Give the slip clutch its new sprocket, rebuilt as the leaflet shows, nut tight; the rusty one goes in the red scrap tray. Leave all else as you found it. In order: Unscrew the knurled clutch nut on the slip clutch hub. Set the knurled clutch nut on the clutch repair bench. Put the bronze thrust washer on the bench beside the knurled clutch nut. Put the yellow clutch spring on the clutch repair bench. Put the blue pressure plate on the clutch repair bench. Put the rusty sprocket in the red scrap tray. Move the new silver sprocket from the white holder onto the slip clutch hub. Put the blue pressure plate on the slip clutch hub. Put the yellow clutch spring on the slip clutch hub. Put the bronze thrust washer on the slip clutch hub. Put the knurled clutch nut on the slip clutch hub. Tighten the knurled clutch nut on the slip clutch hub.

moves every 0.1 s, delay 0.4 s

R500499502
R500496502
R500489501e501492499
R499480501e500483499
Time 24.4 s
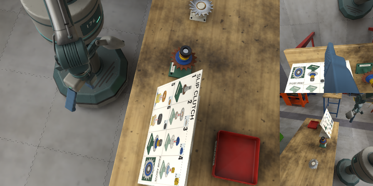C569 R455737345500600500554500584090e430620420

R499473501e500477500
R499473502e500478500
R500475501e501479499
R500479501e501480497
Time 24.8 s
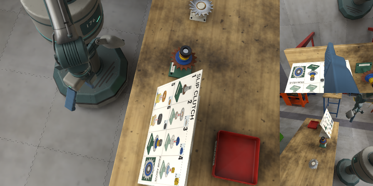C569 R455734345500600500554500584090e430619421

R500486502e502483495
R500494502
hold
hold
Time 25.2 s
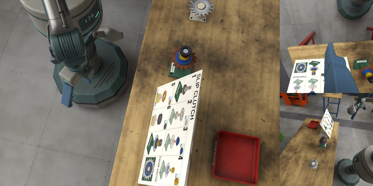C569 R455724344500600500554500584090e430609421

hold
hold
R504500504500507500474
R512503507499514500500
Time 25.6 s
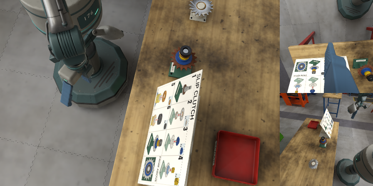C569 R455722344500600500554500584090e430605420

R527507515499522500500
R541511522500527500500
R550514526500529499500
R553516527500529499500
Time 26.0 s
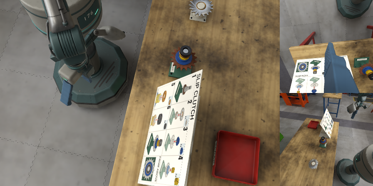C569 R456722345500600500560500580090e430605420

R554515528499529499500
R555516528500528499500
R556516528500527499500
R555516528500526499500
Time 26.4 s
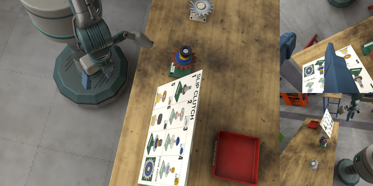C569 R473728353500600500585500553064e437606421

R555516528499526499500
R555516528499526499500
R556516528500526499500
R556515527500527499500
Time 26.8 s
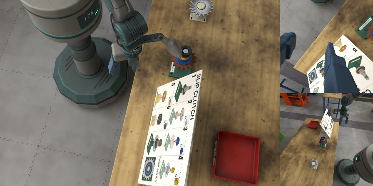C569 R496735364499600500599501515064e449609422

R555516527500528499500
R555516527499528499500
R552515526499529499500
R547513524500529498500
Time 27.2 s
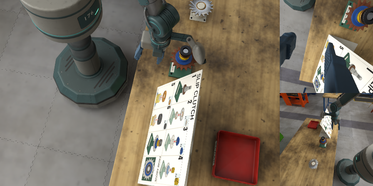C569 R519742375499600500597501477064e463615423

R534509517500525498500
R520505509500519499500
R507501503500510499500
R501500501
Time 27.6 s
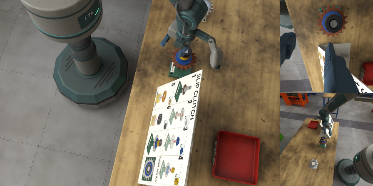C569 R541749386498600500580501440064e477624426

R499499500500500499500
hold
R499499501500500500500
hold
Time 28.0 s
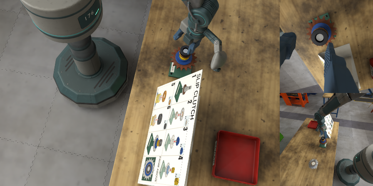C569 R549752390499600500564501423064e483629427

hold
R501504500
R503511500
R505519500
R506523500
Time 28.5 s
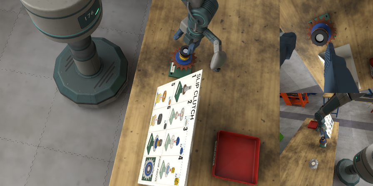C569 R549752390499600500564500423064e483629427

R503522501
R500516501
R497507503
R495502504
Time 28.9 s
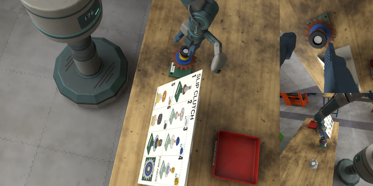C569 R550756389499600500564501423064e485632426

R496499504
hold
hold
R499499501500500500460
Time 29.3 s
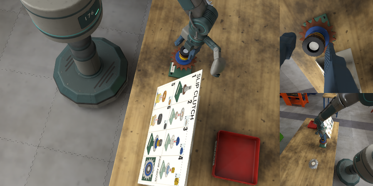C569 R551764390499600500564501423064e488636425

R499499501500500500460
R499499501500500500460
R499499501500500500460
R499499501500500500490
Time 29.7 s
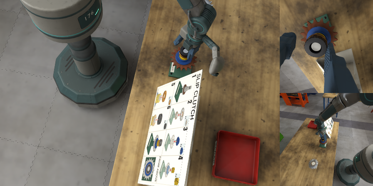C569 R551764390500600500564500423064e488636425

R499499501500500500490
R499499501500500500490
hold
hold
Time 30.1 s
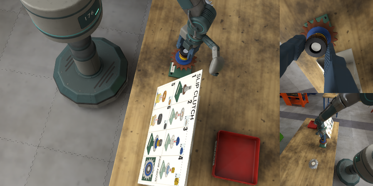C569 R551764390500600500564500423045e488636425

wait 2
R500498502500491500500
R501498503500481500500
R502498506500468500500
R503498507500458500500
R503498510500448500500
R501498511501442500500
R499498512501439500500
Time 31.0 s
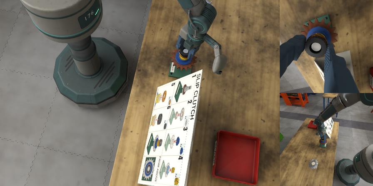C569 R551764391500600500573500432045e488636426

R497498512501438501500
R495498511501438501500
R493498510500438501500
R491498508500438501500
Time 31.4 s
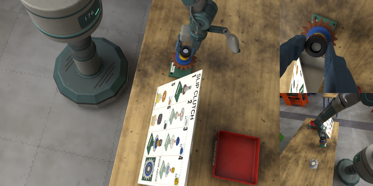C569 R553764395500600499600500495045e489635428

R490498506500438501500
R489498504500438501500
R489498502500438501500
R489498499499437500500
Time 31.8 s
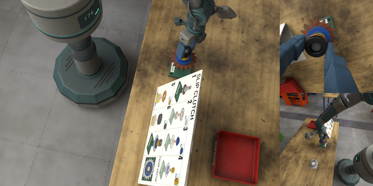C569 R551764399501600500567500575045e488633430

R490498497499437500500
R491498495499438500500
R492498494499438500500
R494498492499438500500
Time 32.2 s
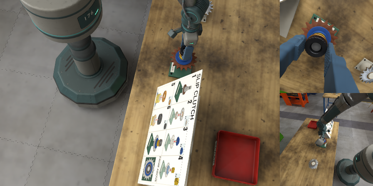C569 R546764400501600500484500599045e486631430

R497498491498438500500
R499498491498437500500
R501498491499440499500
R502498494499454499500
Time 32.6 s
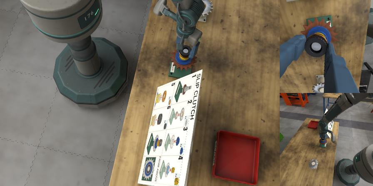C569 R542764398500600502413500550045e484629428

R502498497499470499511
R501498499500485499500
R500499501500498500500
R497499504500519500500
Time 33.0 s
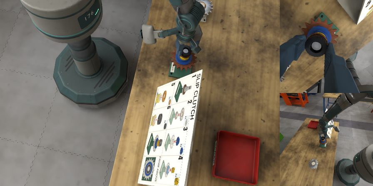C569 R542764393499600501407500464045e484630426

R495499507500539500500
R494499511500552499500
R496498513500557499500
R500498513500558500500
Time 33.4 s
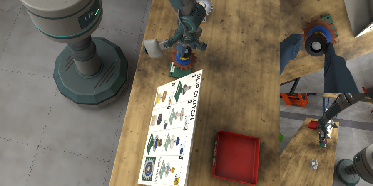C569 R542763392499600500420500441056e484631426

R503499513501558500500
R506500512501558500500
R507499510501559500500
R509499508500558500500
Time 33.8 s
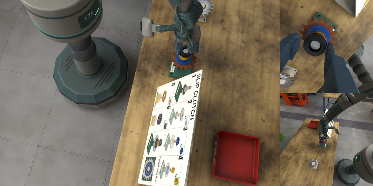C569 R541763395501600500400501502056e483629428

R510499506500558500500
R511499504500558499500
R512498501500558499500
R512498498500558499500
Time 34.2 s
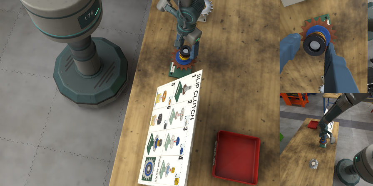C569 R543763400500600500435500576056e485629430

R512499495500558499500
R510499493500558499500
R507499491500558499500
R505498489500558499500
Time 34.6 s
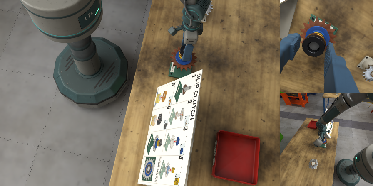C569 R548764402500600500513500599056e487631431

R503499488500558500500
R501499487499558500500
R499499487499558500500
R495499488499558499500
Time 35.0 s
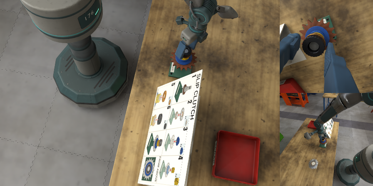C569 R552763399500600500582500557056e489634430

R493498490499555499500
R492498494499542500500
R494498498500526500460
R496499500500512500460
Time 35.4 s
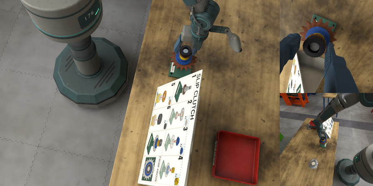C569 R553764394499600500597501477056e489636427

R497499501500503500460
R498499501500499501460
R498499502500496501490
R500499504500481500490
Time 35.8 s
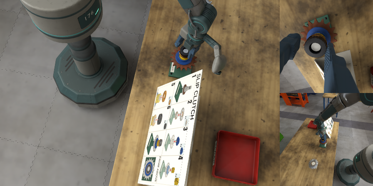C569 R551763391500600500566500425056e488636426

R502499507500463500490
R503499509500449500500
R502499511500443500500
R500499512500441500500
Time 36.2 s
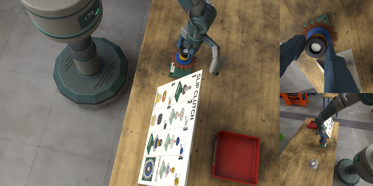C569 R551763391500600500565500424046e488635426

R498499512500441500500
R496499511501442501500
R494499510501442501500
R493499509501442501500
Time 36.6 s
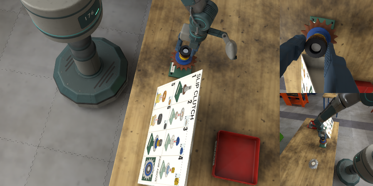C569 R553763394500600499597500477046e489635427

R491499507500442501500
R490499505500442501500
R490499504500441501500
R490499501500441501500
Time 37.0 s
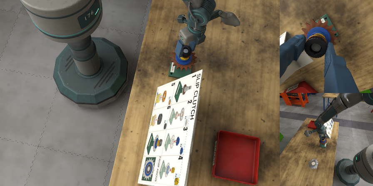C569 R551763399501600499582500557046e488633430

R490499500500442501500
R491499497500442500500
R491499496499441500500
R493499494499441500500
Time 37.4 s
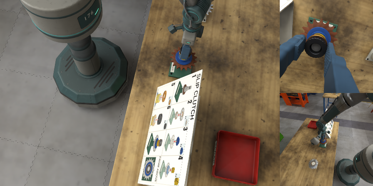C569 R547763401501600500513500599046e486631430

R494499493499442500500
R497499492499442500500
R498499492498442500500
R501499492498441500500
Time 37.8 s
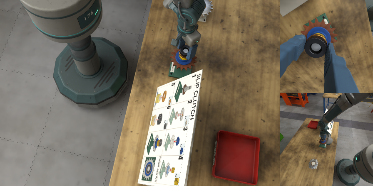C569 R543763399501600501435500576046e484629429

R502499493499443499500
R502499496499456500500
R501499499500472500500
R500499502500486500500
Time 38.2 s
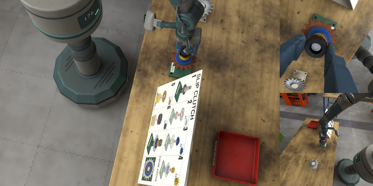C569 R541763395500600501400500503046e483630427

R499499503
hold
R498499504500500500500
hold
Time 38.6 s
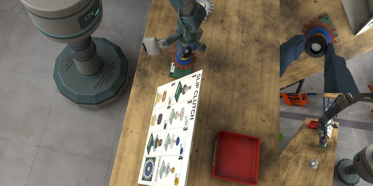C569 R542763391500600500417500444046e484631426

hold
R499499501500500500500
hold
hold
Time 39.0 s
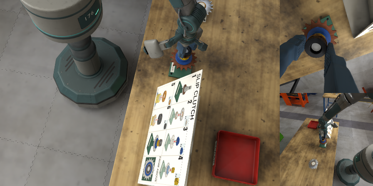C569 R543763391500600500420500440046e484631426

hold
R499499501500500500500
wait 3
R499499500500500500510
hold
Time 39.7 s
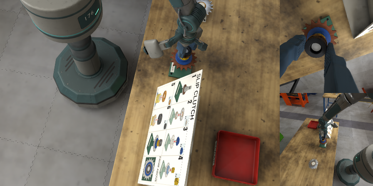C569 R543763391500600500420500440045e484631426

hold
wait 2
R497499504501513500500
R493498508501532500500
R492498512500548500500
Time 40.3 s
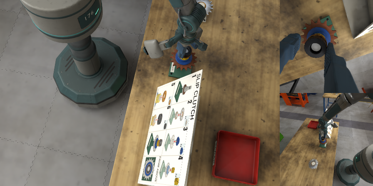C569 R543763391500600500420500440056e484631425

R495498513500555500500
R499499514500557500500
R502499513500558500500
R504499513501558500500
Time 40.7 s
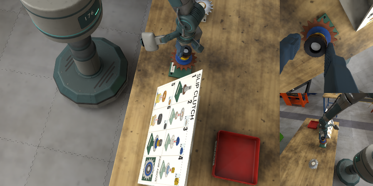C569 R541763393500600500406500465056e483630426

R506499511501558500500
R508499509501558500500
R510499507500558500500
R511498504500558499500
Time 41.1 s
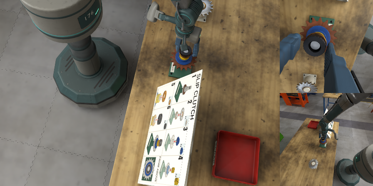C569 R541763398500600499411500545056e483629429

R512498502500558499500
R512499499500558499500
R512499497500558499500
R510499494500558499500
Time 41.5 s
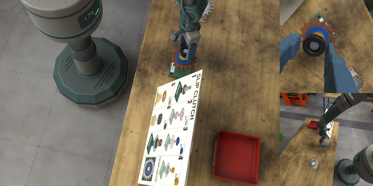C569 R545763401499600500473500596056e485630431

R509498492500558499500
R507499490500558499500
R504499489500558500500
R501499487500558500500
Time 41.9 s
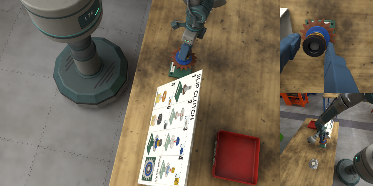C569 R551763401500600500553500585056e488632431

R499498487499558500500
R497498487499558500500
R494499489499558500500
R493499492499548500500
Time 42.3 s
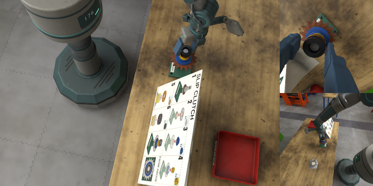C569 R553763396499600501599501517056e489635429

R493499496499532500460
R495498500499517500460
R497499501500506500460
R498499501500501500460
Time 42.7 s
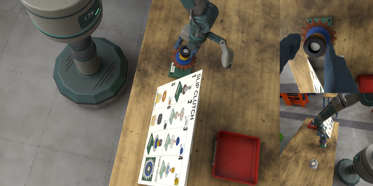C569 R552763391500600500579501439056e489636426

R498499501500499500490
R499499503500487500490
R502499505500469500490
R503498508500454500500
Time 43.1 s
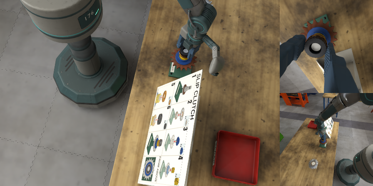C569 R551763391500600500564500423046e488635426

R502498510500446500500
R501498512500442500500
R499498512500441500500
R497498512501441500500
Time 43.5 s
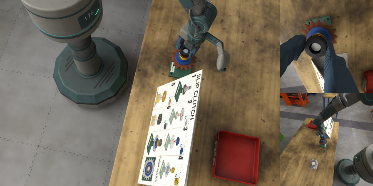C569 R552763392500600500582500443046e488635426

R495498511501441501500
R493498509501442501500
R491498508501442501500
R490498506500442501500
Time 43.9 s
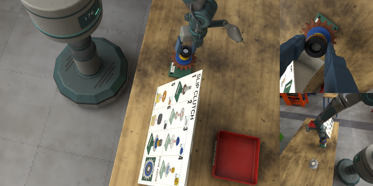C569 R552763396500600499598500521046e489634429

R489498504500442501500
R489498502500442501500
R489498500500442501500
R489498498500442501500
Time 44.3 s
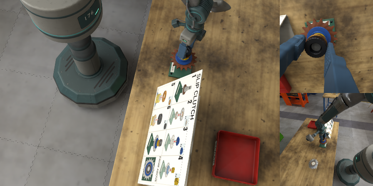C569 R550763400501600500550500587046e487632430

R490498496499441501500
R492498494499441501500
R493498493499442500500
R495498492499442500500
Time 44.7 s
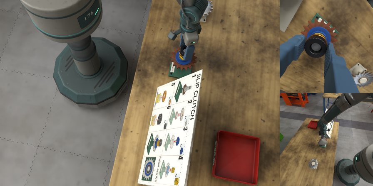C569 R545763400501600501470500595046e485630430

R497498491499442500500
R499498491499441500500
R501498492499441500500
R502498494499451499500
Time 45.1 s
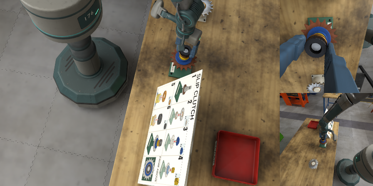C569 R542763397500600501409500541046e484629428

R502498497499466499510
R501498500499481499500
R500498501499492499500
hold
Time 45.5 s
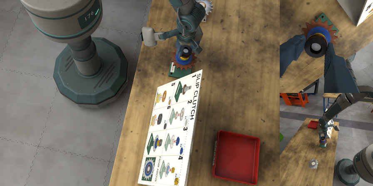C569 R542763392499600501408500461046e483630426

hold
R498499503500513500500
R495499506500532500500
R494499510500548500500
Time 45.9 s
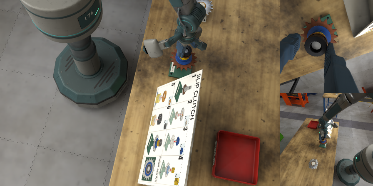C569 R542763392500600500420500439056e484631426

R495498512500555499500
R498498513500558500500
R502499513501559500500
R505499512501558500500
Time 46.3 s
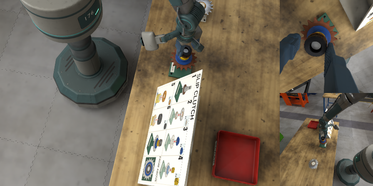C569 R541763393500600500407500464056e483630426

R506499511500558500500
R508499509500558500500
R510499508500558499500
R511499504500558499500
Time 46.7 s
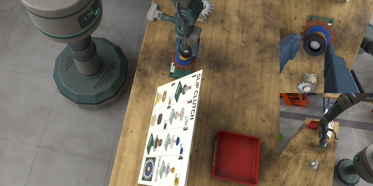C569 R541763398500600500411500545056e483628429

R512499502501558499500
R512499499501558499500
R512498496500558499500
R510499494500558500500
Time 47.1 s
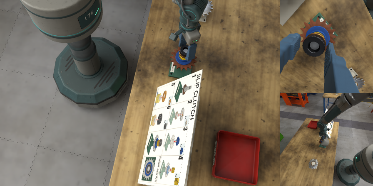C569 R545763401500600499473501596056e485629431

R509499492500558500500
R507499490499558499500
R504498489499558499500
R501498488499558499500
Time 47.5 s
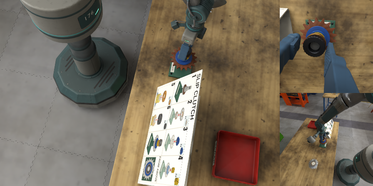C569 R550763400500600500554500584056e488632431

R499499487500558499500
R497499487500558500500
R494499488500558500500
R493498492499548500500
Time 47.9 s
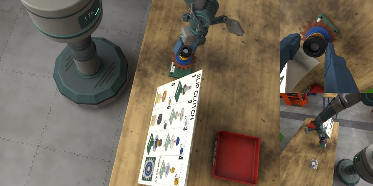C569 R553763396500600500599500517056e489635429

R492498497499532500460
R494498500499516500460
R497499501499506500460
R498499501
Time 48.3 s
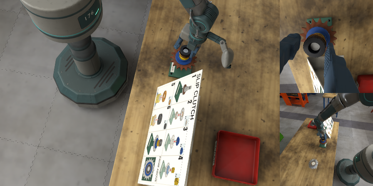C569 R552763391500600501579500439056e488636426

R498499502500500501490
R498499501500499501490
R498499501500499500490
hold
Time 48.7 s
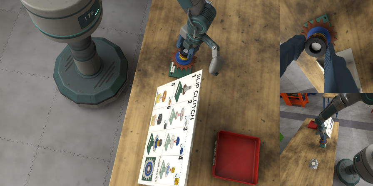C569 R551763390500600500564500423046e487635426

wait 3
R501499504500481500500
R503499507500462500500
R503499510500448500500
R502499511501443500500
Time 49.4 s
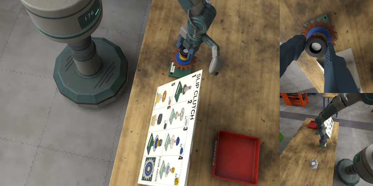C569 R551763390500600499564500423046e487635426

R500499512501441500500
R498499512501441500500
R496499512500441501500
R493499511500441501500
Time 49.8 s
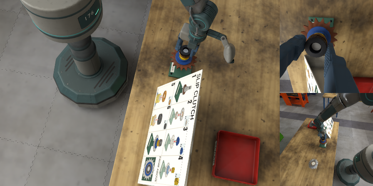C569 R552763393500600499594500467046e488635427

R491499509501441501500
R490499508501442501500
R489499506500442501500
R488499504500442501500
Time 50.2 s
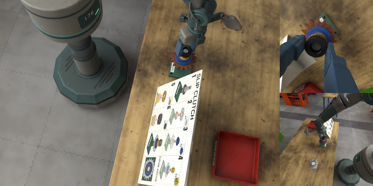C569 R552763398501600499588500548046e488634429

R488499501500442502500
R488499499499442502500
R489499497499442501500
R490499495499442501500
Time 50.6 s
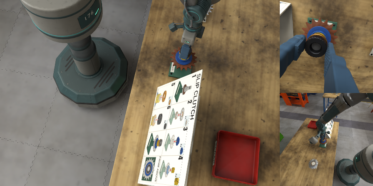C569 R548763400502600500523500597046e487631431

R491499493499441501500
R493499492499441501500
R495499491499442500500
R497499491498442500500
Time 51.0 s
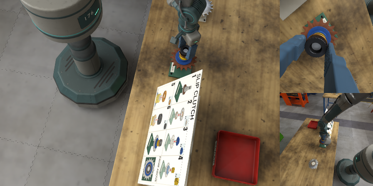C569 R544763399501600501443500582046e484629430

R500499490498442500500
R502499491499444499500
R502499494499456499500
R502499497499472499510
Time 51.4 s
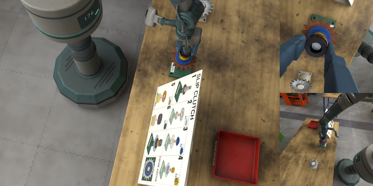C569 R541763395500600502401500513046e483629428

R500499499499486499500
hold
hold
R499499501500504500500
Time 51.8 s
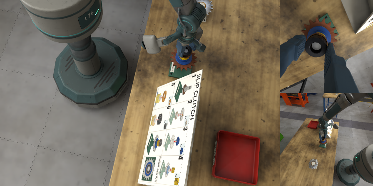C569 R542763392499600501416500446045e484631426

R497498504500520500500
R494498507500539500500
R494498511499552500500
R496499512500556500500
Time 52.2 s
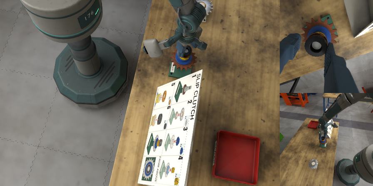C569 R542763392500600501420500440056e484631426

R500499513500558500500
R502499513500558500500
R505499512500558500500
R507499510501558499500
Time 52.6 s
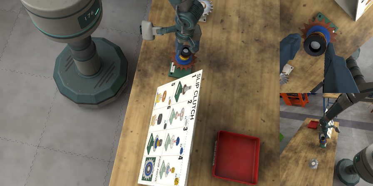C569 R540763395500600500400500492056e483629427

R510499508501558499500
R511499506500558500500
R511499504500558500500
R512498501500558499500
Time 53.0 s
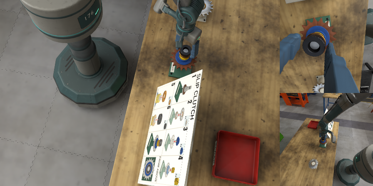C569 R542763399500600500427500569056e484628430

R511498498500558499500
R511499495500558499500
R510500493500558499500
R508499491500558499500
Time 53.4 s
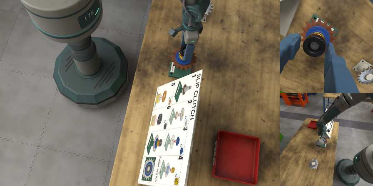C569 R547763402499600500502500600056e486630431

R506498489500558499500
R503498488500558500500
R501499488499558500500
R499499487499558500500
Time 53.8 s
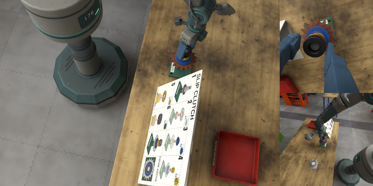C569 R552763399500600500576500565056e488633430

R495499488499558500500
R493498489499556500500
R492498494499542500500
R493498498499526500460
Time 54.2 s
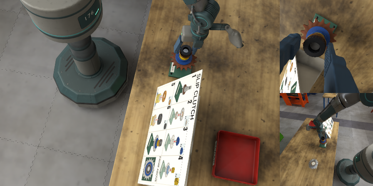C569 R553763394499600500599501488056e489635428

R496499501500511500460
R498499501500503500460
R498499501500500500460
R499499501500497500490
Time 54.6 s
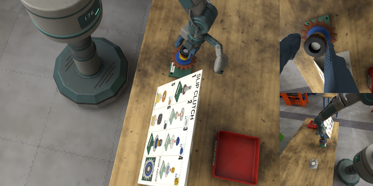C569 R551763391499600500569500427056e488636426

R501499504500481500490
R503499506500463500490
R503499509500450500500
R502499511500444500500
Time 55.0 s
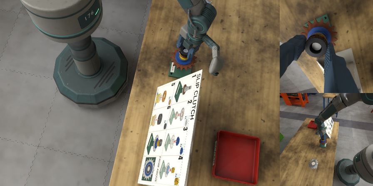C569 R551763391500600500564500423045e487635426

R500499512500442500500
R498499512501441500500
R496499511501442500500
R494499511501442501500
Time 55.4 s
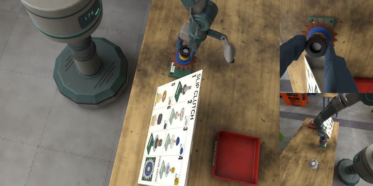C569 R552763393500600499594500467045e488635427

R492499509501442501500
R490499508501442501500
R489499506500442501500
R488499504500442501500
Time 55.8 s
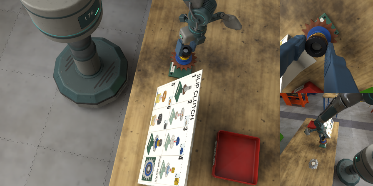C569 R552763398501600499587500548045e488633429

R488499501500442501500
R488499499500442501500
R488499497499442501500
R489499495499442501500
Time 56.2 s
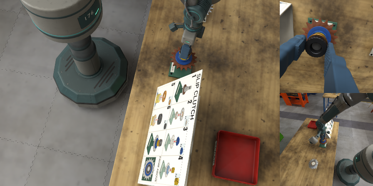C569 R548762400501600500523500597045e487631431

R491499493499442501500
R492499492499442501500
R495499491499442500500
R497499490499442500500
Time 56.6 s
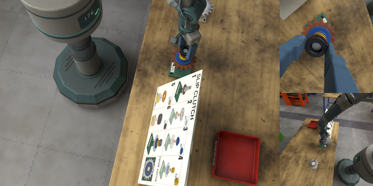C569 R544762399501600501443500582045e484629430

R499499490498441500500
R501499491498444499500
R501499494499457499500
R501499497499472500500
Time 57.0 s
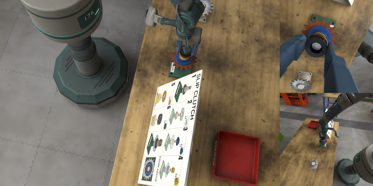C569 R541762395500600502401500513045e483629428

R500499499499486500500
hold
hold
R499499501500500500500
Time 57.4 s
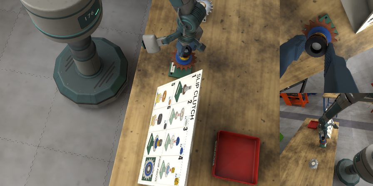C569 R542762392500600501415500447045e483630426

hold
hold
hold
R499499501500500500511
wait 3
R499499501500501500500
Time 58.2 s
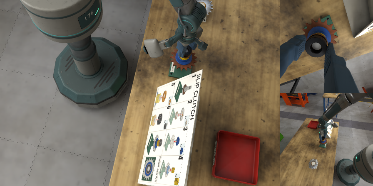C569 R542762391500600500420500440045e484631426

R496499503500516500500
R493498507500535500500
R493498510500549500500
R496498512500556500500
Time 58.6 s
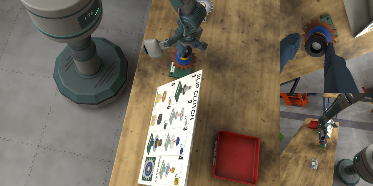C569 R542762391500600500420500440056e484631426

R499499513500558500500
R502499513500558500500
R505499513500558500500
R507499511500558500500
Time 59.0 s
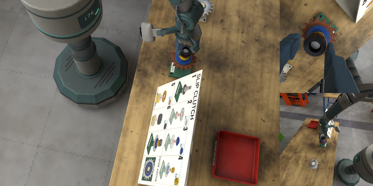C569 R540762394500600500401500488056e483629427

R509499509501558499500
R510499507501558499500
R511498503500558499500
R512498501500558500500
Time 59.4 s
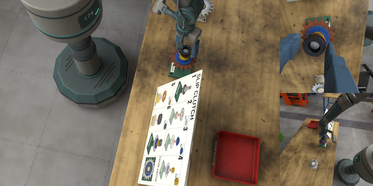C569 R542762399500600500424500566056e483628430

R512499499500558500500
R512499496500558499500
R510499494500558499500
R508499491500558499500
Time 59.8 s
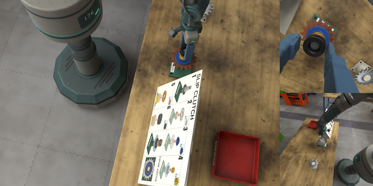C569 R547762401500600500498500600056e486630431

R506498489499558499500
R503499488499558499500
R501499488499558499500
R499499487500558500500
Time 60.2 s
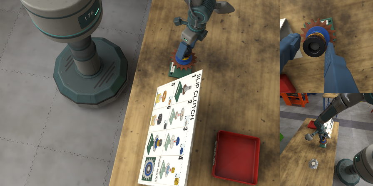C569 R552762400499600500573500569056e488633430

R496498487500558500500
R493499489500557500500
R493499493499545500500
R493498498499529500460
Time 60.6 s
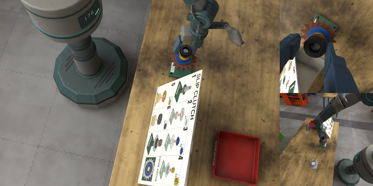C569 R553763395500600500600500492056e489635428

R495498501499514500460
R497498501499505500460
hold
hold
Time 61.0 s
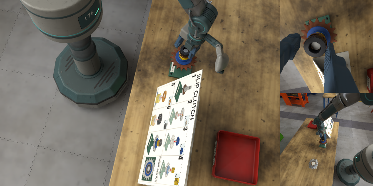C569 R551762390500600500570500428056e488636425

hold
R498499501501499500490
R498499501501499500490
R498499501500498500490
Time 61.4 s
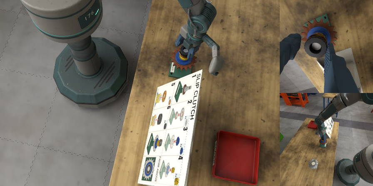C569 R551762390500600499563500423048e487635426

R500499503500485501500
R502499506500468501500
R503499508500454500500
R502499510501448500500
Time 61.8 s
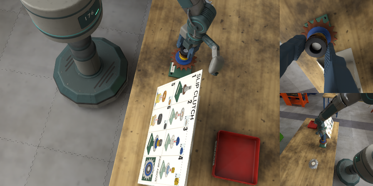C569 R551762391500600500563500423045e487635426

R501499511501445500500
R499499511501445500500
R497499511500445501500
R495499511500445501500
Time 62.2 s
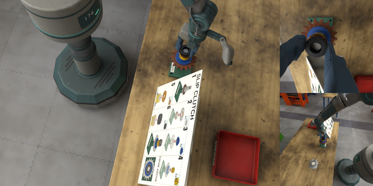C569 R552762393500600499592500460045e488635427

R493499510501446501500
R491498509501446501500
R490498507500446501500
R489498505500446501500
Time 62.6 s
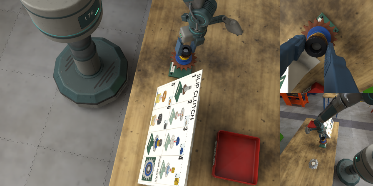C569 R552762397501600499593500536045e488634429

R488498503500446501500
R488497502499446501500
R490495500500453501500
R491494499500463501500
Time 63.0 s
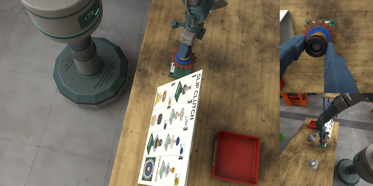C569 R549762400501600500541500591045e487631430

R494495499500477501500
hold
hold
hold
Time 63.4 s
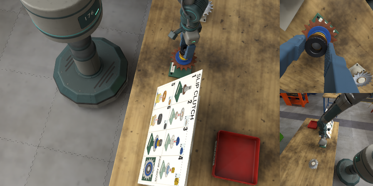C569 R545762400501600500471500596045e485629431

hold
hold
R498497501
hold
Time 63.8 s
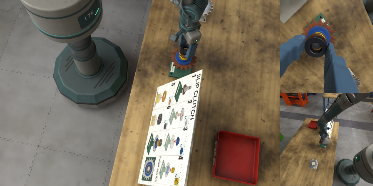C569 R544761400500600500458500591045e484628431

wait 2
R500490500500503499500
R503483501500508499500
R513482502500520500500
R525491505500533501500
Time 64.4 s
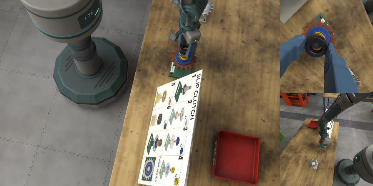C569 R544761400500600500458500591045e484628431

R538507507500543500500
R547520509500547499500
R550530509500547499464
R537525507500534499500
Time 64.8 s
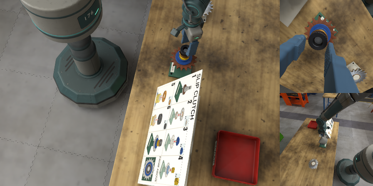C569 R548755401500600500477500597046e483626432

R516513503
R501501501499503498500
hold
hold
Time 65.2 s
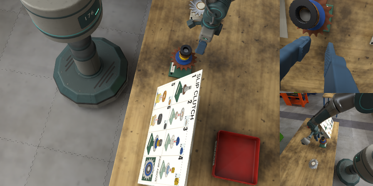C569 R567764404499600500541500591035e494640433

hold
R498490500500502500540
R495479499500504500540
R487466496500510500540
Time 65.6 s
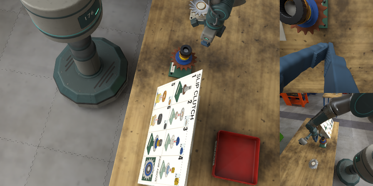C569 R568766405500600500547500588000e497644433

R476462492500517500540
R467471489500524500537
R463489488501526500500
R472510491501520500500
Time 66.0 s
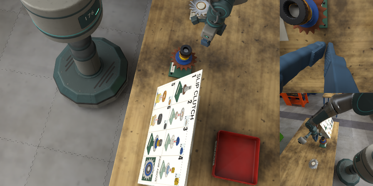C569 R568761404500600499550501586014e496641434

R486522495500512500500
R495525499
R498520500
R496511499500500500500
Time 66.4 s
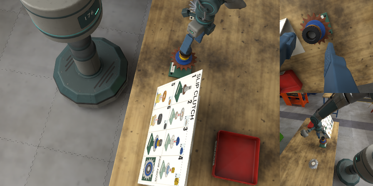C569 R555752400500600500576500565064e487630433

R495503498500500500460
R496499498500500500460
R498499499500500500460
R499499500500500500460
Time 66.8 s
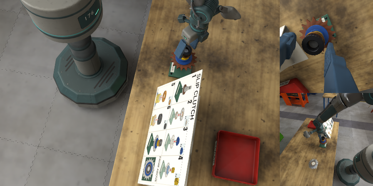C569 R553762399500600500580500560064e488633430

R500499501500500499460
R500499501500500499490
R500499501500500500490
R500499501500500500490
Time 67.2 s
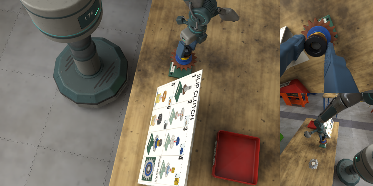C569 R552762398500600500580500560046e488634430

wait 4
R499498502500489500500
R498497503500477500500
R495496505500463500500
R492495506500454500500
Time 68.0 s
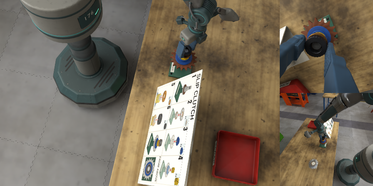C569 R552762398500600500580500560046e488633430

R492494506500457500500
R492493504500463501490
R495493502500478500490
R498494501500491500490
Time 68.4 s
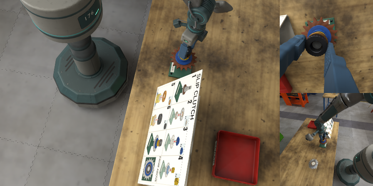C569 R551762399500600500554500584046e488633430

hold
hold
hold
hold
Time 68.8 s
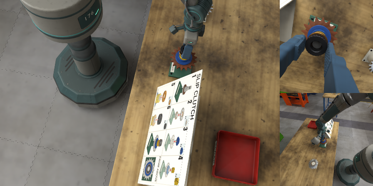C569 R548761400501600501515499599045e486630431

hold
R499491500500502500500
R502484501500505500500
R512482502499513500500
R523489504499522500500
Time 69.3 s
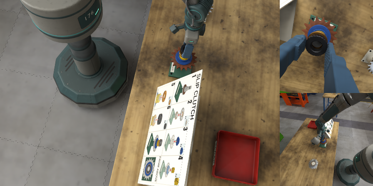C569 R549761401500600501514500599045e486630431

R536505506500529500500
R544520507500532499500
R547532508500531499500
R546536508499530499500
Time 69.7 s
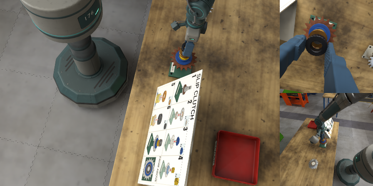C569 R550756401500600500523500597045e485629432

R542541507499528499500
R539544506499527498500
R534548505500526498500
R529549505500524498500
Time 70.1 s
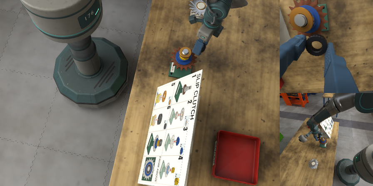C569 R567763403499600500562500579045e496642432

R518546503499518498500
R509538501499512498500
R502525500
R499514500500502499500
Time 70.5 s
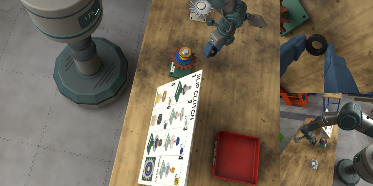C569 R584781406499600500588501548045e508666433

R499505500
hold
hold
R498500500500500500519
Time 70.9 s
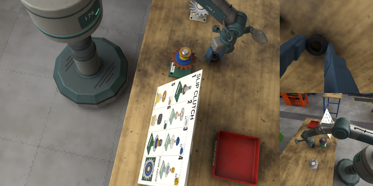C569 R590798407500600500595500531045e511684433

hold
hold
hold
R499496500
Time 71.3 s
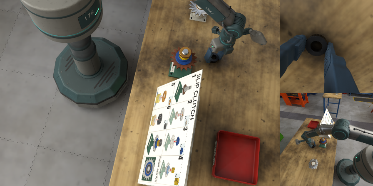C569 R590799407500600500595500530045e511685433

R500490501
R501482501
R499467500
R494455499
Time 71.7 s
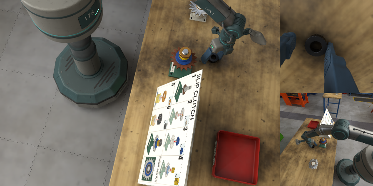C569 R590800407500600500595500530064e512686433

R484446496501500498500
R474445493
R465448490501500498500
R459453489501500498500
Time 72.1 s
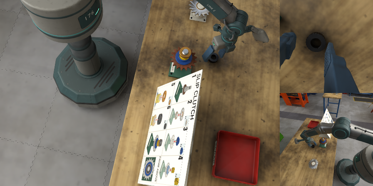C569 R590793407500600500595500530064e511681434

R453460488501500498500
R451466486502500497500
R451477486
R456489487501500498500
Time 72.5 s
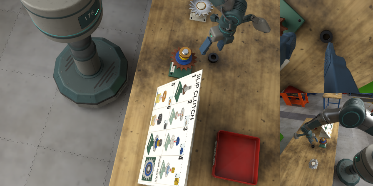C569 R582772405504600500595497530064e503656433

R469505492501500499500
R483517496501500499500
R493522499
R498519500
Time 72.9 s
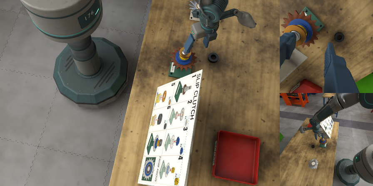C569 R563758400508600502595491530064e489634430

R496510500
R494503499500500500460
R495499499500500500460
R497499500500500500460
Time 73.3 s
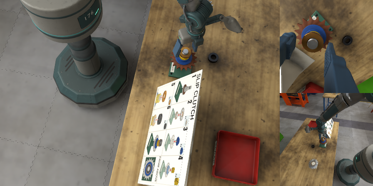C569 R555764397510599503595489530064e487633427

hold
R499498500500500500460
R499498500500500500490
R499498500500500500490
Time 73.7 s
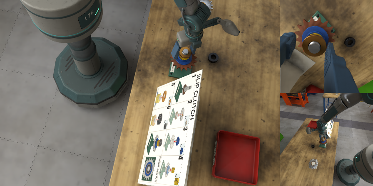C569 R553766397510599503595489530064e487634427

R499499501500500500490
hold
hold
R499498500
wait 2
R499491500
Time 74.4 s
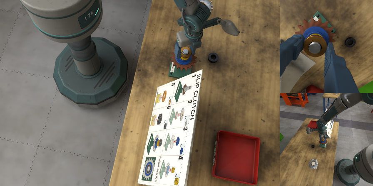C569 R553767397510599504595489530049e487634427

R500484501
R502476504
R507475509
R517488519
R526506529
R533524536
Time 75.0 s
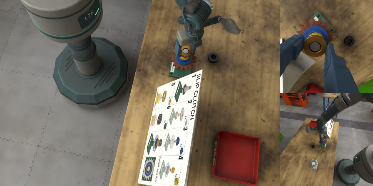C569 R553763397510599504595490530049e486633427

R534534538
R533541537
R531544535
R529547532
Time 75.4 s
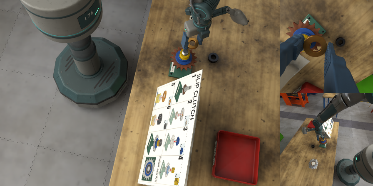C569 R561761406509599504595490530049e488632432

R526549529
R519547521
R511541513
R504529505
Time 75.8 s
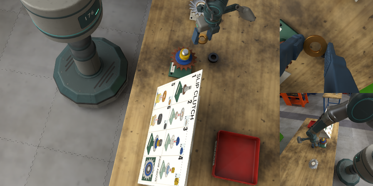C569 R575778420509600503595491530049e501647438

R500517501
R499506500
hold
hold
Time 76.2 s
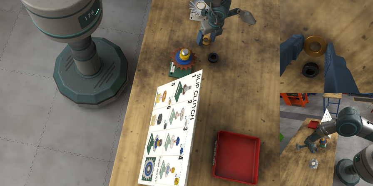C569 R583797428509600503595490530049e510664442

R499500500500500499515
hold
hold
hold
hold
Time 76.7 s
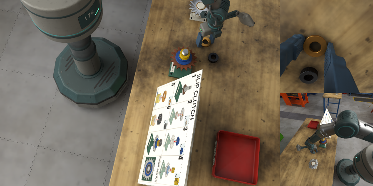C569 R583800428509600503595490530049e511668442

hold
R499495500
R501488500
R501473499
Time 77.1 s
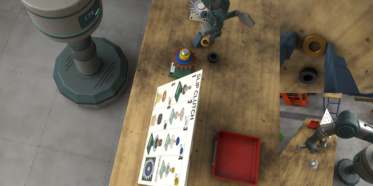C569 R583800429510599503595490530064e511668442

R497457497500500500500
R490446490
R482444482500500501500
R474447473500500502500
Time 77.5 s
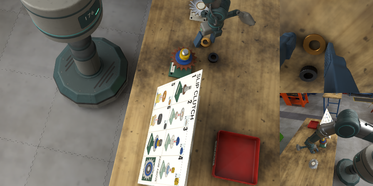C569 R584798429510599503595489530064e511667442

R469452468
R464459463500500502500
R461466460499500503500
R460477459
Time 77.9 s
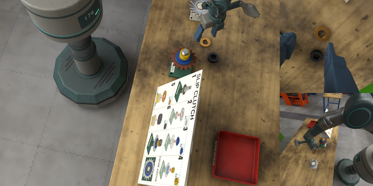C569 R579777424510599503595490530064e504651441

R461490460499500503500
R468506468
R480521481
R491527493
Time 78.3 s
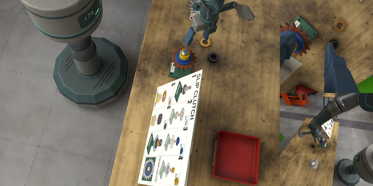C569 R565761409508600502595492530064e493636435

R497525498
R498516500
R495507499
R494501499500500500460
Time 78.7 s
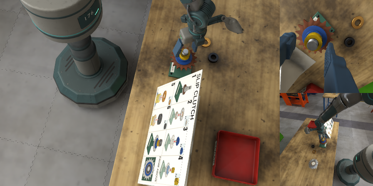C569 R554765397506600502595494530064e488634428

R496499499500500500460
R498499500500500500460
hold
R499498501500500500460
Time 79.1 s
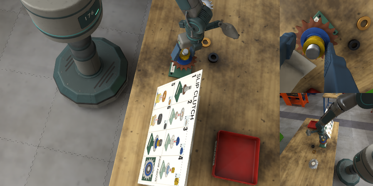C569 R553772397505600502595494530064e491638426

R499498501500500500490
R499498501500500500490
R499498500500500500490
hold
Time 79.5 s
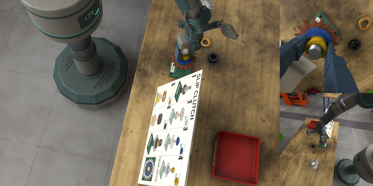C569 R553772396505600502595494530042e490638426

hold
R499499501
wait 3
R499492500
R499485500
R499477500
R499473502
R499472505
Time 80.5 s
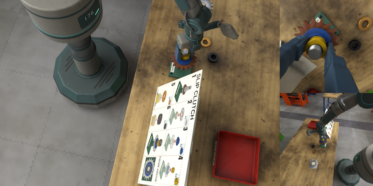C569 R552772397505600502595495531042e490638426

R498475511
R497488525
R495505538
R494522546
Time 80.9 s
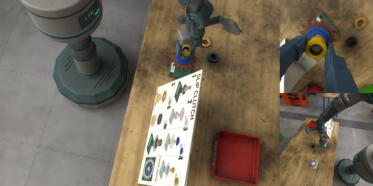C569 R552763397505600502595495530042e487634428

R493532548
R493540545
R493545540
R494549532
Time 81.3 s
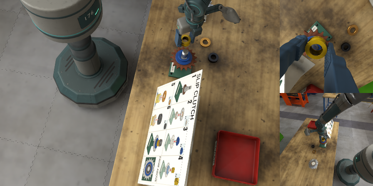C569 R551761408505600502595495530042e486628433

R495551525
R497547516
R498540507
R498527502
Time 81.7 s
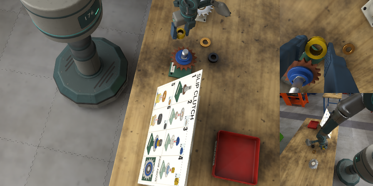C569 R549778426505600501595495531042e493634440

R498515500
R499504500
R499500500
hold
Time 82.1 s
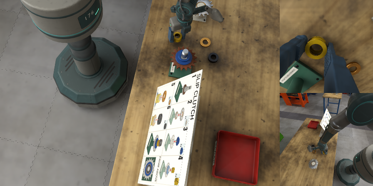C569 R549798432505600502595495531042e502647442

hold
R499500500500500500522
hold
hold
hold
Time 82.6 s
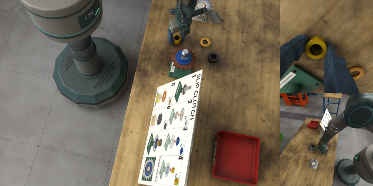C569 R549800432505600502595495531042e504650442

R500494500
R502487500
R503475497500500499500
R502463491
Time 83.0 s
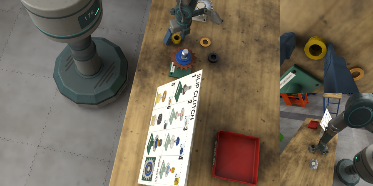C569 R549801432505600502595495531064e504651442

R503455479500500499500
R504454466501500499500
R505458455501500498500
R506462449
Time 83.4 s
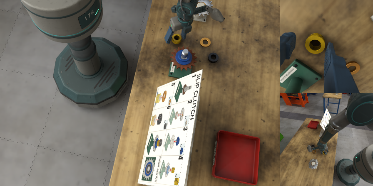C569 R550794431505600502595494531064e502647442

R506468449500500498500
R507475453
R505487463500501499500
R503502477500501499500
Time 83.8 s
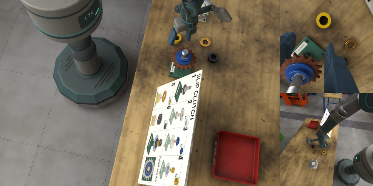C569 R552776416508600502595492531064e494636437

R501513489500500499500
R499517497
R498514500
R495507500
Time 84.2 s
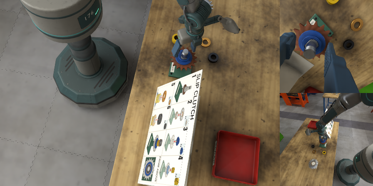C569 R554768399509600503595490530064e489635428

R494501499500500500460
R496498499500500499460
R498499500500500500460
hold
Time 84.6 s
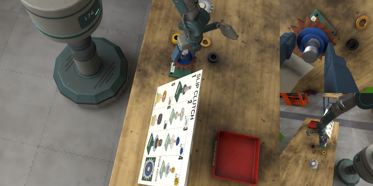C569 R554775397510599503595490530064e491639425

R499499501500500500460
R499499501500500500490
R499499501500500500490
R499499501500500500490
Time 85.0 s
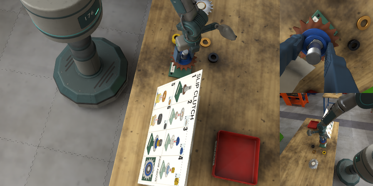C569 R553775397510599503595490530049e490639425

hold
hold
R499499500
hold
hold
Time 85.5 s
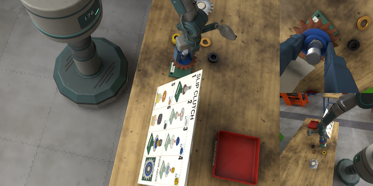C569 R553775397510599503595489530049e490639425

R499493500
R499486500
R499477500
R499471501
R499465501
R501463499
R506467495
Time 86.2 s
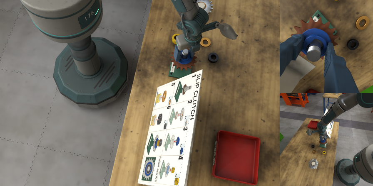C569 R553772397510599503595489530049e490638425

R515476490
R529492483
R540507476
R543523474
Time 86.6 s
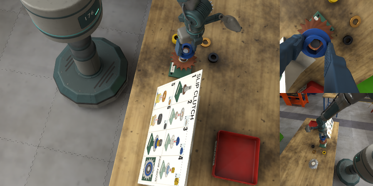C569 R554759397510599503595489530049e485631428

R541533475
R535542479
R529547482
R521552487
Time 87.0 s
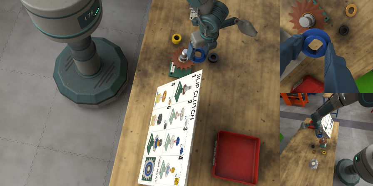C569 R567758389509600504595490530049e489637425

R515554491
R507549495
R502540498
R500526500
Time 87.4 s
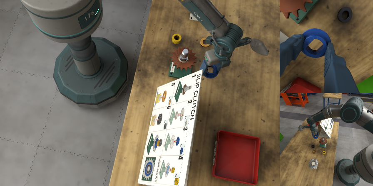C569 R581776380509600504595490530049e500662419

R499514501
R499504501
R498501501
hold
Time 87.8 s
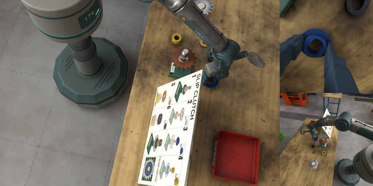C569 R584795378510599504595490530049e504683416

hold
R499498501
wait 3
R498497501
hold
hold
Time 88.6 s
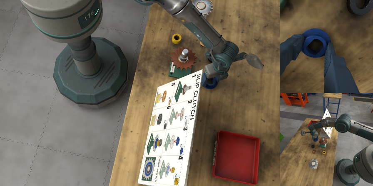C569 R584797378510599503595490530049e504687416

hold
hold
R499498500500500500515
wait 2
R498498501
hold
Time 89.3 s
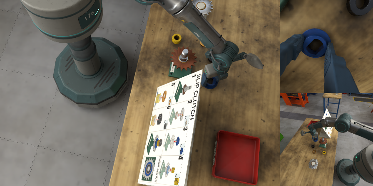C569 R584797378510599503595489530049e504686416

hold
R499496501
R501491502
R501478502500500499460
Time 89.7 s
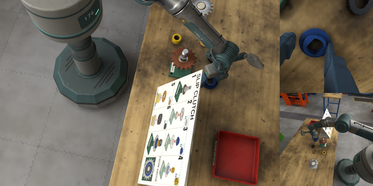C569 R584797378510599503595490530064e504686416

R499461501499500499460
R495446501499500499460
R490440503500500500460
R482440504501501501500
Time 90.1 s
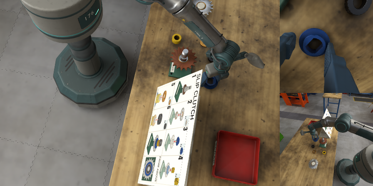C569 R585795378510599503595490530064e504686417

R474442505
R467450507502500497500
R462460510503497489500
R456472511503495483500
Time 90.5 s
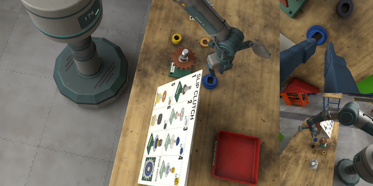C569 R582774379511599502595489530018e501668418

R451484511501494482500
R449495511500494483500
R448506512503493486500
R448514513507493488500
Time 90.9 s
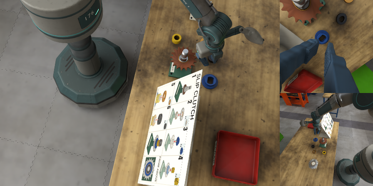C569 R569756382521598505592478532018e490642420

R453519514514494487500
R461520514519495482500
R471519512521499478500
R479517509520502475500
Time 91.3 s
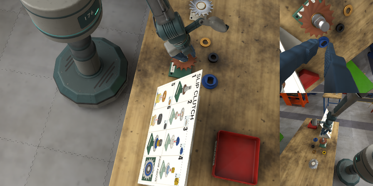C569 R549755387543589511581456539018e474625420

R484514508517506474500
R487513506514509473500
R490513505512511473500
R492514503509513473500
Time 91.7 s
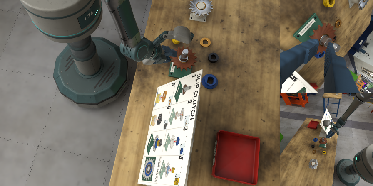C569 R535763391565569532564428527018e467631405

R494515502506514475500
R495515501503514476500
R497513501500512481500
R498510501499509487500
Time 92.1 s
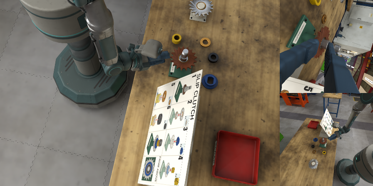C569 R529769393589533532533406506018e463651388

R500504501499505493500
hold
hold
R500499502
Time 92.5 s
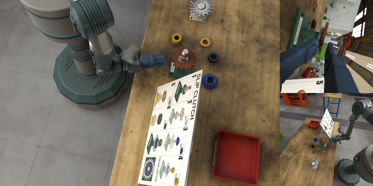C569 R527775392599504515504400500018e464676379

hold
hold
R501499503
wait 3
R505500501
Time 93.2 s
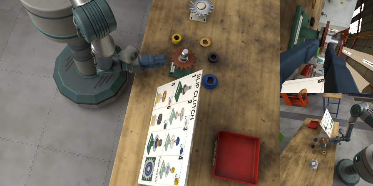C569 R527776392599500512500400500018e465681378

R511500501
R518500502
R520499503
R519499504
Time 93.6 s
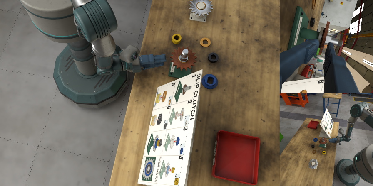C569 R527776393599500512500400500018e466681379

R514499503
R507500502
R502501502
R500501501
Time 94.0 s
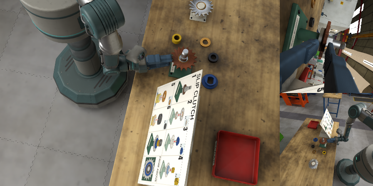C569 R535776393599500512500400500018e471682382

hold
hold
R500499501499500500482
hold
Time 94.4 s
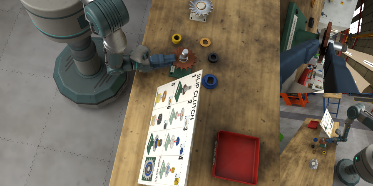C569 R538777394599500512500400500018e474682384

hold
hold
hold
R499499502
hold
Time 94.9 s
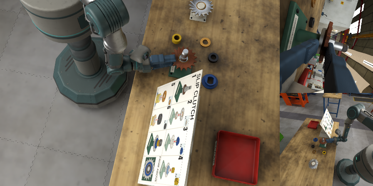C569 R538777393599500512500400500017e474682384

hold
R499492501
R499485501
R499477501
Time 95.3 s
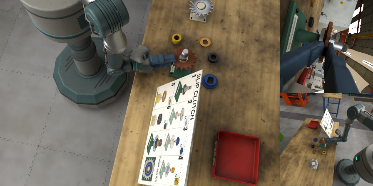C569 R538777393599499512499400500008e474683384

R499473502
R500464501
R501455500500500498500
R502446498498500497500
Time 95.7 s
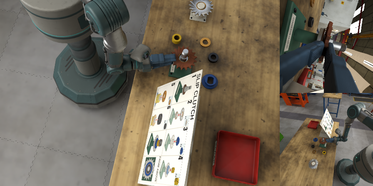C569 R538775393599501512501400500008e474679384

R504441495495500495500
R508438486491500492500
R513440478490500491500
R516447471492497496500
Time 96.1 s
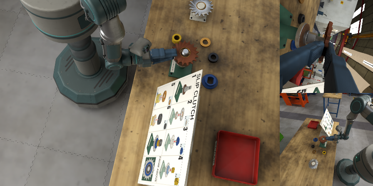C569 R538762393599501512501400500007e472666386

R518456469496494503500
R517466469500491514500
R516474470503491524500
R515480470504496530500
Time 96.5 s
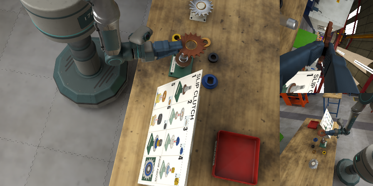C569 R541738388599495512494401511007e467647392

R514484469503501532500
R514487469501508532500
R513488467499514531500
R514488467499520528500
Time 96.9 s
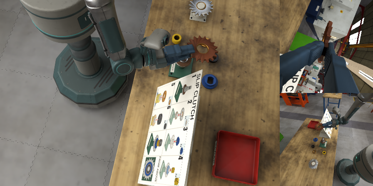C569 R548724375596514525511401512008e459632399

R514489465499524524500
R515491466498527518500
R515493467498529513500
R515494469499530509500
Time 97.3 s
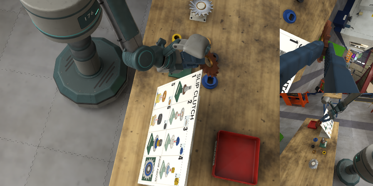C569 R554719362581555519556417506008e458622408

R515497470501530505500
R515499471501530503500
R513503473502530501500
R512505474502531501500
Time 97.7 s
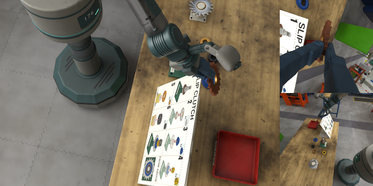C569 R560716347563577492576437482008e462621414

R511510477502531501500
R509516479500533502500
R507521483498533503500
R503520489496527503500
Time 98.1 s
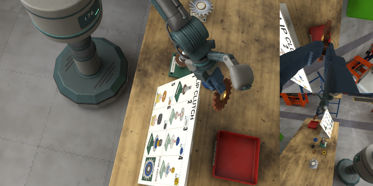C569 R566716334549582469565443450008e470626414

R499516496496519502500
R497509501498510501500
R496504502
hold
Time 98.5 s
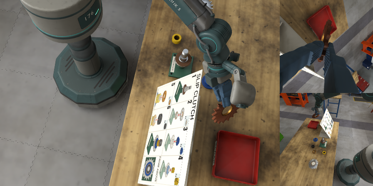C569 R570721324528583452537445425008e481638412

R498500502
R498499502499500500500
hold
R499498502
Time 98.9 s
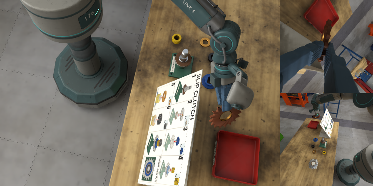C569 R571726322517582445524443422008e486644413

hold
hold
hold
R498498501
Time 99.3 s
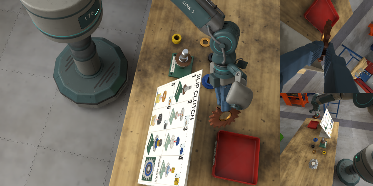C569 R570726322517582445524442422008e486644413

hold
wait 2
B502499500
B510497500
B523493501
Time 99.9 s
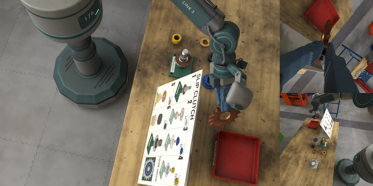C569 R570727322517582445524442422008e486644412

B535488501
B545485501
B551483501
B554482502
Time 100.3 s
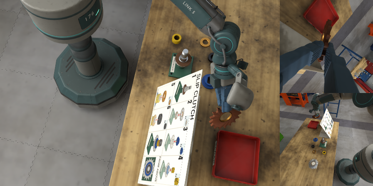C569 R571726320517582445524442422008e487644411

B553482502
B549484501
B541486501
B531490501
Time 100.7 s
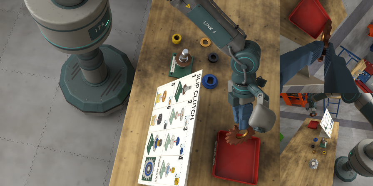C569 R585727305517582445525443422008e499645397

B518494500
hold
hold
hold
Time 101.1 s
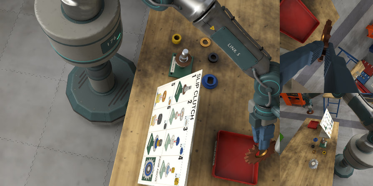C569 R598727290517582445525443422008e511644382

hold
hold
hold
hold
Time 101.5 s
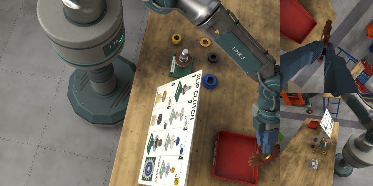C569 R599726288518582445525442422008e514643378

R498506501
R498517499
R498533497
R498542495
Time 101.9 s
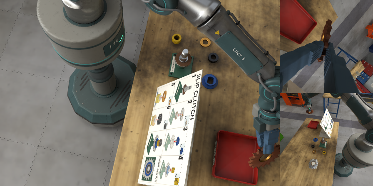C569 R600727288517582445525442422008e515644378

R497549495
R497550495
R497550496
R497549496
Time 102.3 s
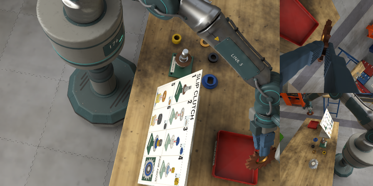C569 R599736286517582445525442422008e516648376

R498545497
R498540499
R499533500500500499500
R499527502
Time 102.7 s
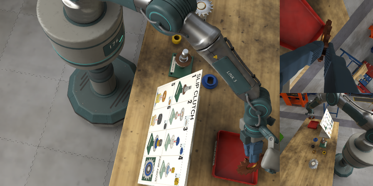C569 R599758284517582445525442422008e519660372

R499517502
R499510502500500500511
R498504502
R498501503500500501522
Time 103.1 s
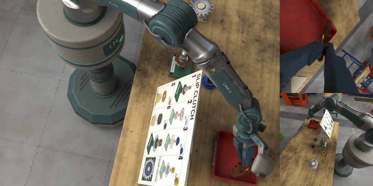C569 R598775282518582445525443422008e522672369

R499496502
R499496502500500500514
R499497501
R499499500500500500514
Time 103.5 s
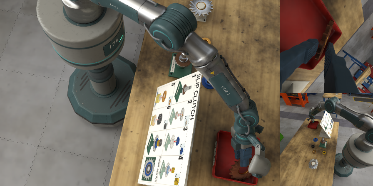C569 R598780283518582445525443422024e522677369

R500502498
R500504497
R498510501
R497515506
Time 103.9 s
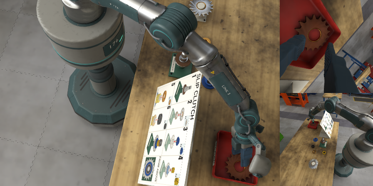C569 R598779283517582445525443422051e522676369

R497517507
R498516506
R498513504
R499508504
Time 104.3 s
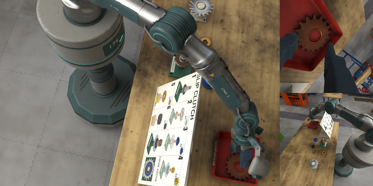C569 R599782282517582445525443422060e523679368

R498503504
R497500506
R496499508
R496499509
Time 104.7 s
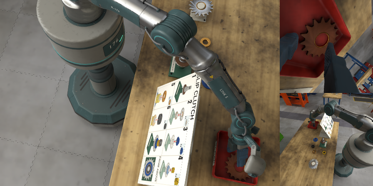C569 R598789284517582445525443422060e523683368

R498498506
hold
hold
hold
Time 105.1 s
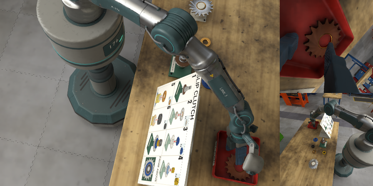C569 R597790286517582445525442422060e524682369

R498498502
R498497502
R499490501
R499482501
R499468501
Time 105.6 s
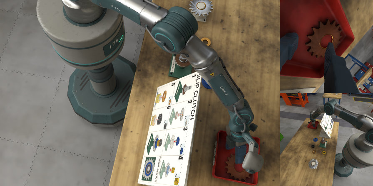C569 R597790287517582445525443422060e524681369

R498460501
R499463501
R498474501
R499487501
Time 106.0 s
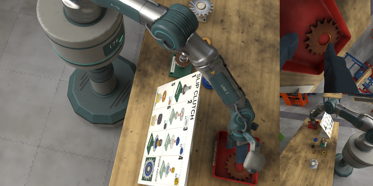C569 R597786287517582445525442422060e523678370

hold
hold
hold
hold
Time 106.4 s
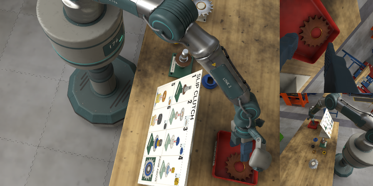C569 R597773287518582445525443422060e522668371

hold
R499498501
R499497501
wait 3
B498502500
B493509500
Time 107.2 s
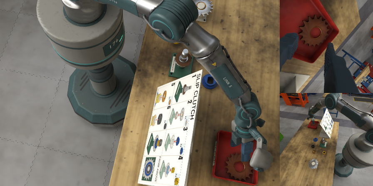C569 R597772287517582445525443422060e522668371

B485520500
B477530500
B469539499
B464545499
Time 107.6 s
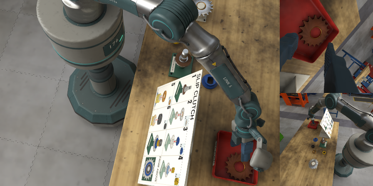C569 R597772287517582445525443422060e521667371

B460550499
R499499501 B459553500
B458553500
B460551500
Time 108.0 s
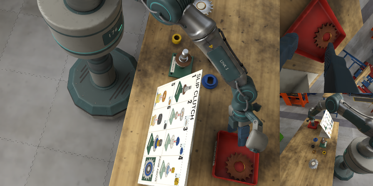C569 R595772304517582445525443422060e520667385

B463546499
B469539499
B476531500
B484521500
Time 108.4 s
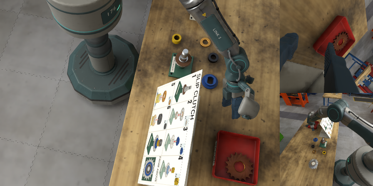C569 R593772331517582445525443422060e517667412

B492510500
hold
hold
hold
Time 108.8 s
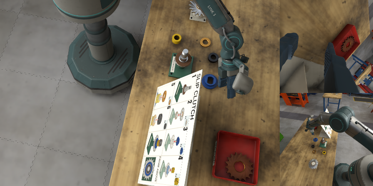C569 R591772350517582445525442422060e515668433

hold
R498492505501495501460
R496487509503488503460
R490482521506479507460
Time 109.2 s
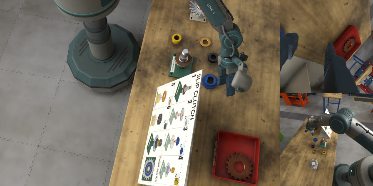C569 R590773351517582445525443422060e515668436

R484484536508471511460
R480488549509465512500
R477494556510463511500
R475499560512463510500
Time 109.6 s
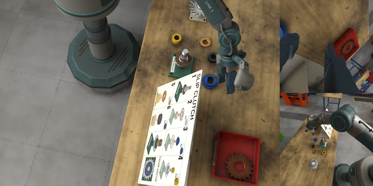C569 R590769353520584450535446424050e514664436

R473502562513463508500
R473504563515463505500
R473506564516463501500
R474507563518465497500
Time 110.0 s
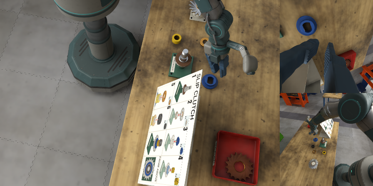C569 R582766373525593472575463446018e507648438

R475507562520467493500
R477507559521470488500
R479507556521473483500
R480507553520478479500
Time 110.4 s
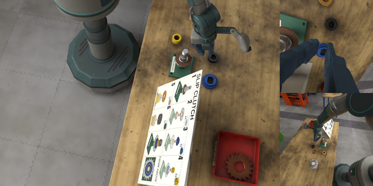C569 R571768398527596504596474486018e502639440

R482507550520482477500
R483506546519487474500
R485506544518491472500
R486505540516496470500
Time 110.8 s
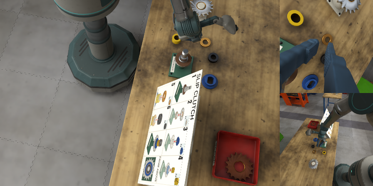C569 R563771421535585540588456516018e499639436

R488505537514501469500
R489506533512506469500
R491507529509510470500
R493508523504513472500
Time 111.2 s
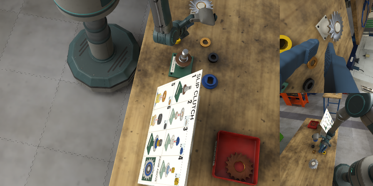C569 R556774439553556564563424515018e497649427

R494508517500515475500
R496507511498513481500
R498505505498509488500
R500502502499505494500
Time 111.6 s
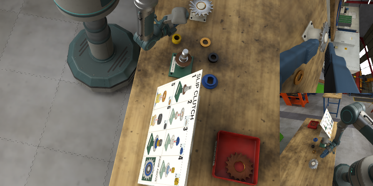C569 R552777451575519563525403499018e497668418

hold
hold
hold
hold
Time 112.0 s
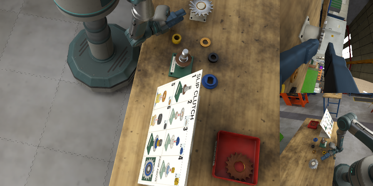C569 R551780454587500549501400500018e499684415

hold
R500499502
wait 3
R505500503
R511502506
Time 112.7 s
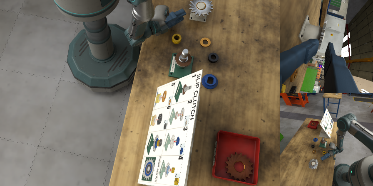C569 R551780454587500549500400500018e499686415

R518503510
R521504512
R522502513
R520501512
R517499511
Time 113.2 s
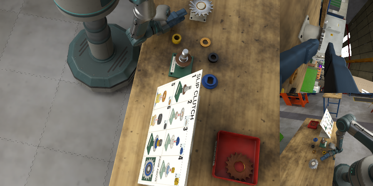C569 R553780455587500549500400500018e502686417

R512500509
R506500505
R502502502
R500501500499500500500
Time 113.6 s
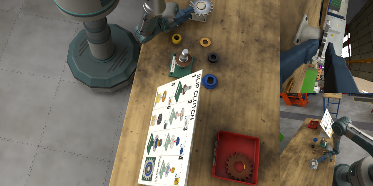C569 R562782460587499549500400499018e509687424

hold
hold
R499499501500500500482
hold
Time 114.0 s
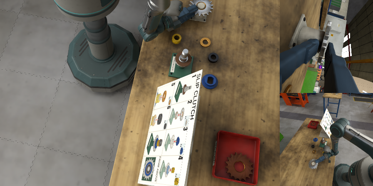C569 R566782462587500549500400499018e512688427

hold
hold
hold
hold
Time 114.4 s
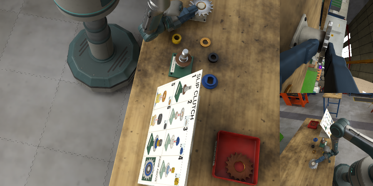C569 R566783462587500549500400500018e512688427

hold
hold
R499497500
hold
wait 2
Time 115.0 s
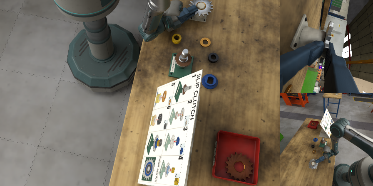C569 R566783462587500549500400500008e512688427

R499492501
R499485500
R498478498500502499500
R497474493500504499500
R492472481501506499500
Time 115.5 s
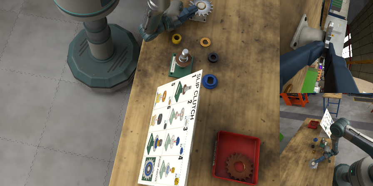C569 R566783462587501549501400500008e512687427

R486471467501508499500
R481473455501510499500
R478475450500511499500
R478479448500511498500
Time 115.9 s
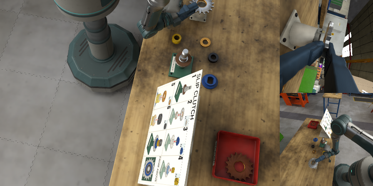C569 R565775461589501546501400501008e511680427

R478481448500510499500
R478483447500510499500
R477484446500511499500
R477486447500511499500
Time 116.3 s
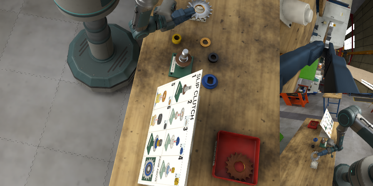C569 R558765444594501534501400500008e499670419

R478488447500511499500
R479491449500512499500
R481494454500512499500
R486498467500510499500
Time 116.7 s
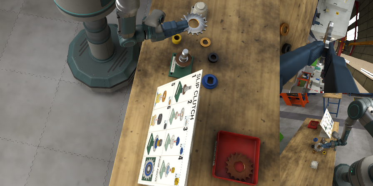C569 R549759422598500520500400500008e483664410

R492502480500507499500
R497502492500504500500
R499500499
hold
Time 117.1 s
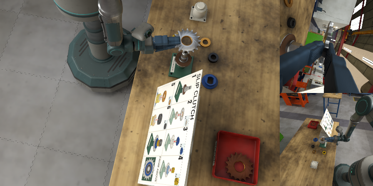C569 R540756400600500505500400500008e471661406

hold
hold
hold
hold
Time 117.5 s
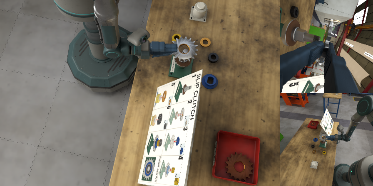C569 R538757394600501498501400500008e469662405

R500498502
hold
R500498502
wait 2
R503503501499500498500
R506509500
R507519500
R504524500
R501526501
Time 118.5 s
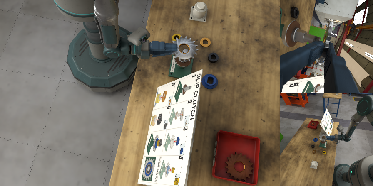C569 R538757395600501498501400500008e469662405

R500523501
R500518501
R499514501
R499510501
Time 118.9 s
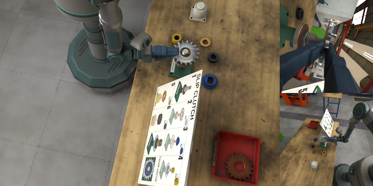C569 R540766394600499498499400500008e472670403

R499509501
R500507501
R500505502
R500503502
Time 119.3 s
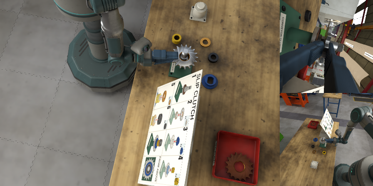C569 R540774394600499498499400500008e472679401

hold
R500499501
hold
R500498501500500499500
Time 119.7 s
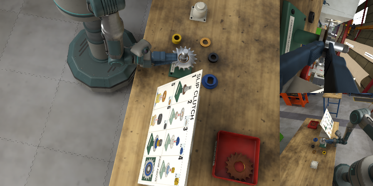C569 R540777394600499498499400500008e472683401

hold
hold
hold
hold
hold
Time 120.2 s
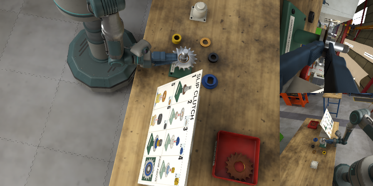C569 R540777394600498498498400501008e472684401

hold
hold
R500498501500500499511
R500499501500500500500
R500499502500500501500
R500500502500500502500
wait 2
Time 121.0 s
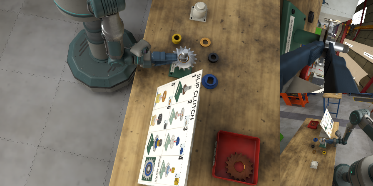C569 R540777394600498498498400501009e472684401

hold
R495498502
R488496502500500500540
R480495501500500500540
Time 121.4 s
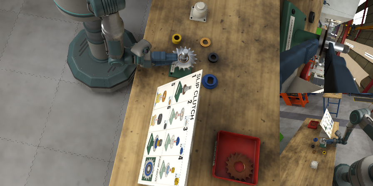C569 R540777394600500498500400501019e473683401

R476495502500500501540
R481492502501498505533
R490485503502495510500
R498477502501491517500
R503474501499488523500
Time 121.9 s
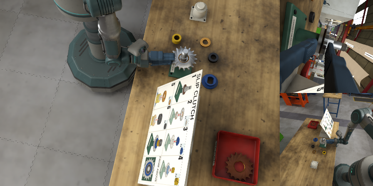C569 R536776394600500498500400500031e469682400

R507474500496487527500
R511476498494487528500
R515477497491489529500
R518478494487490529500
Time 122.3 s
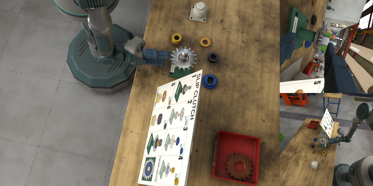C569 R531772395599513504513401499064e463668401

R524479492484493528500
R531479488482495526500
R540481486482498523500
R549484483482500519500
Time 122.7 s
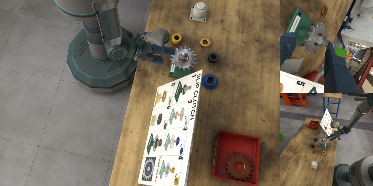C569 R535762394584551518550414511064e468641415

R556492483486501514500
R559502484492502510500
R555517487498502510500
R549530490503501511500
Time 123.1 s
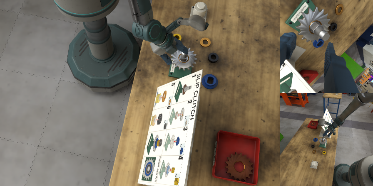C569 R548754389558581508575443533064e478626433

R539542493505501514500
R528552495506502515500
R518557497505503515500
R508557499503503513500
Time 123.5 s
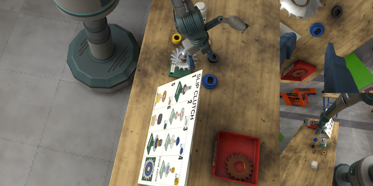C569 R571755382541591496585463537064e494634437

R502547501501502510500
R498533502501501506500
R498518502500501503500
R498507501
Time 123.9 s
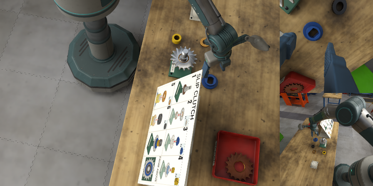C569 R585774379521598502592479533064e509661432

hold
hold
hold
hold
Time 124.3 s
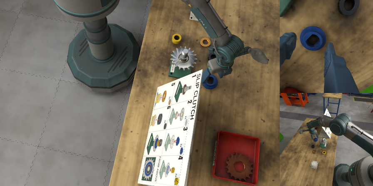C569 R586789379510599503595489531064e514678431

hold
hold
R498499501
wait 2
R499499501
R499506500
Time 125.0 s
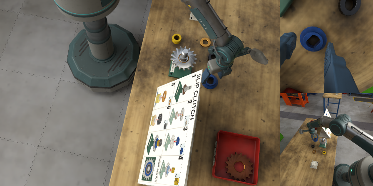C569 R586789379510599503595489530064e514679431

R500513500
R500518501
R499517501
R496511500500500500500
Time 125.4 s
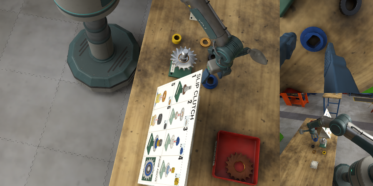C569 R585790379510599503595489530064e514679431

R494504500
R495498500
hold
hold
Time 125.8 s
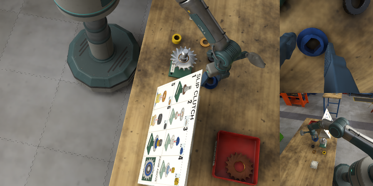C569 R585797378510599503595489530064e515685430

R499499501500500500460
R499499501500500500460
R499499501500500500460
R499499502500500500460
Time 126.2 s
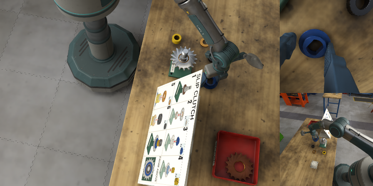C569 R584797378510599503595489530064e514685430

R499499502500500500490
R499499502500500500490
R499499502500500500490
hold
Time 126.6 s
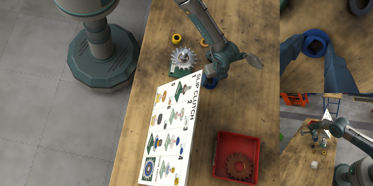C569 R584797378510599503595489530049e514685430

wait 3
R499492501
R499483501
R497467502
R492455506
R485446510
R479444514
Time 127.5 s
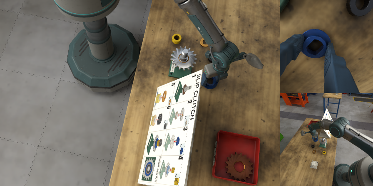C569 R584797378510599504595489530049e514684430

R473446517
R468449520
R463454523
R460459525
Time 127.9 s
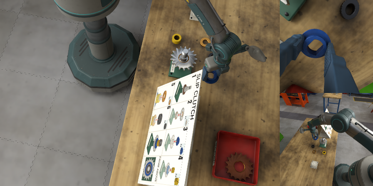C569 R581782380511599503595489530049e512668431

R461470524
R465481522
R476495515
R486504509
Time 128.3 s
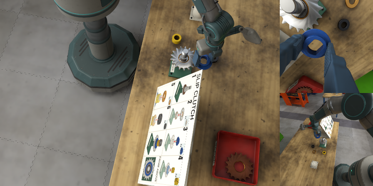C569 R569762388511599503595488530049e503642438

R495506504
hold
hold
R498497501
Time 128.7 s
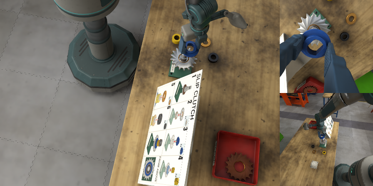C569 R556754396511599503595488530049e494628443

hold
hold
R497503502499501501500
R495509502
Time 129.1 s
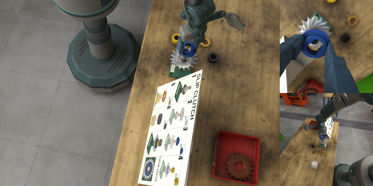C569 R555756397510599504595489530049e494629443

R495516502
R498520501
R499523501500500500500
R500523501
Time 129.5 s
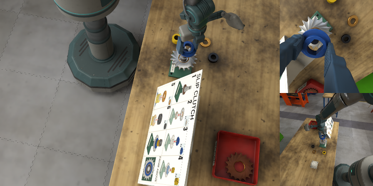C569 R554756396510599503595489530049e494629443

R499518501
R499513501
R499510501
R499509501
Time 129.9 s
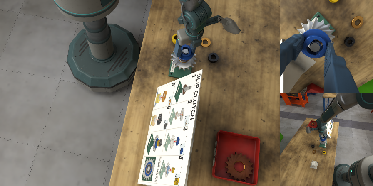C569 R553765397510599503595490530049e497633441

R499505501
hold
hold
hold
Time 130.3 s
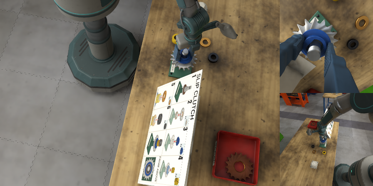C569 R553773397510599503595490530049e499638438

R499499501500500500515
hold
hold
hold
R500498501
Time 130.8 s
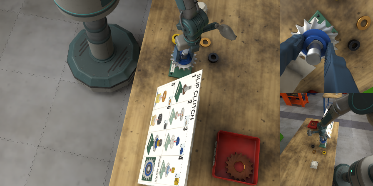C569 R553775397510599503595490530049e500639438

R501492502
R502485503
R501483508
R499487515
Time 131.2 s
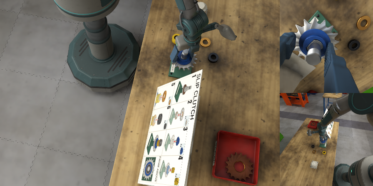C569 R553775397510599503595489530064e500639438

R497499530500500501500
R495510543499500502500
R493521552
R493526554499499502500
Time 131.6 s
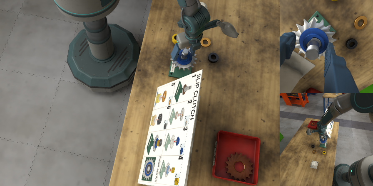C569 R554770398510599503595490530064e499636440

R493530551500499502500
R494530545500499502500
R495526531
R497518517500500501500
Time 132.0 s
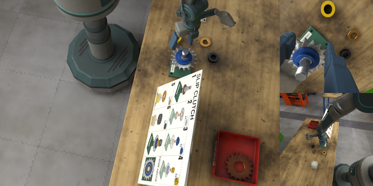C569 R552774413508600502595492530064e501633446

R498509507
R499502502
hold
hold
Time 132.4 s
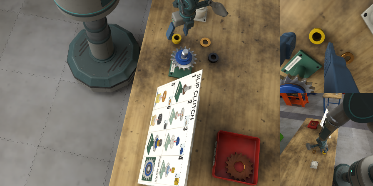C569 R550786431506600501595494531064e509637452

hold
hold
hold
R499499500
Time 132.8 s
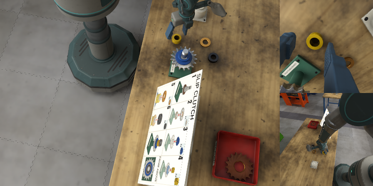C569 R550789433505600502595495530064e511639453

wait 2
R499504500
R499510499
R499518499
R500521499
R499520500
R499514500
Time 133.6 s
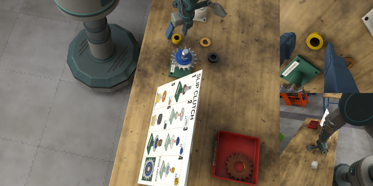C569 R550790432505600502595495530064e511639452

R496507499
R495502499
R495500499
hold
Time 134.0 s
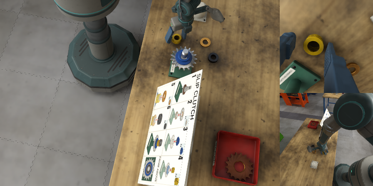C569 R550798432505600502595495530064e514646450

hold
R499499501500500500460
R499498501500500500460
R499498501500500500460
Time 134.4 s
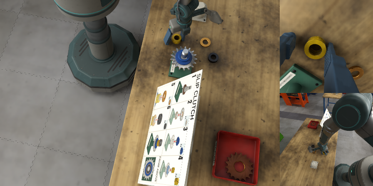C569 R549800431505600502595495530064e514647449

hold
R499499500500500500460
R500499500500500500490
R500499500500500500490
R499499501500500499490
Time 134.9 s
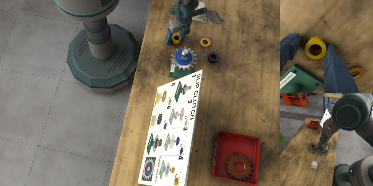C569 R549800431505600502595495530046e514647449

hold
hold
hold
hold
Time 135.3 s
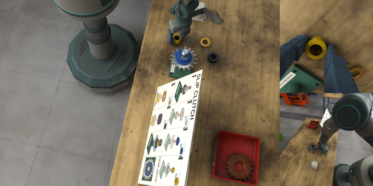C569 R549800431505600502595495530042e514647449

hold
R499492500
R500484499
R500470495
R501460490
R502452481
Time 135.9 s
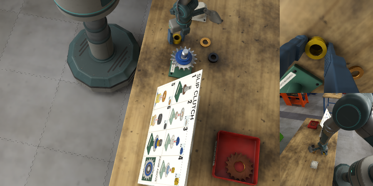C569 R549800432505600502595494530042e514647449

R502450473
R503450466
R504453462
R504456460
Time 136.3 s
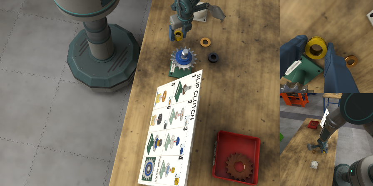C569 R549787429506600502595494531042e510639450

R505460458
R504469460
R503479464
R502494476
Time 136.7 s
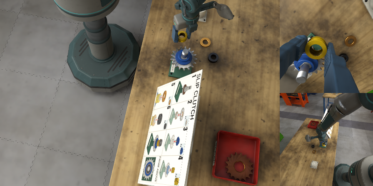C569 R550768414506600502595494530042e500629449

R501503487
R500506496
R500501500
hold
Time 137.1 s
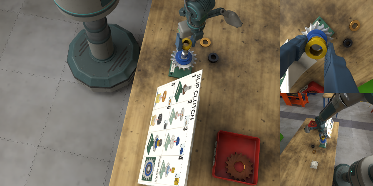C569 R552756398505600502595494530042e495628445

hold
hold
hold
hold
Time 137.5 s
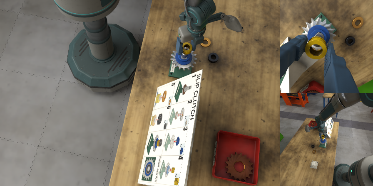C569 R552758396505600502595494530042e496630443

hold
R500499502
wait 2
R499498501
hold
R499501501
R499506501
R499511501
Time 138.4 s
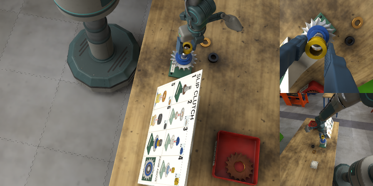C569 R552759396505600502595494530042e496630443

R499514501
R499517501
R499520501
R499519501
R500515501
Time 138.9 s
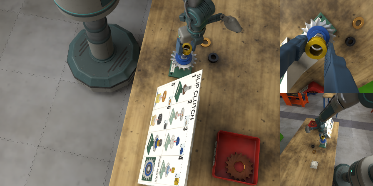C569 R552761396505600502595494530042e496631442

R500507501
hold
hold
R499499501500500500522
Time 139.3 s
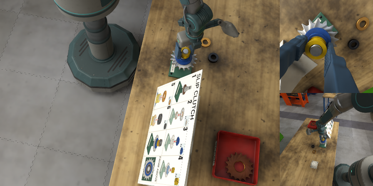C569 R552770396505600502595494530042e499636440

hold
hold
hold
R500497501
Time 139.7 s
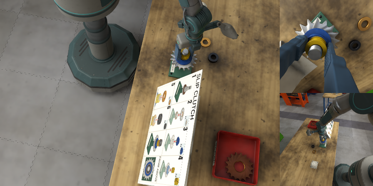C569 R552772396505600502595494530042e500638439

R501490502
R504482503
R508473508
R514470515
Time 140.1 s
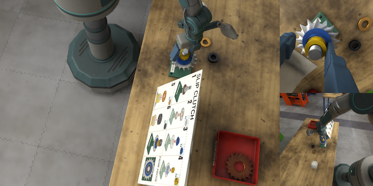C569 R552772396505600502595494530064e500638439

R525479528500500499500
R536496539500500498500
R541514544
R541525544501500498500
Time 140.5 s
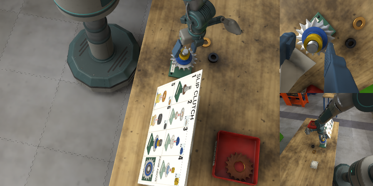C569 R555764398505600502595494530064e499634442

R537534541
R532540536501500498500
R525546529
R519548521501500498500
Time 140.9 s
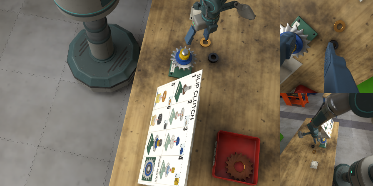C569 R570764413507600502595493530064e505634450

R510540512
R503527505500500498500
R499512501
R499503500
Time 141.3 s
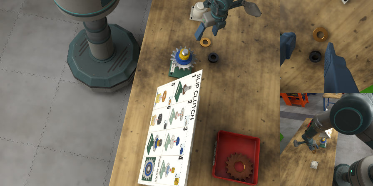C569 R582782427508600503595492530064e517646455

hold
hold
hold
hold
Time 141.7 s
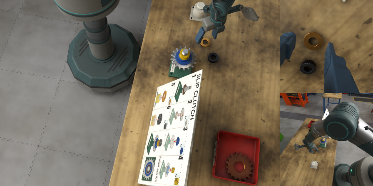C569 R585792430509600503595490530064e522655455

R498499499
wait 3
R499506499
R499514498
R499519499
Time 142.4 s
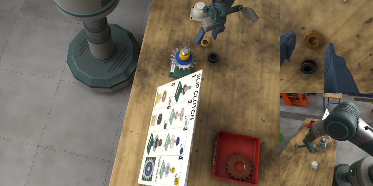C569 R584792429510599503595490530064e522655454

R499517499
R496511500
R494503499
hold
hold
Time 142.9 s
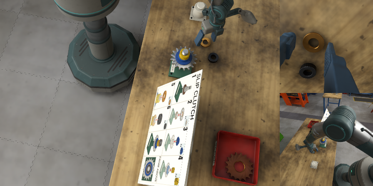C569 R584797429510599503595490530064e523659453

hold
R499499500500500500460
R499499500500500500460
R499499500500500500460
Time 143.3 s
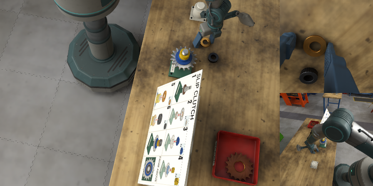C569 R583800428510599503595490530064e523661453

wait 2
R500499500500500499460
R500500501500500499460
R499500501500500499490
R500500501500500499490
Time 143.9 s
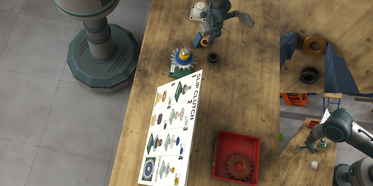C569 R583800428509600503595490530055e523661453

R500500501500500500490
hold
hold
hold
hold
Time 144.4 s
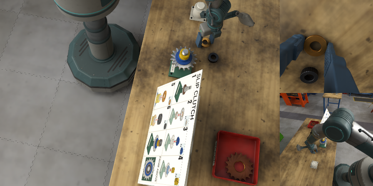C569 R583800428510600503595490530048e523661453

hold
R499492500
R498482499
R494467494
R487456489
R480450481
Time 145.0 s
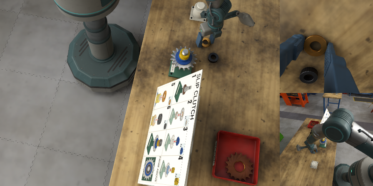C569 R583800428509600503595490530048e523661453

R475450475
R471452470
R468454467
R465458465
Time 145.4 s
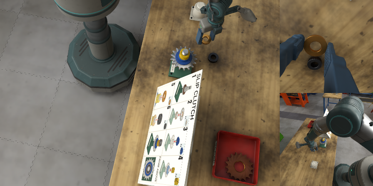C569 R580786425510599503595490530048e519652453

R464462464
R466470465
R469479468
R478493477
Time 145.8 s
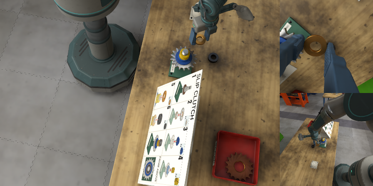C569 R568767412510599503595489530048e507637449

R487503487
R495506496
hold
hold
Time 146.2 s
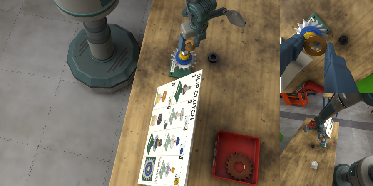C569 R555757398510599503595489530048e496629444

R499498502
hold
hold
hold
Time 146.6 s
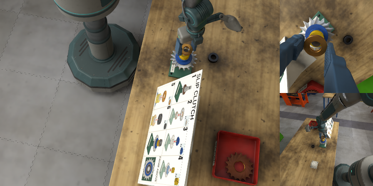C569 R553759396510599503595490530048e495630442

hold
hold
R500498502
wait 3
R499503501
R499509501
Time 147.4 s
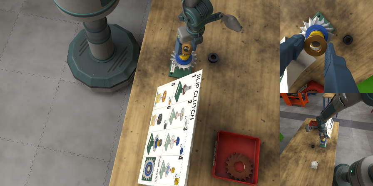C569 R553759396510599503595490530048e495630442

R499513501
R499513501500500499500
R499511501
R499508501
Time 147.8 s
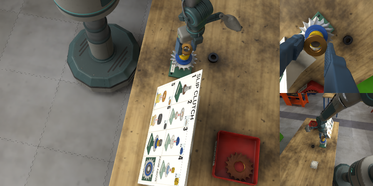C569 R553760397510599503595490530048e495630442

hold
hold
hold
R499500501500500500515
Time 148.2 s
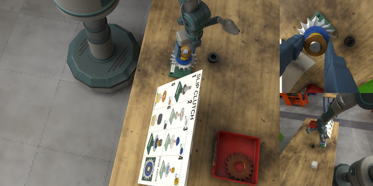C569 R553766397510599503595489530048e496633440

hold
hold
hold
hold
hold
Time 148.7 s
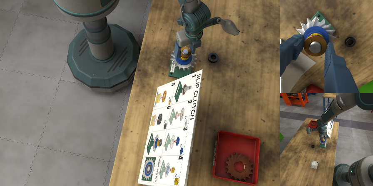C569 R553766397510599503595490530049e497634440

R500495502
R502487502
R507480503
R512477505500500501500
R523484508500500502500
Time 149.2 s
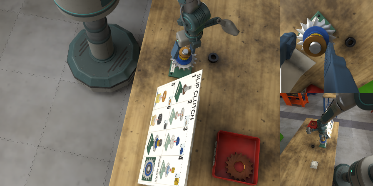C569 R553766397510599503595489530064e497634440

R538497513499500503500
R548512516499500504500
R552523517499500504500
R548533516499500503500
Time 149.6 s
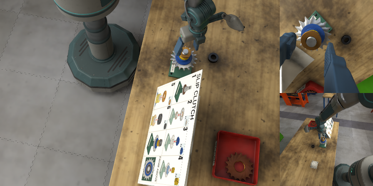C569 R556759398509600503595490530064e496631443

R543540515498500502500
R535544512
R527547509499500500500
R516542506499500500500
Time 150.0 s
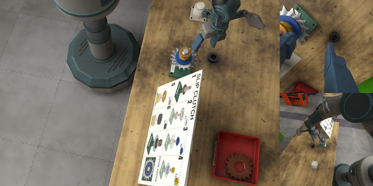C569 R576765404503600502595496530064e508641445

R507532503
R502517501
R499506500500500499500
R499500500
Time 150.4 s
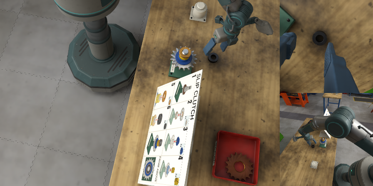C569 R590784408500600501595500530064e520662447

hold
hold
hold
hold
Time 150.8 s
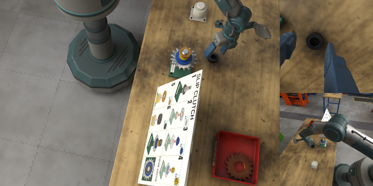C569 R591791408500600500595500530064e523670447

R498498500
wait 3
R499503499
R499509499
R499516499
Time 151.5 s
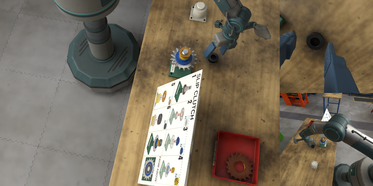C569 R591791408500600500595500530064e523670447

R499519500
R499517500
R498512500
R496505499
R494501499
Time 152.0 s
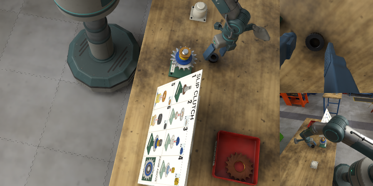C569 R591794408500600500595500530064e524673446

hold
hold
hold
R499499500500500501460
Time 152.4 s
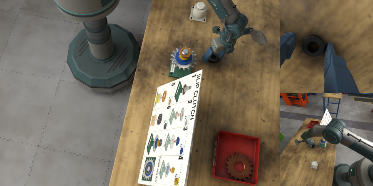C569 R591800408500600500595500530064e524677445

R499499500500500501460
R499499500500500500460
R499499501500500499460
R498499501500500500490
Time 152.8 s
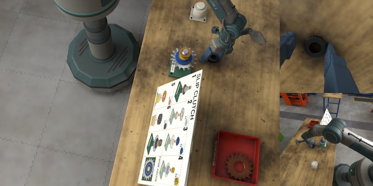C569 R590800407500600500595500530064e524677445

R498499501500500500490
R499499501500500500490
hold
hold
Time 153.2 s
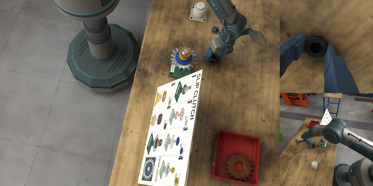C569 R590800407500600500595500530045e524677445

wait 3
R499492500500498500500
R498484500500495500500
R494473499500482499500
R489466497500469500500
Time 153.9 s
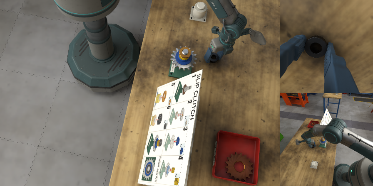C569 R590800407500600500595500530045e524677445

R482462495500458500500
R477462494500453501500
R473465493500451501500
R471467492501450501500
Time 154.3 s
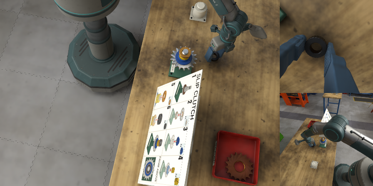C569 R589793407501600500589499546045e523672445

R469470491501450501500
R469471491500450501500
R468473491500450501500
R468474491500450501500
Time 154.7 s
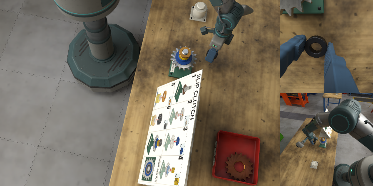C569 R579779404501600499541500591045e517656445

R468476490500450501500
R468478491499450501500
R469480491499450501500
R470482492499450501500
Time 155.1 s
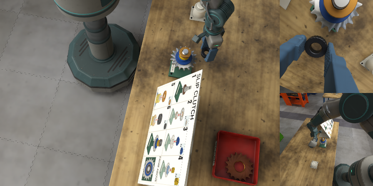C569 R567768400501600500470500595045e508643444

R471485492500450501500
R473489492499451501500
R477495494499454501500
R482499496499458501500
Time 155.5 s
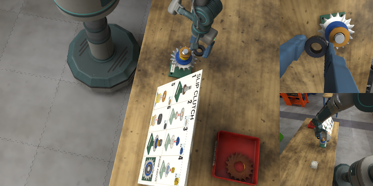C569 R554760396501600500414501552045e499633443

R488503498500468500500
R494504499500479500500
R497503501499490500500
hold
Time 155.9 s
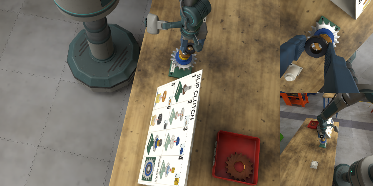C569 R544757393500600500401500486045e493628442

hold
R500498501
hold
hold
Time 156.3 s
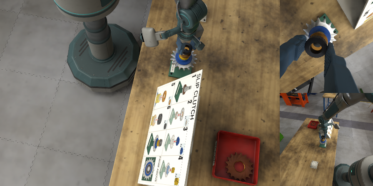C569 R542759392500600500408500460045e492628441

hold
hold
hold
R500498502
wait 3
R499503501
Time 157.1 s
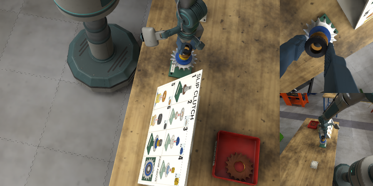C569 R542759392500600500408500460045e492628441

R499507501
R499509501501499500500
R499506501501501500500
R499502503500509499500
R498500506499519500500
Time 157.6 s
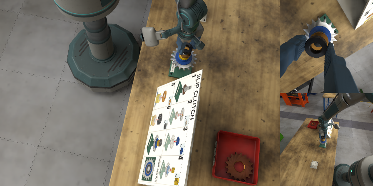C569 R542759393500600500408500460045e492629441

R499499508500531500500
R499499510500541500500
R501499512500549500500
R503499513500554500500
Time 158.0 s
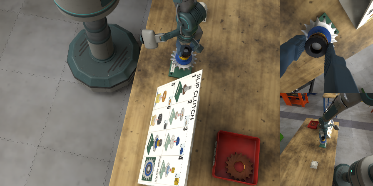C569 R542763393500600500406500465045e493630440

R505499512500556499500
R507499511500556499500
R508499509500556499500
R510499507500556499500
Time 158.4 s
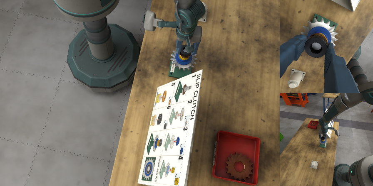C569 R541763396500600500402500519045e494629442

R511499505500556499500
R511499503500556499500
R511499501500556499500
R511499499499556499500
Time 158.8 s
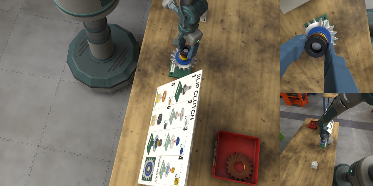C569 R544763399499600500446500584045e495629444

R510499496499556499500
R508499494499556499500
R507499493499557499500
R505499492499557500500
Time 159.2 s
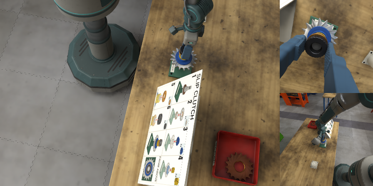C569 R548763400499600500524500597045e497631444

R503499491499557500500
R500499491499557500500
R498499491499557500500
R496499492499555500500
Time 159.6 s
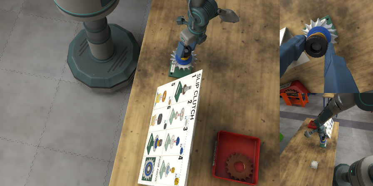C569 R552763397500600501587500550045e499633443

R495499494499547501500
R496499496499537501500
R497499498499522501500
hold
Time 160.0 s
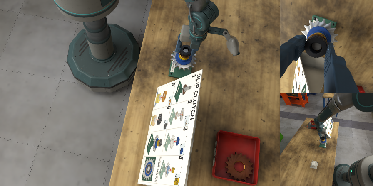C569 R552763393500600501596500471045e498635440

hold
hold
R500498501500500500500
hold
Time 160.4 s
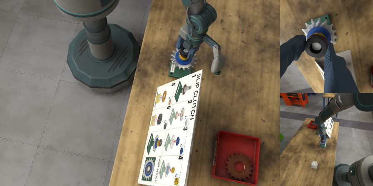C569 R551763390501600500567500426045e498635439

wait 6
R499499501500500500511
R500499501
R500499502
hold
R500499502500495500500
R503499504500477500500
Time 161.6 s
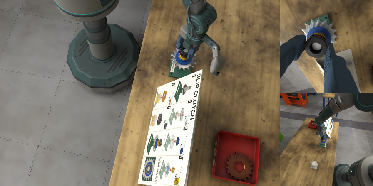C569 R551763390500600500566500425046e498635439

R507499507500458500500
R507499510500446500500
R504498513500442500500
R500498515500440500500
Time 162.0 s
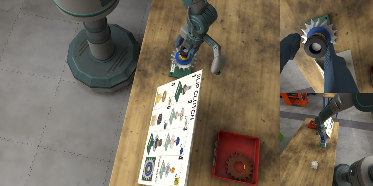C569 R551763391500600500570500429056e498635439

R497498515500440500500
R494499514500440500500
R492499512501440500500
R490499510501439500500
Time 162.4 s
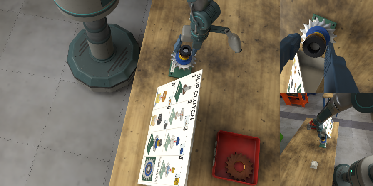C569 R554763395500600500600500498056e499635441

R488499508501439500500
R486499505500440500500
R486498503500440500500
R486498500500440501500
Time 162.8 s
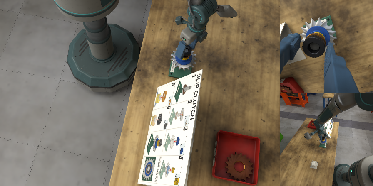C569 R551763400500600499566500575056e499632444

R486499497500440501500
R487499494500440501500
R489499492500440501500
R492498490500440501500
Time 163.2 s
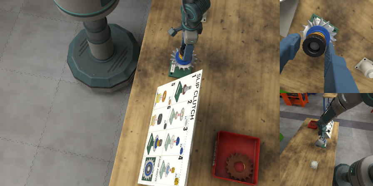C569 R546763401501600499485501599056e496629445

R494499489500440501500
R497499488500440500500
R500499489499443500500
R502499492499458500500
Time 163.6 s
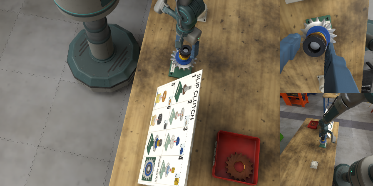C569 R541763398500600500415500553056e494628443

R503498497499475500460
R502499500499489500460
R501498501499497500460
R501498501500500500460
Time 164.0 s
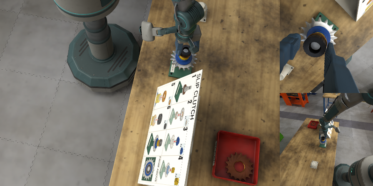C569 R541763393500600501403500474056e493630440

R501498501500501500490
R500498501500501500490
R500498502500505500490
R499498505499521500500
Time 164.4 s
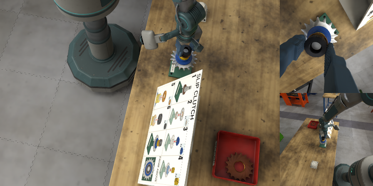C569 R541763393500600500409500460046e493631440

R499498508499539500500
R500498511500553500500
R502498512501559500500
R504498512501561500500
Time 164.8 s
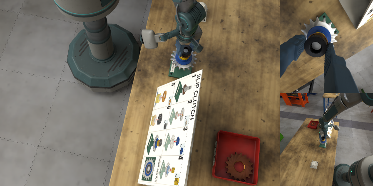C569 R541763393500600501407500464046e493631440

R506498510501561499500
R508498509501561499500
R509498507500560499500
R510499505500560499500
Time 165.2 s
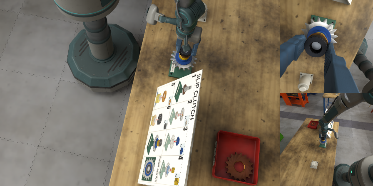C569 R542763397500600499407500538046e494629442

R510498502500560499500
R510499500500560499500
R509499498500560499500
R508499496499561499500
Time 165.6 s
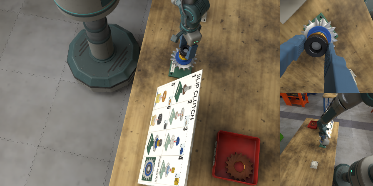C569 R546763400499600500469500595046e496629444

R507499494499561499500
R505499492499561499500
R503499491499560499500
R501499491499560500500
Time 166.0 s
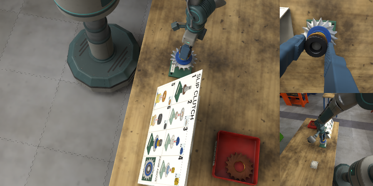C569 R550763399499600501552500585046e498632444

R498499491499561500500
R496499491499561500500
R495499493499557501500
R495499496499543501500
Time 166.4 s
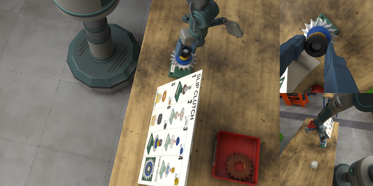C569 R553763395500600501599500516046e499634442

R496499499499528501510
R498499501499513501500
hold
hold
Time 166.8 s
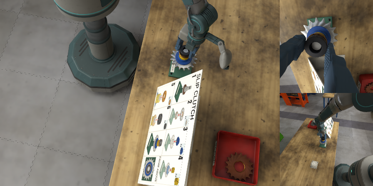C569 R551763391501600501578500438046e498635439

R500499502500495500500
R504499505500477500500
R507498508500458500500
R507498511500446500500
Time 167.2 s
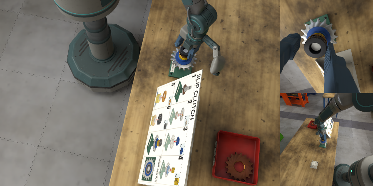C569 R551763390500600500566500425056e498635439

R504499513500442500500
R500499514500440500500
R497498514500439500500
R494498513501439500500
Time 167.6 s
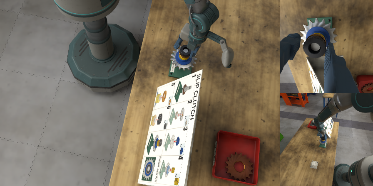C569 R553763392500600500590500457056e499636440

R492499512501440500500
R490499511501440500500
R488498509500440500500
R487498506500440500500
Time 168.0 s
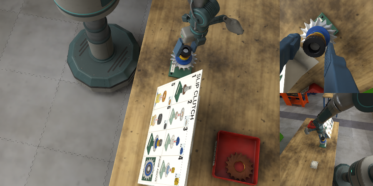C569 R553763397500600499591501540056e499634443

R486499503501440500500
R486499499501440501500
R486499496500440501500
R487499494500440500500
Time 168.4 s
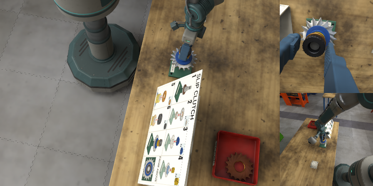C569 R549763401500600499529501596056e498631445

R489499493500440500500
R492499490500440501500
R494499489499439501500
R497499488499439500500
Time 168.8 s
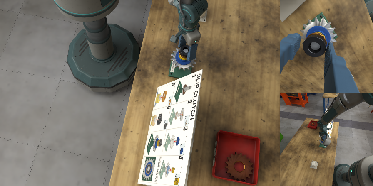C569 R544763400500600500446500584056e495629444

R499499489499444500500
R502498492499459500500
R504498496500475500460
R502498500500489500460
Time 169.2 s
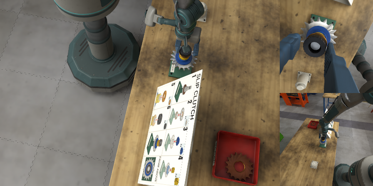C569 R541763396500600500401500512056e493629441

R501499501499497500460
R501499501499500500460
R500499501499500500490
R500499501500500500490
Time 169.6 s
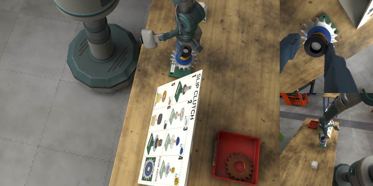C569 R541763393500600501408501461053e493631440

R500499501500501500490
hold
hold
hold
hold
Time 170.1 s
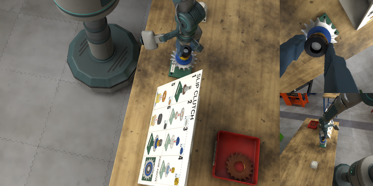C569 R542763392500600500409500459046e493631440

R499499505499519500500
R499499509499539500500
R500499512500553500500
R502499512501558500500
R504499512501561500500
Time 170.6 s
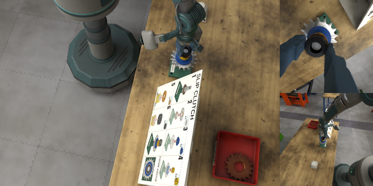C569 R541763393500600501408500461046e493631440

R506499511501561499500
R508499509501561499500
R509499508501560499500
R510499505501560499500
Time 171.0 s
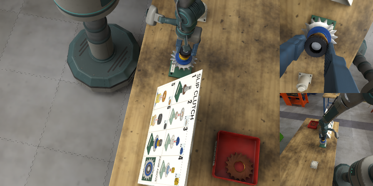C569 R542763397500600499407500536046e494629442

R511499503500560499500
R511499500500560499500
R510499498500560498500
R509499496499560498500
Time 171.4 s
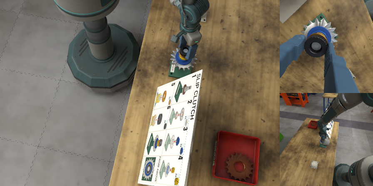C569 R545763400499600499467500594046e496629444

R508499494499561499500
R506499492499561499500
R504499491499560499500
R501499490499560500500
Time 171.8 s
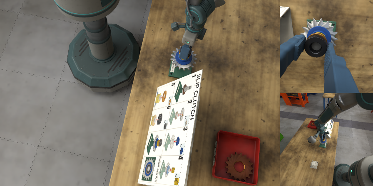C569 R550763399499600500550500586046e498632444

R499499490499561500500
R496499491499561500500
R495499492499558500500
R495499495499544500500
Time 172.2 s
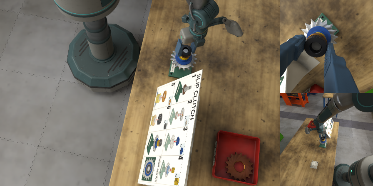C569 R553763395500600501598500518046e499634442

R496499498499529501510
R498499500499514501500
hold
hold
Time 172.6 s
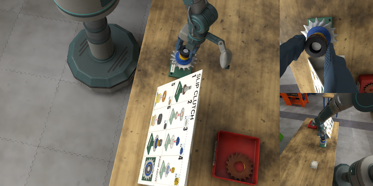C569 R551763391500600501579500438046e498635440

R500499502500496500500
R503499504500480500500
R506499507500460500500
R507499511500447500500
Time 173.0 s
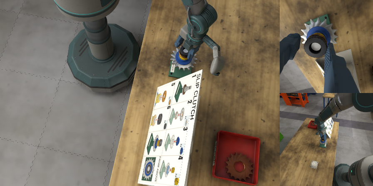C569 R551764390500600500566500425056e498636439

R504498513500442500500
R501498514500440499500
R498498514500439499500
R494499514501440500500
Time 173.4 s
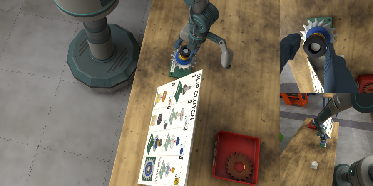C569 R553764392500600500589500455056e499636440

R493499512501440500500
R490499510500440500500
R488498509500440500500
R487498506500440501500
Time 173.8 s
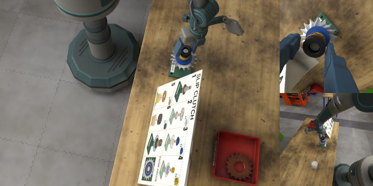C569 R553764397500600499592500538056e499634443

R486499503500440501500
R486499500501439501500
R486498497501439500500
R487499494500440500500
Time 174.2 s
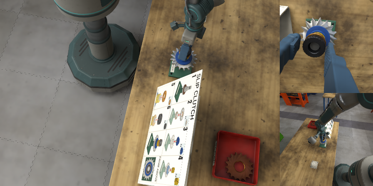C569 R549764401501600499531500595056e498631444

R489499492500440500500
R492499491499440501500
R494499489499440501500
R496499488499440501500
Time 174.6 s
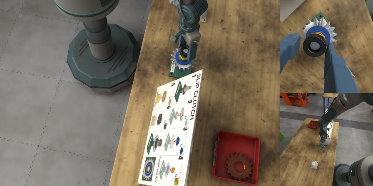C569 R544763400501600500447500585056e495629444

R499499488500442500500
R502498492500456500500
R503498496499473500460
R503498500499488500460
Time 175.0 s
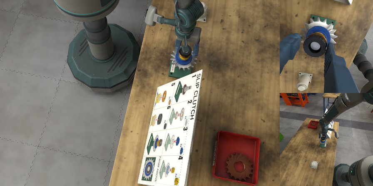C569 R541764396500600500401500515056e493629442

R501499501499497500460
hold
R500499501500500500460
R500499501500500500490
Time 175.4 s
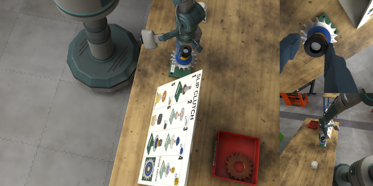C569 R542764392500600501408500460056e493631440

R499499502500503500490
R499499505500520500490
R498499509500538500500
R499499511500551500500
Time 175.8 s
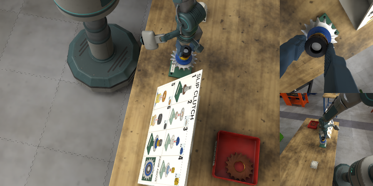C569 R542764392500600500409500460045e494631440

R501499512500557500500
R503499512500560500500
R505499511500560500500
R508499510500560499500
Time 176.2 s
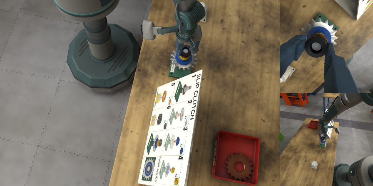C569 R541764394500600500400500495045e494630440

R509499508500560499500
R510499506500560499500
R511499503500560499500
R511499501500560499500
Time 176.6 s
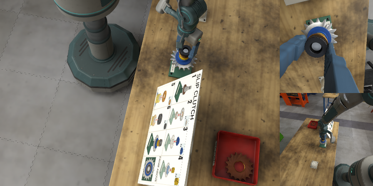C569 R543764399499600499430500572045e495629443

R510499498500560499500
R509499496499560499500
R508499494499561499500
R506499492499561499500
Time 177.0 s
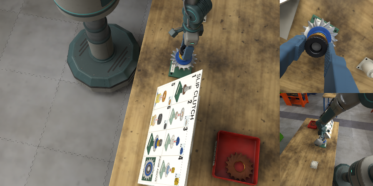C569 R548764400499600500510500600045e497630444

R504499491499560499500
R502499490499560500500
R500499490499561500500
R497499490499561500500
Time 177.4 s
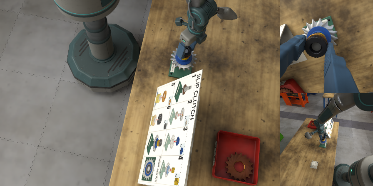C569 R552764398499600501582500557045e499633443

R495499491499558500500
R495499494499544500500
R497499497499529500500
R498499500500514500500
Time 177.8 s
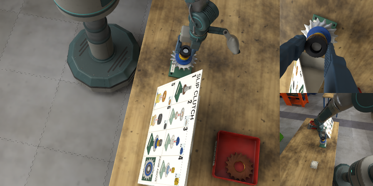C569 R552764393500600501597500474045e499635441

hold
hold
R500499502500500500511
hold
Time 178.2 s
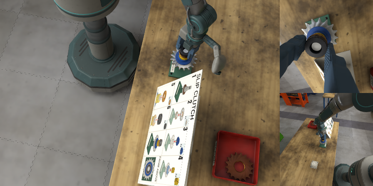C569 R551764390500600500567500426045e498636439

hold
hold
R500499502500497500500
R503499503500480500500
R507499506499460500500
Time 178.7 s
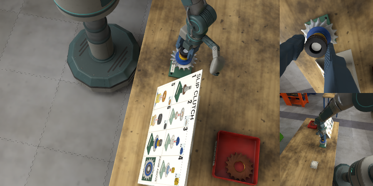C569 R551764390500600500566500425055e498636439

R507498510499446500500
R504498513500441500500
R501498515500440500500
R498499514500440500500
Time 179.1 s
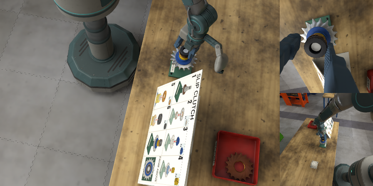C569 R552764391500600500579500439056e498636439

R495499514500440500500
R492499512501440500500
R489498511501440500500
R488498508501440500500
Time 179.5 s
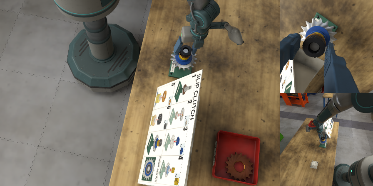C569 R553764396500600499598500517056e500635442

R487498506500440500500
R486499503500440501500
R486499500500440501500
R487499497500440501500
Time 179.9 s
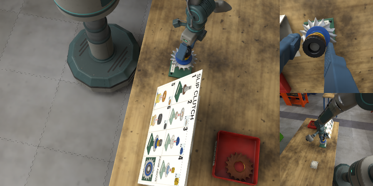C569 R550764400501600500551500586056e498632444

R487499495500439501500
R489499492500439501500
R491499490500440500500
R494499489500440500500
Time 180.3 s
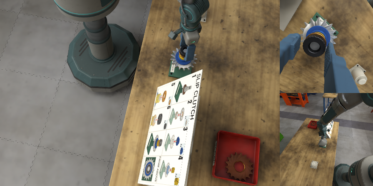C569 R545764401500600500467500594056e496629444

R497499488500440501500
R499499488499442501500
R502498492499457500500
R503498497499473500460
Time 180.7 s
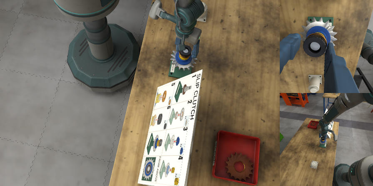C569 R541764397501600500407501536056e494629442

R503498500499488500460
R501499501500496500460
R501499501500500500490
R500499501500504500490
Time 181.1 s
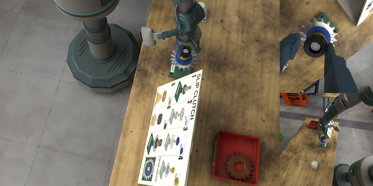C569 R541764393500600501406500466056e493631440

R499499505499520500490
R499499508499539500500
R500499511500552500500
R502499512501558500500
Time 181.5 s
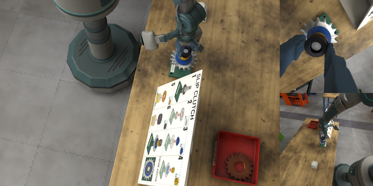C569 R541764392500600501409500459046e494631440

R504499512500561499500
R506499511500561499500
R508499509501561499500
R509499507501561498500
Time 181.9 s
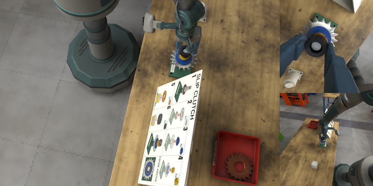C569 R541764396500600500401500514046e494630441

R510499505501561498500
R511499503500560498500
R510499500500560498500
R510499498500560499500
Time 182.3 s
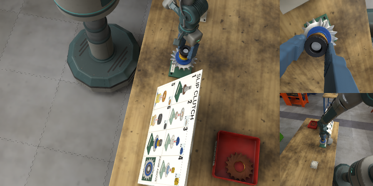C569 R544764400499600499447500585046e495630443

R509499496499560499500
R508499494499560499500
R506499492499561499500
R504499491499561499500
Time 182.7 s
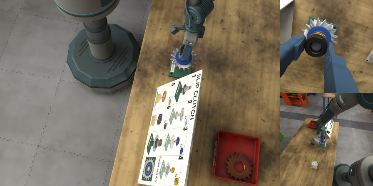C569 R549764400499600500531500595046e498631444

R501499490499560500500
R499499490499560500500
R497499491499561500500
R495499492499558500500
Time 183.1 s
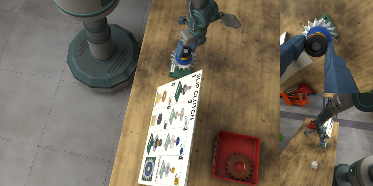C569 R552764396500600501593500538046e499634442

R495499495499545501500
R496499498499529501510
R498499500499514501500
hold
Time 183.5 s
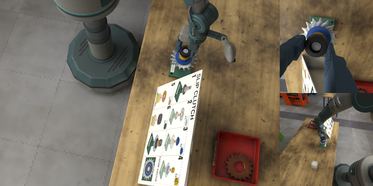C569 R552764392500600501589500454046e499636440

R500499502500500500500
R500499502500496500500
R503499504500480500500
R506499507500460500500
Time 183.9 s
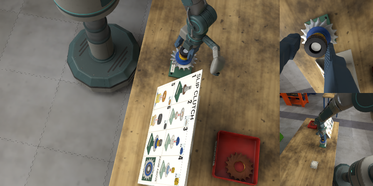C569 R551764390500600500566500425056e498636439

R507499510500447500500
R505498513500442500500
R501498514500440500500
R497498514500439499500
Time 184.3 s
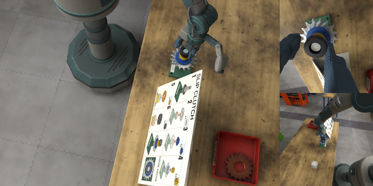C569 R552764391500600500579500439056e498636439

R494498513501439500500
R493498512501440500500
R490499511501440500500
R488499509500440500500
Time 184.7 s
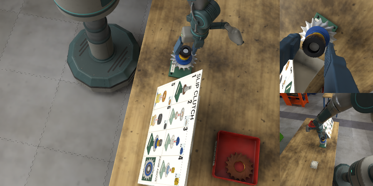C569 R553764396500600499598501517056e500635442

R487499506500440500500
R486499504500440501500
R486499500500440501500
R486498497500440500500
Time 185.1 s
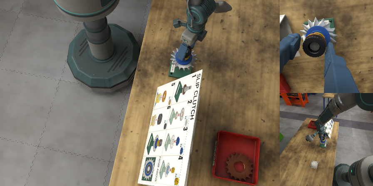C569 R550764400500600500550500586056e499632444

R487498494501440501500
R489499492500440501500
R492499490500439501500
R493499489500439500500
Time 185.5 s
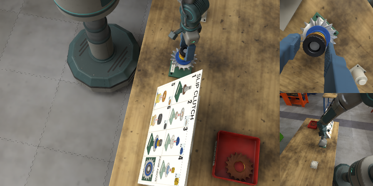C569 R545764401500600499467501594056e496629444

R497499488500440500500
R499499489499443500500
R502499492499457500500
R503498496499473500460
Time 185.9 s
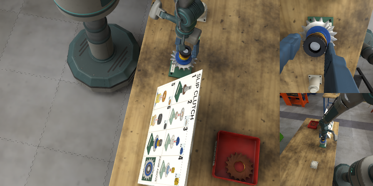C569 R541764397500600500407500536056e494629442

R503499499499488500460
R501498501499496500460
R501499501499500500460
R500499501500501500490
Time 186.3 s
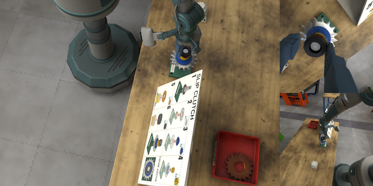C569 R541764393500600501406501466056e493631440

R500499501500501500490
R500499501499501500490
hold
hold
R500499501500500500500
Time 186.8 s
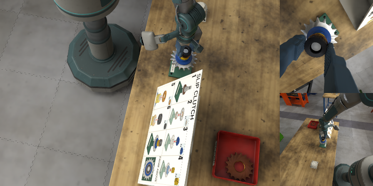C569 R542764392500600501409500459046e494631439

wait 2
R499499505500518500500
R499499509500537500500
R500499511500550500500
R501499512500554500500
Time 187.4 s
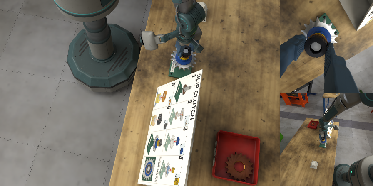C569 R542764392500600500409500460046e494631439

R503499512501556500500
R505499511501556500500
R507499510501556499500
R508499508501557499500
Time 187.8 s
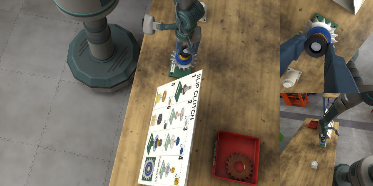C569 R541764395500600500401500511046e494630441

R509499506501557499500
R510499504500556499500
R510499502500556499500
R510499500500556499500
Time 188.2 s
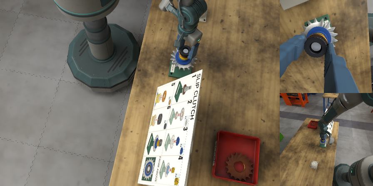C569 R544764399499600499439500579046e495630443

R509499498500556499500
R509499496499556499500
R507499494499556499500
R506499493499555499500
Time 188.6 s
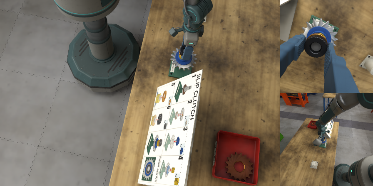C569 R548764400499600500516500599046e497631444

R504499492499551499500
R502499493499547500500
R500499494499540500500
R499499495499534500500
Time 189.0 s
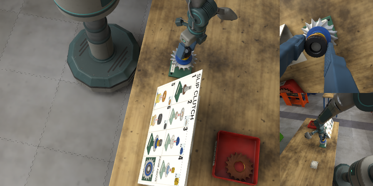C569 R552764398499600501582500557046e499633443

R499499496499527500500
R499499497499522500500
R499499498499518500500
R498499499500514501500
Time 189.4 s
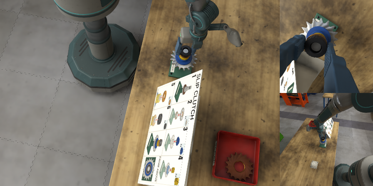C569 R553764394500600501600500498046e499635441

R499499500500508500500
hold
hold
R498499498500512500500
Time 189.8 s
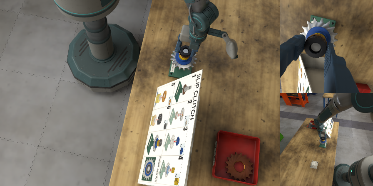C569 R552764393500600500595500470046e499636440

R497499496500522500500
R497499495500524501500
R497499496499520501500
R497499498499513501500
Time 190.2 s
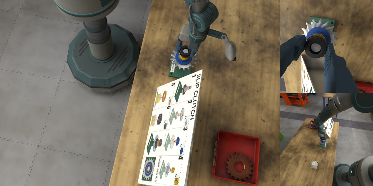C569 R552764393500600500594500465045e499636440

R498499499500507500500
hold
hold
R499499500500502500519
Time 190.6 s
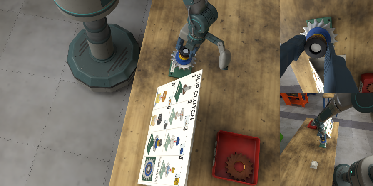C569 R552764391500600500580500440045e499636439

hold
hold
hold
hold
hold
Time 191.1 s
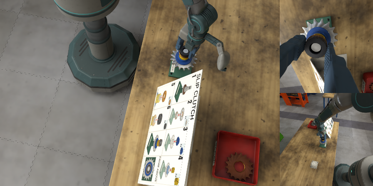C569 R552764391500600500579500438045e498636439

hold
R501492500
R502485500499500500506
R500476501499498500500
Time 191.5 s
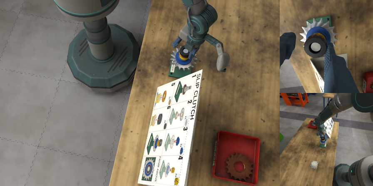C569 R551764391500600500578500437064e498636439

R496470505500494501500
R486465512500486500500
R477464521500479500500
R469464528500475500500
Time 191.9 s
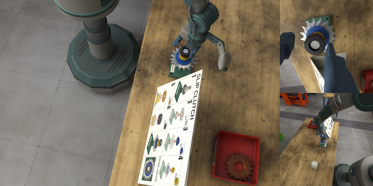C569 R552761391500600500578500437070e498635440

R466466531500473500500
R466469531501473501500
R469473528501475501500
R478481521501480501500
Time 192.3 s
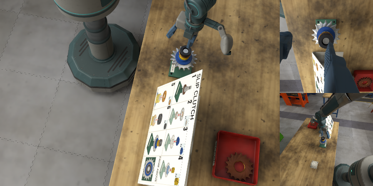C569 R546747396500600499590500456070e491624446

R486489513501485501500
R494495506501492501500
hold
hold
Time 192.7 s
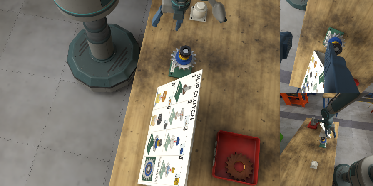C569 R533735408501600499600499491070e480611457

hold
hold
hold
hold
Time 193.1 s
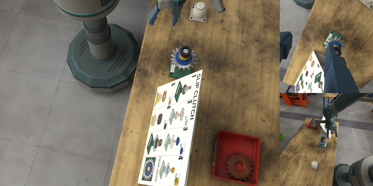C569 R531734410500600500600500502070e476608460

hold
hold
hold
hold
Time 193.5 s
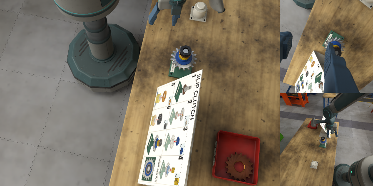C569 R531734410500600500600500501070e476608460

hold
hold
hold
hold
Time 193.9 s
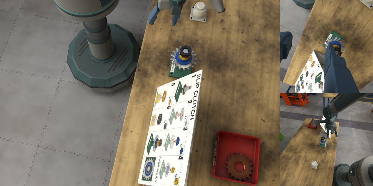C569 R531734410500600500600500501070e477608460

done
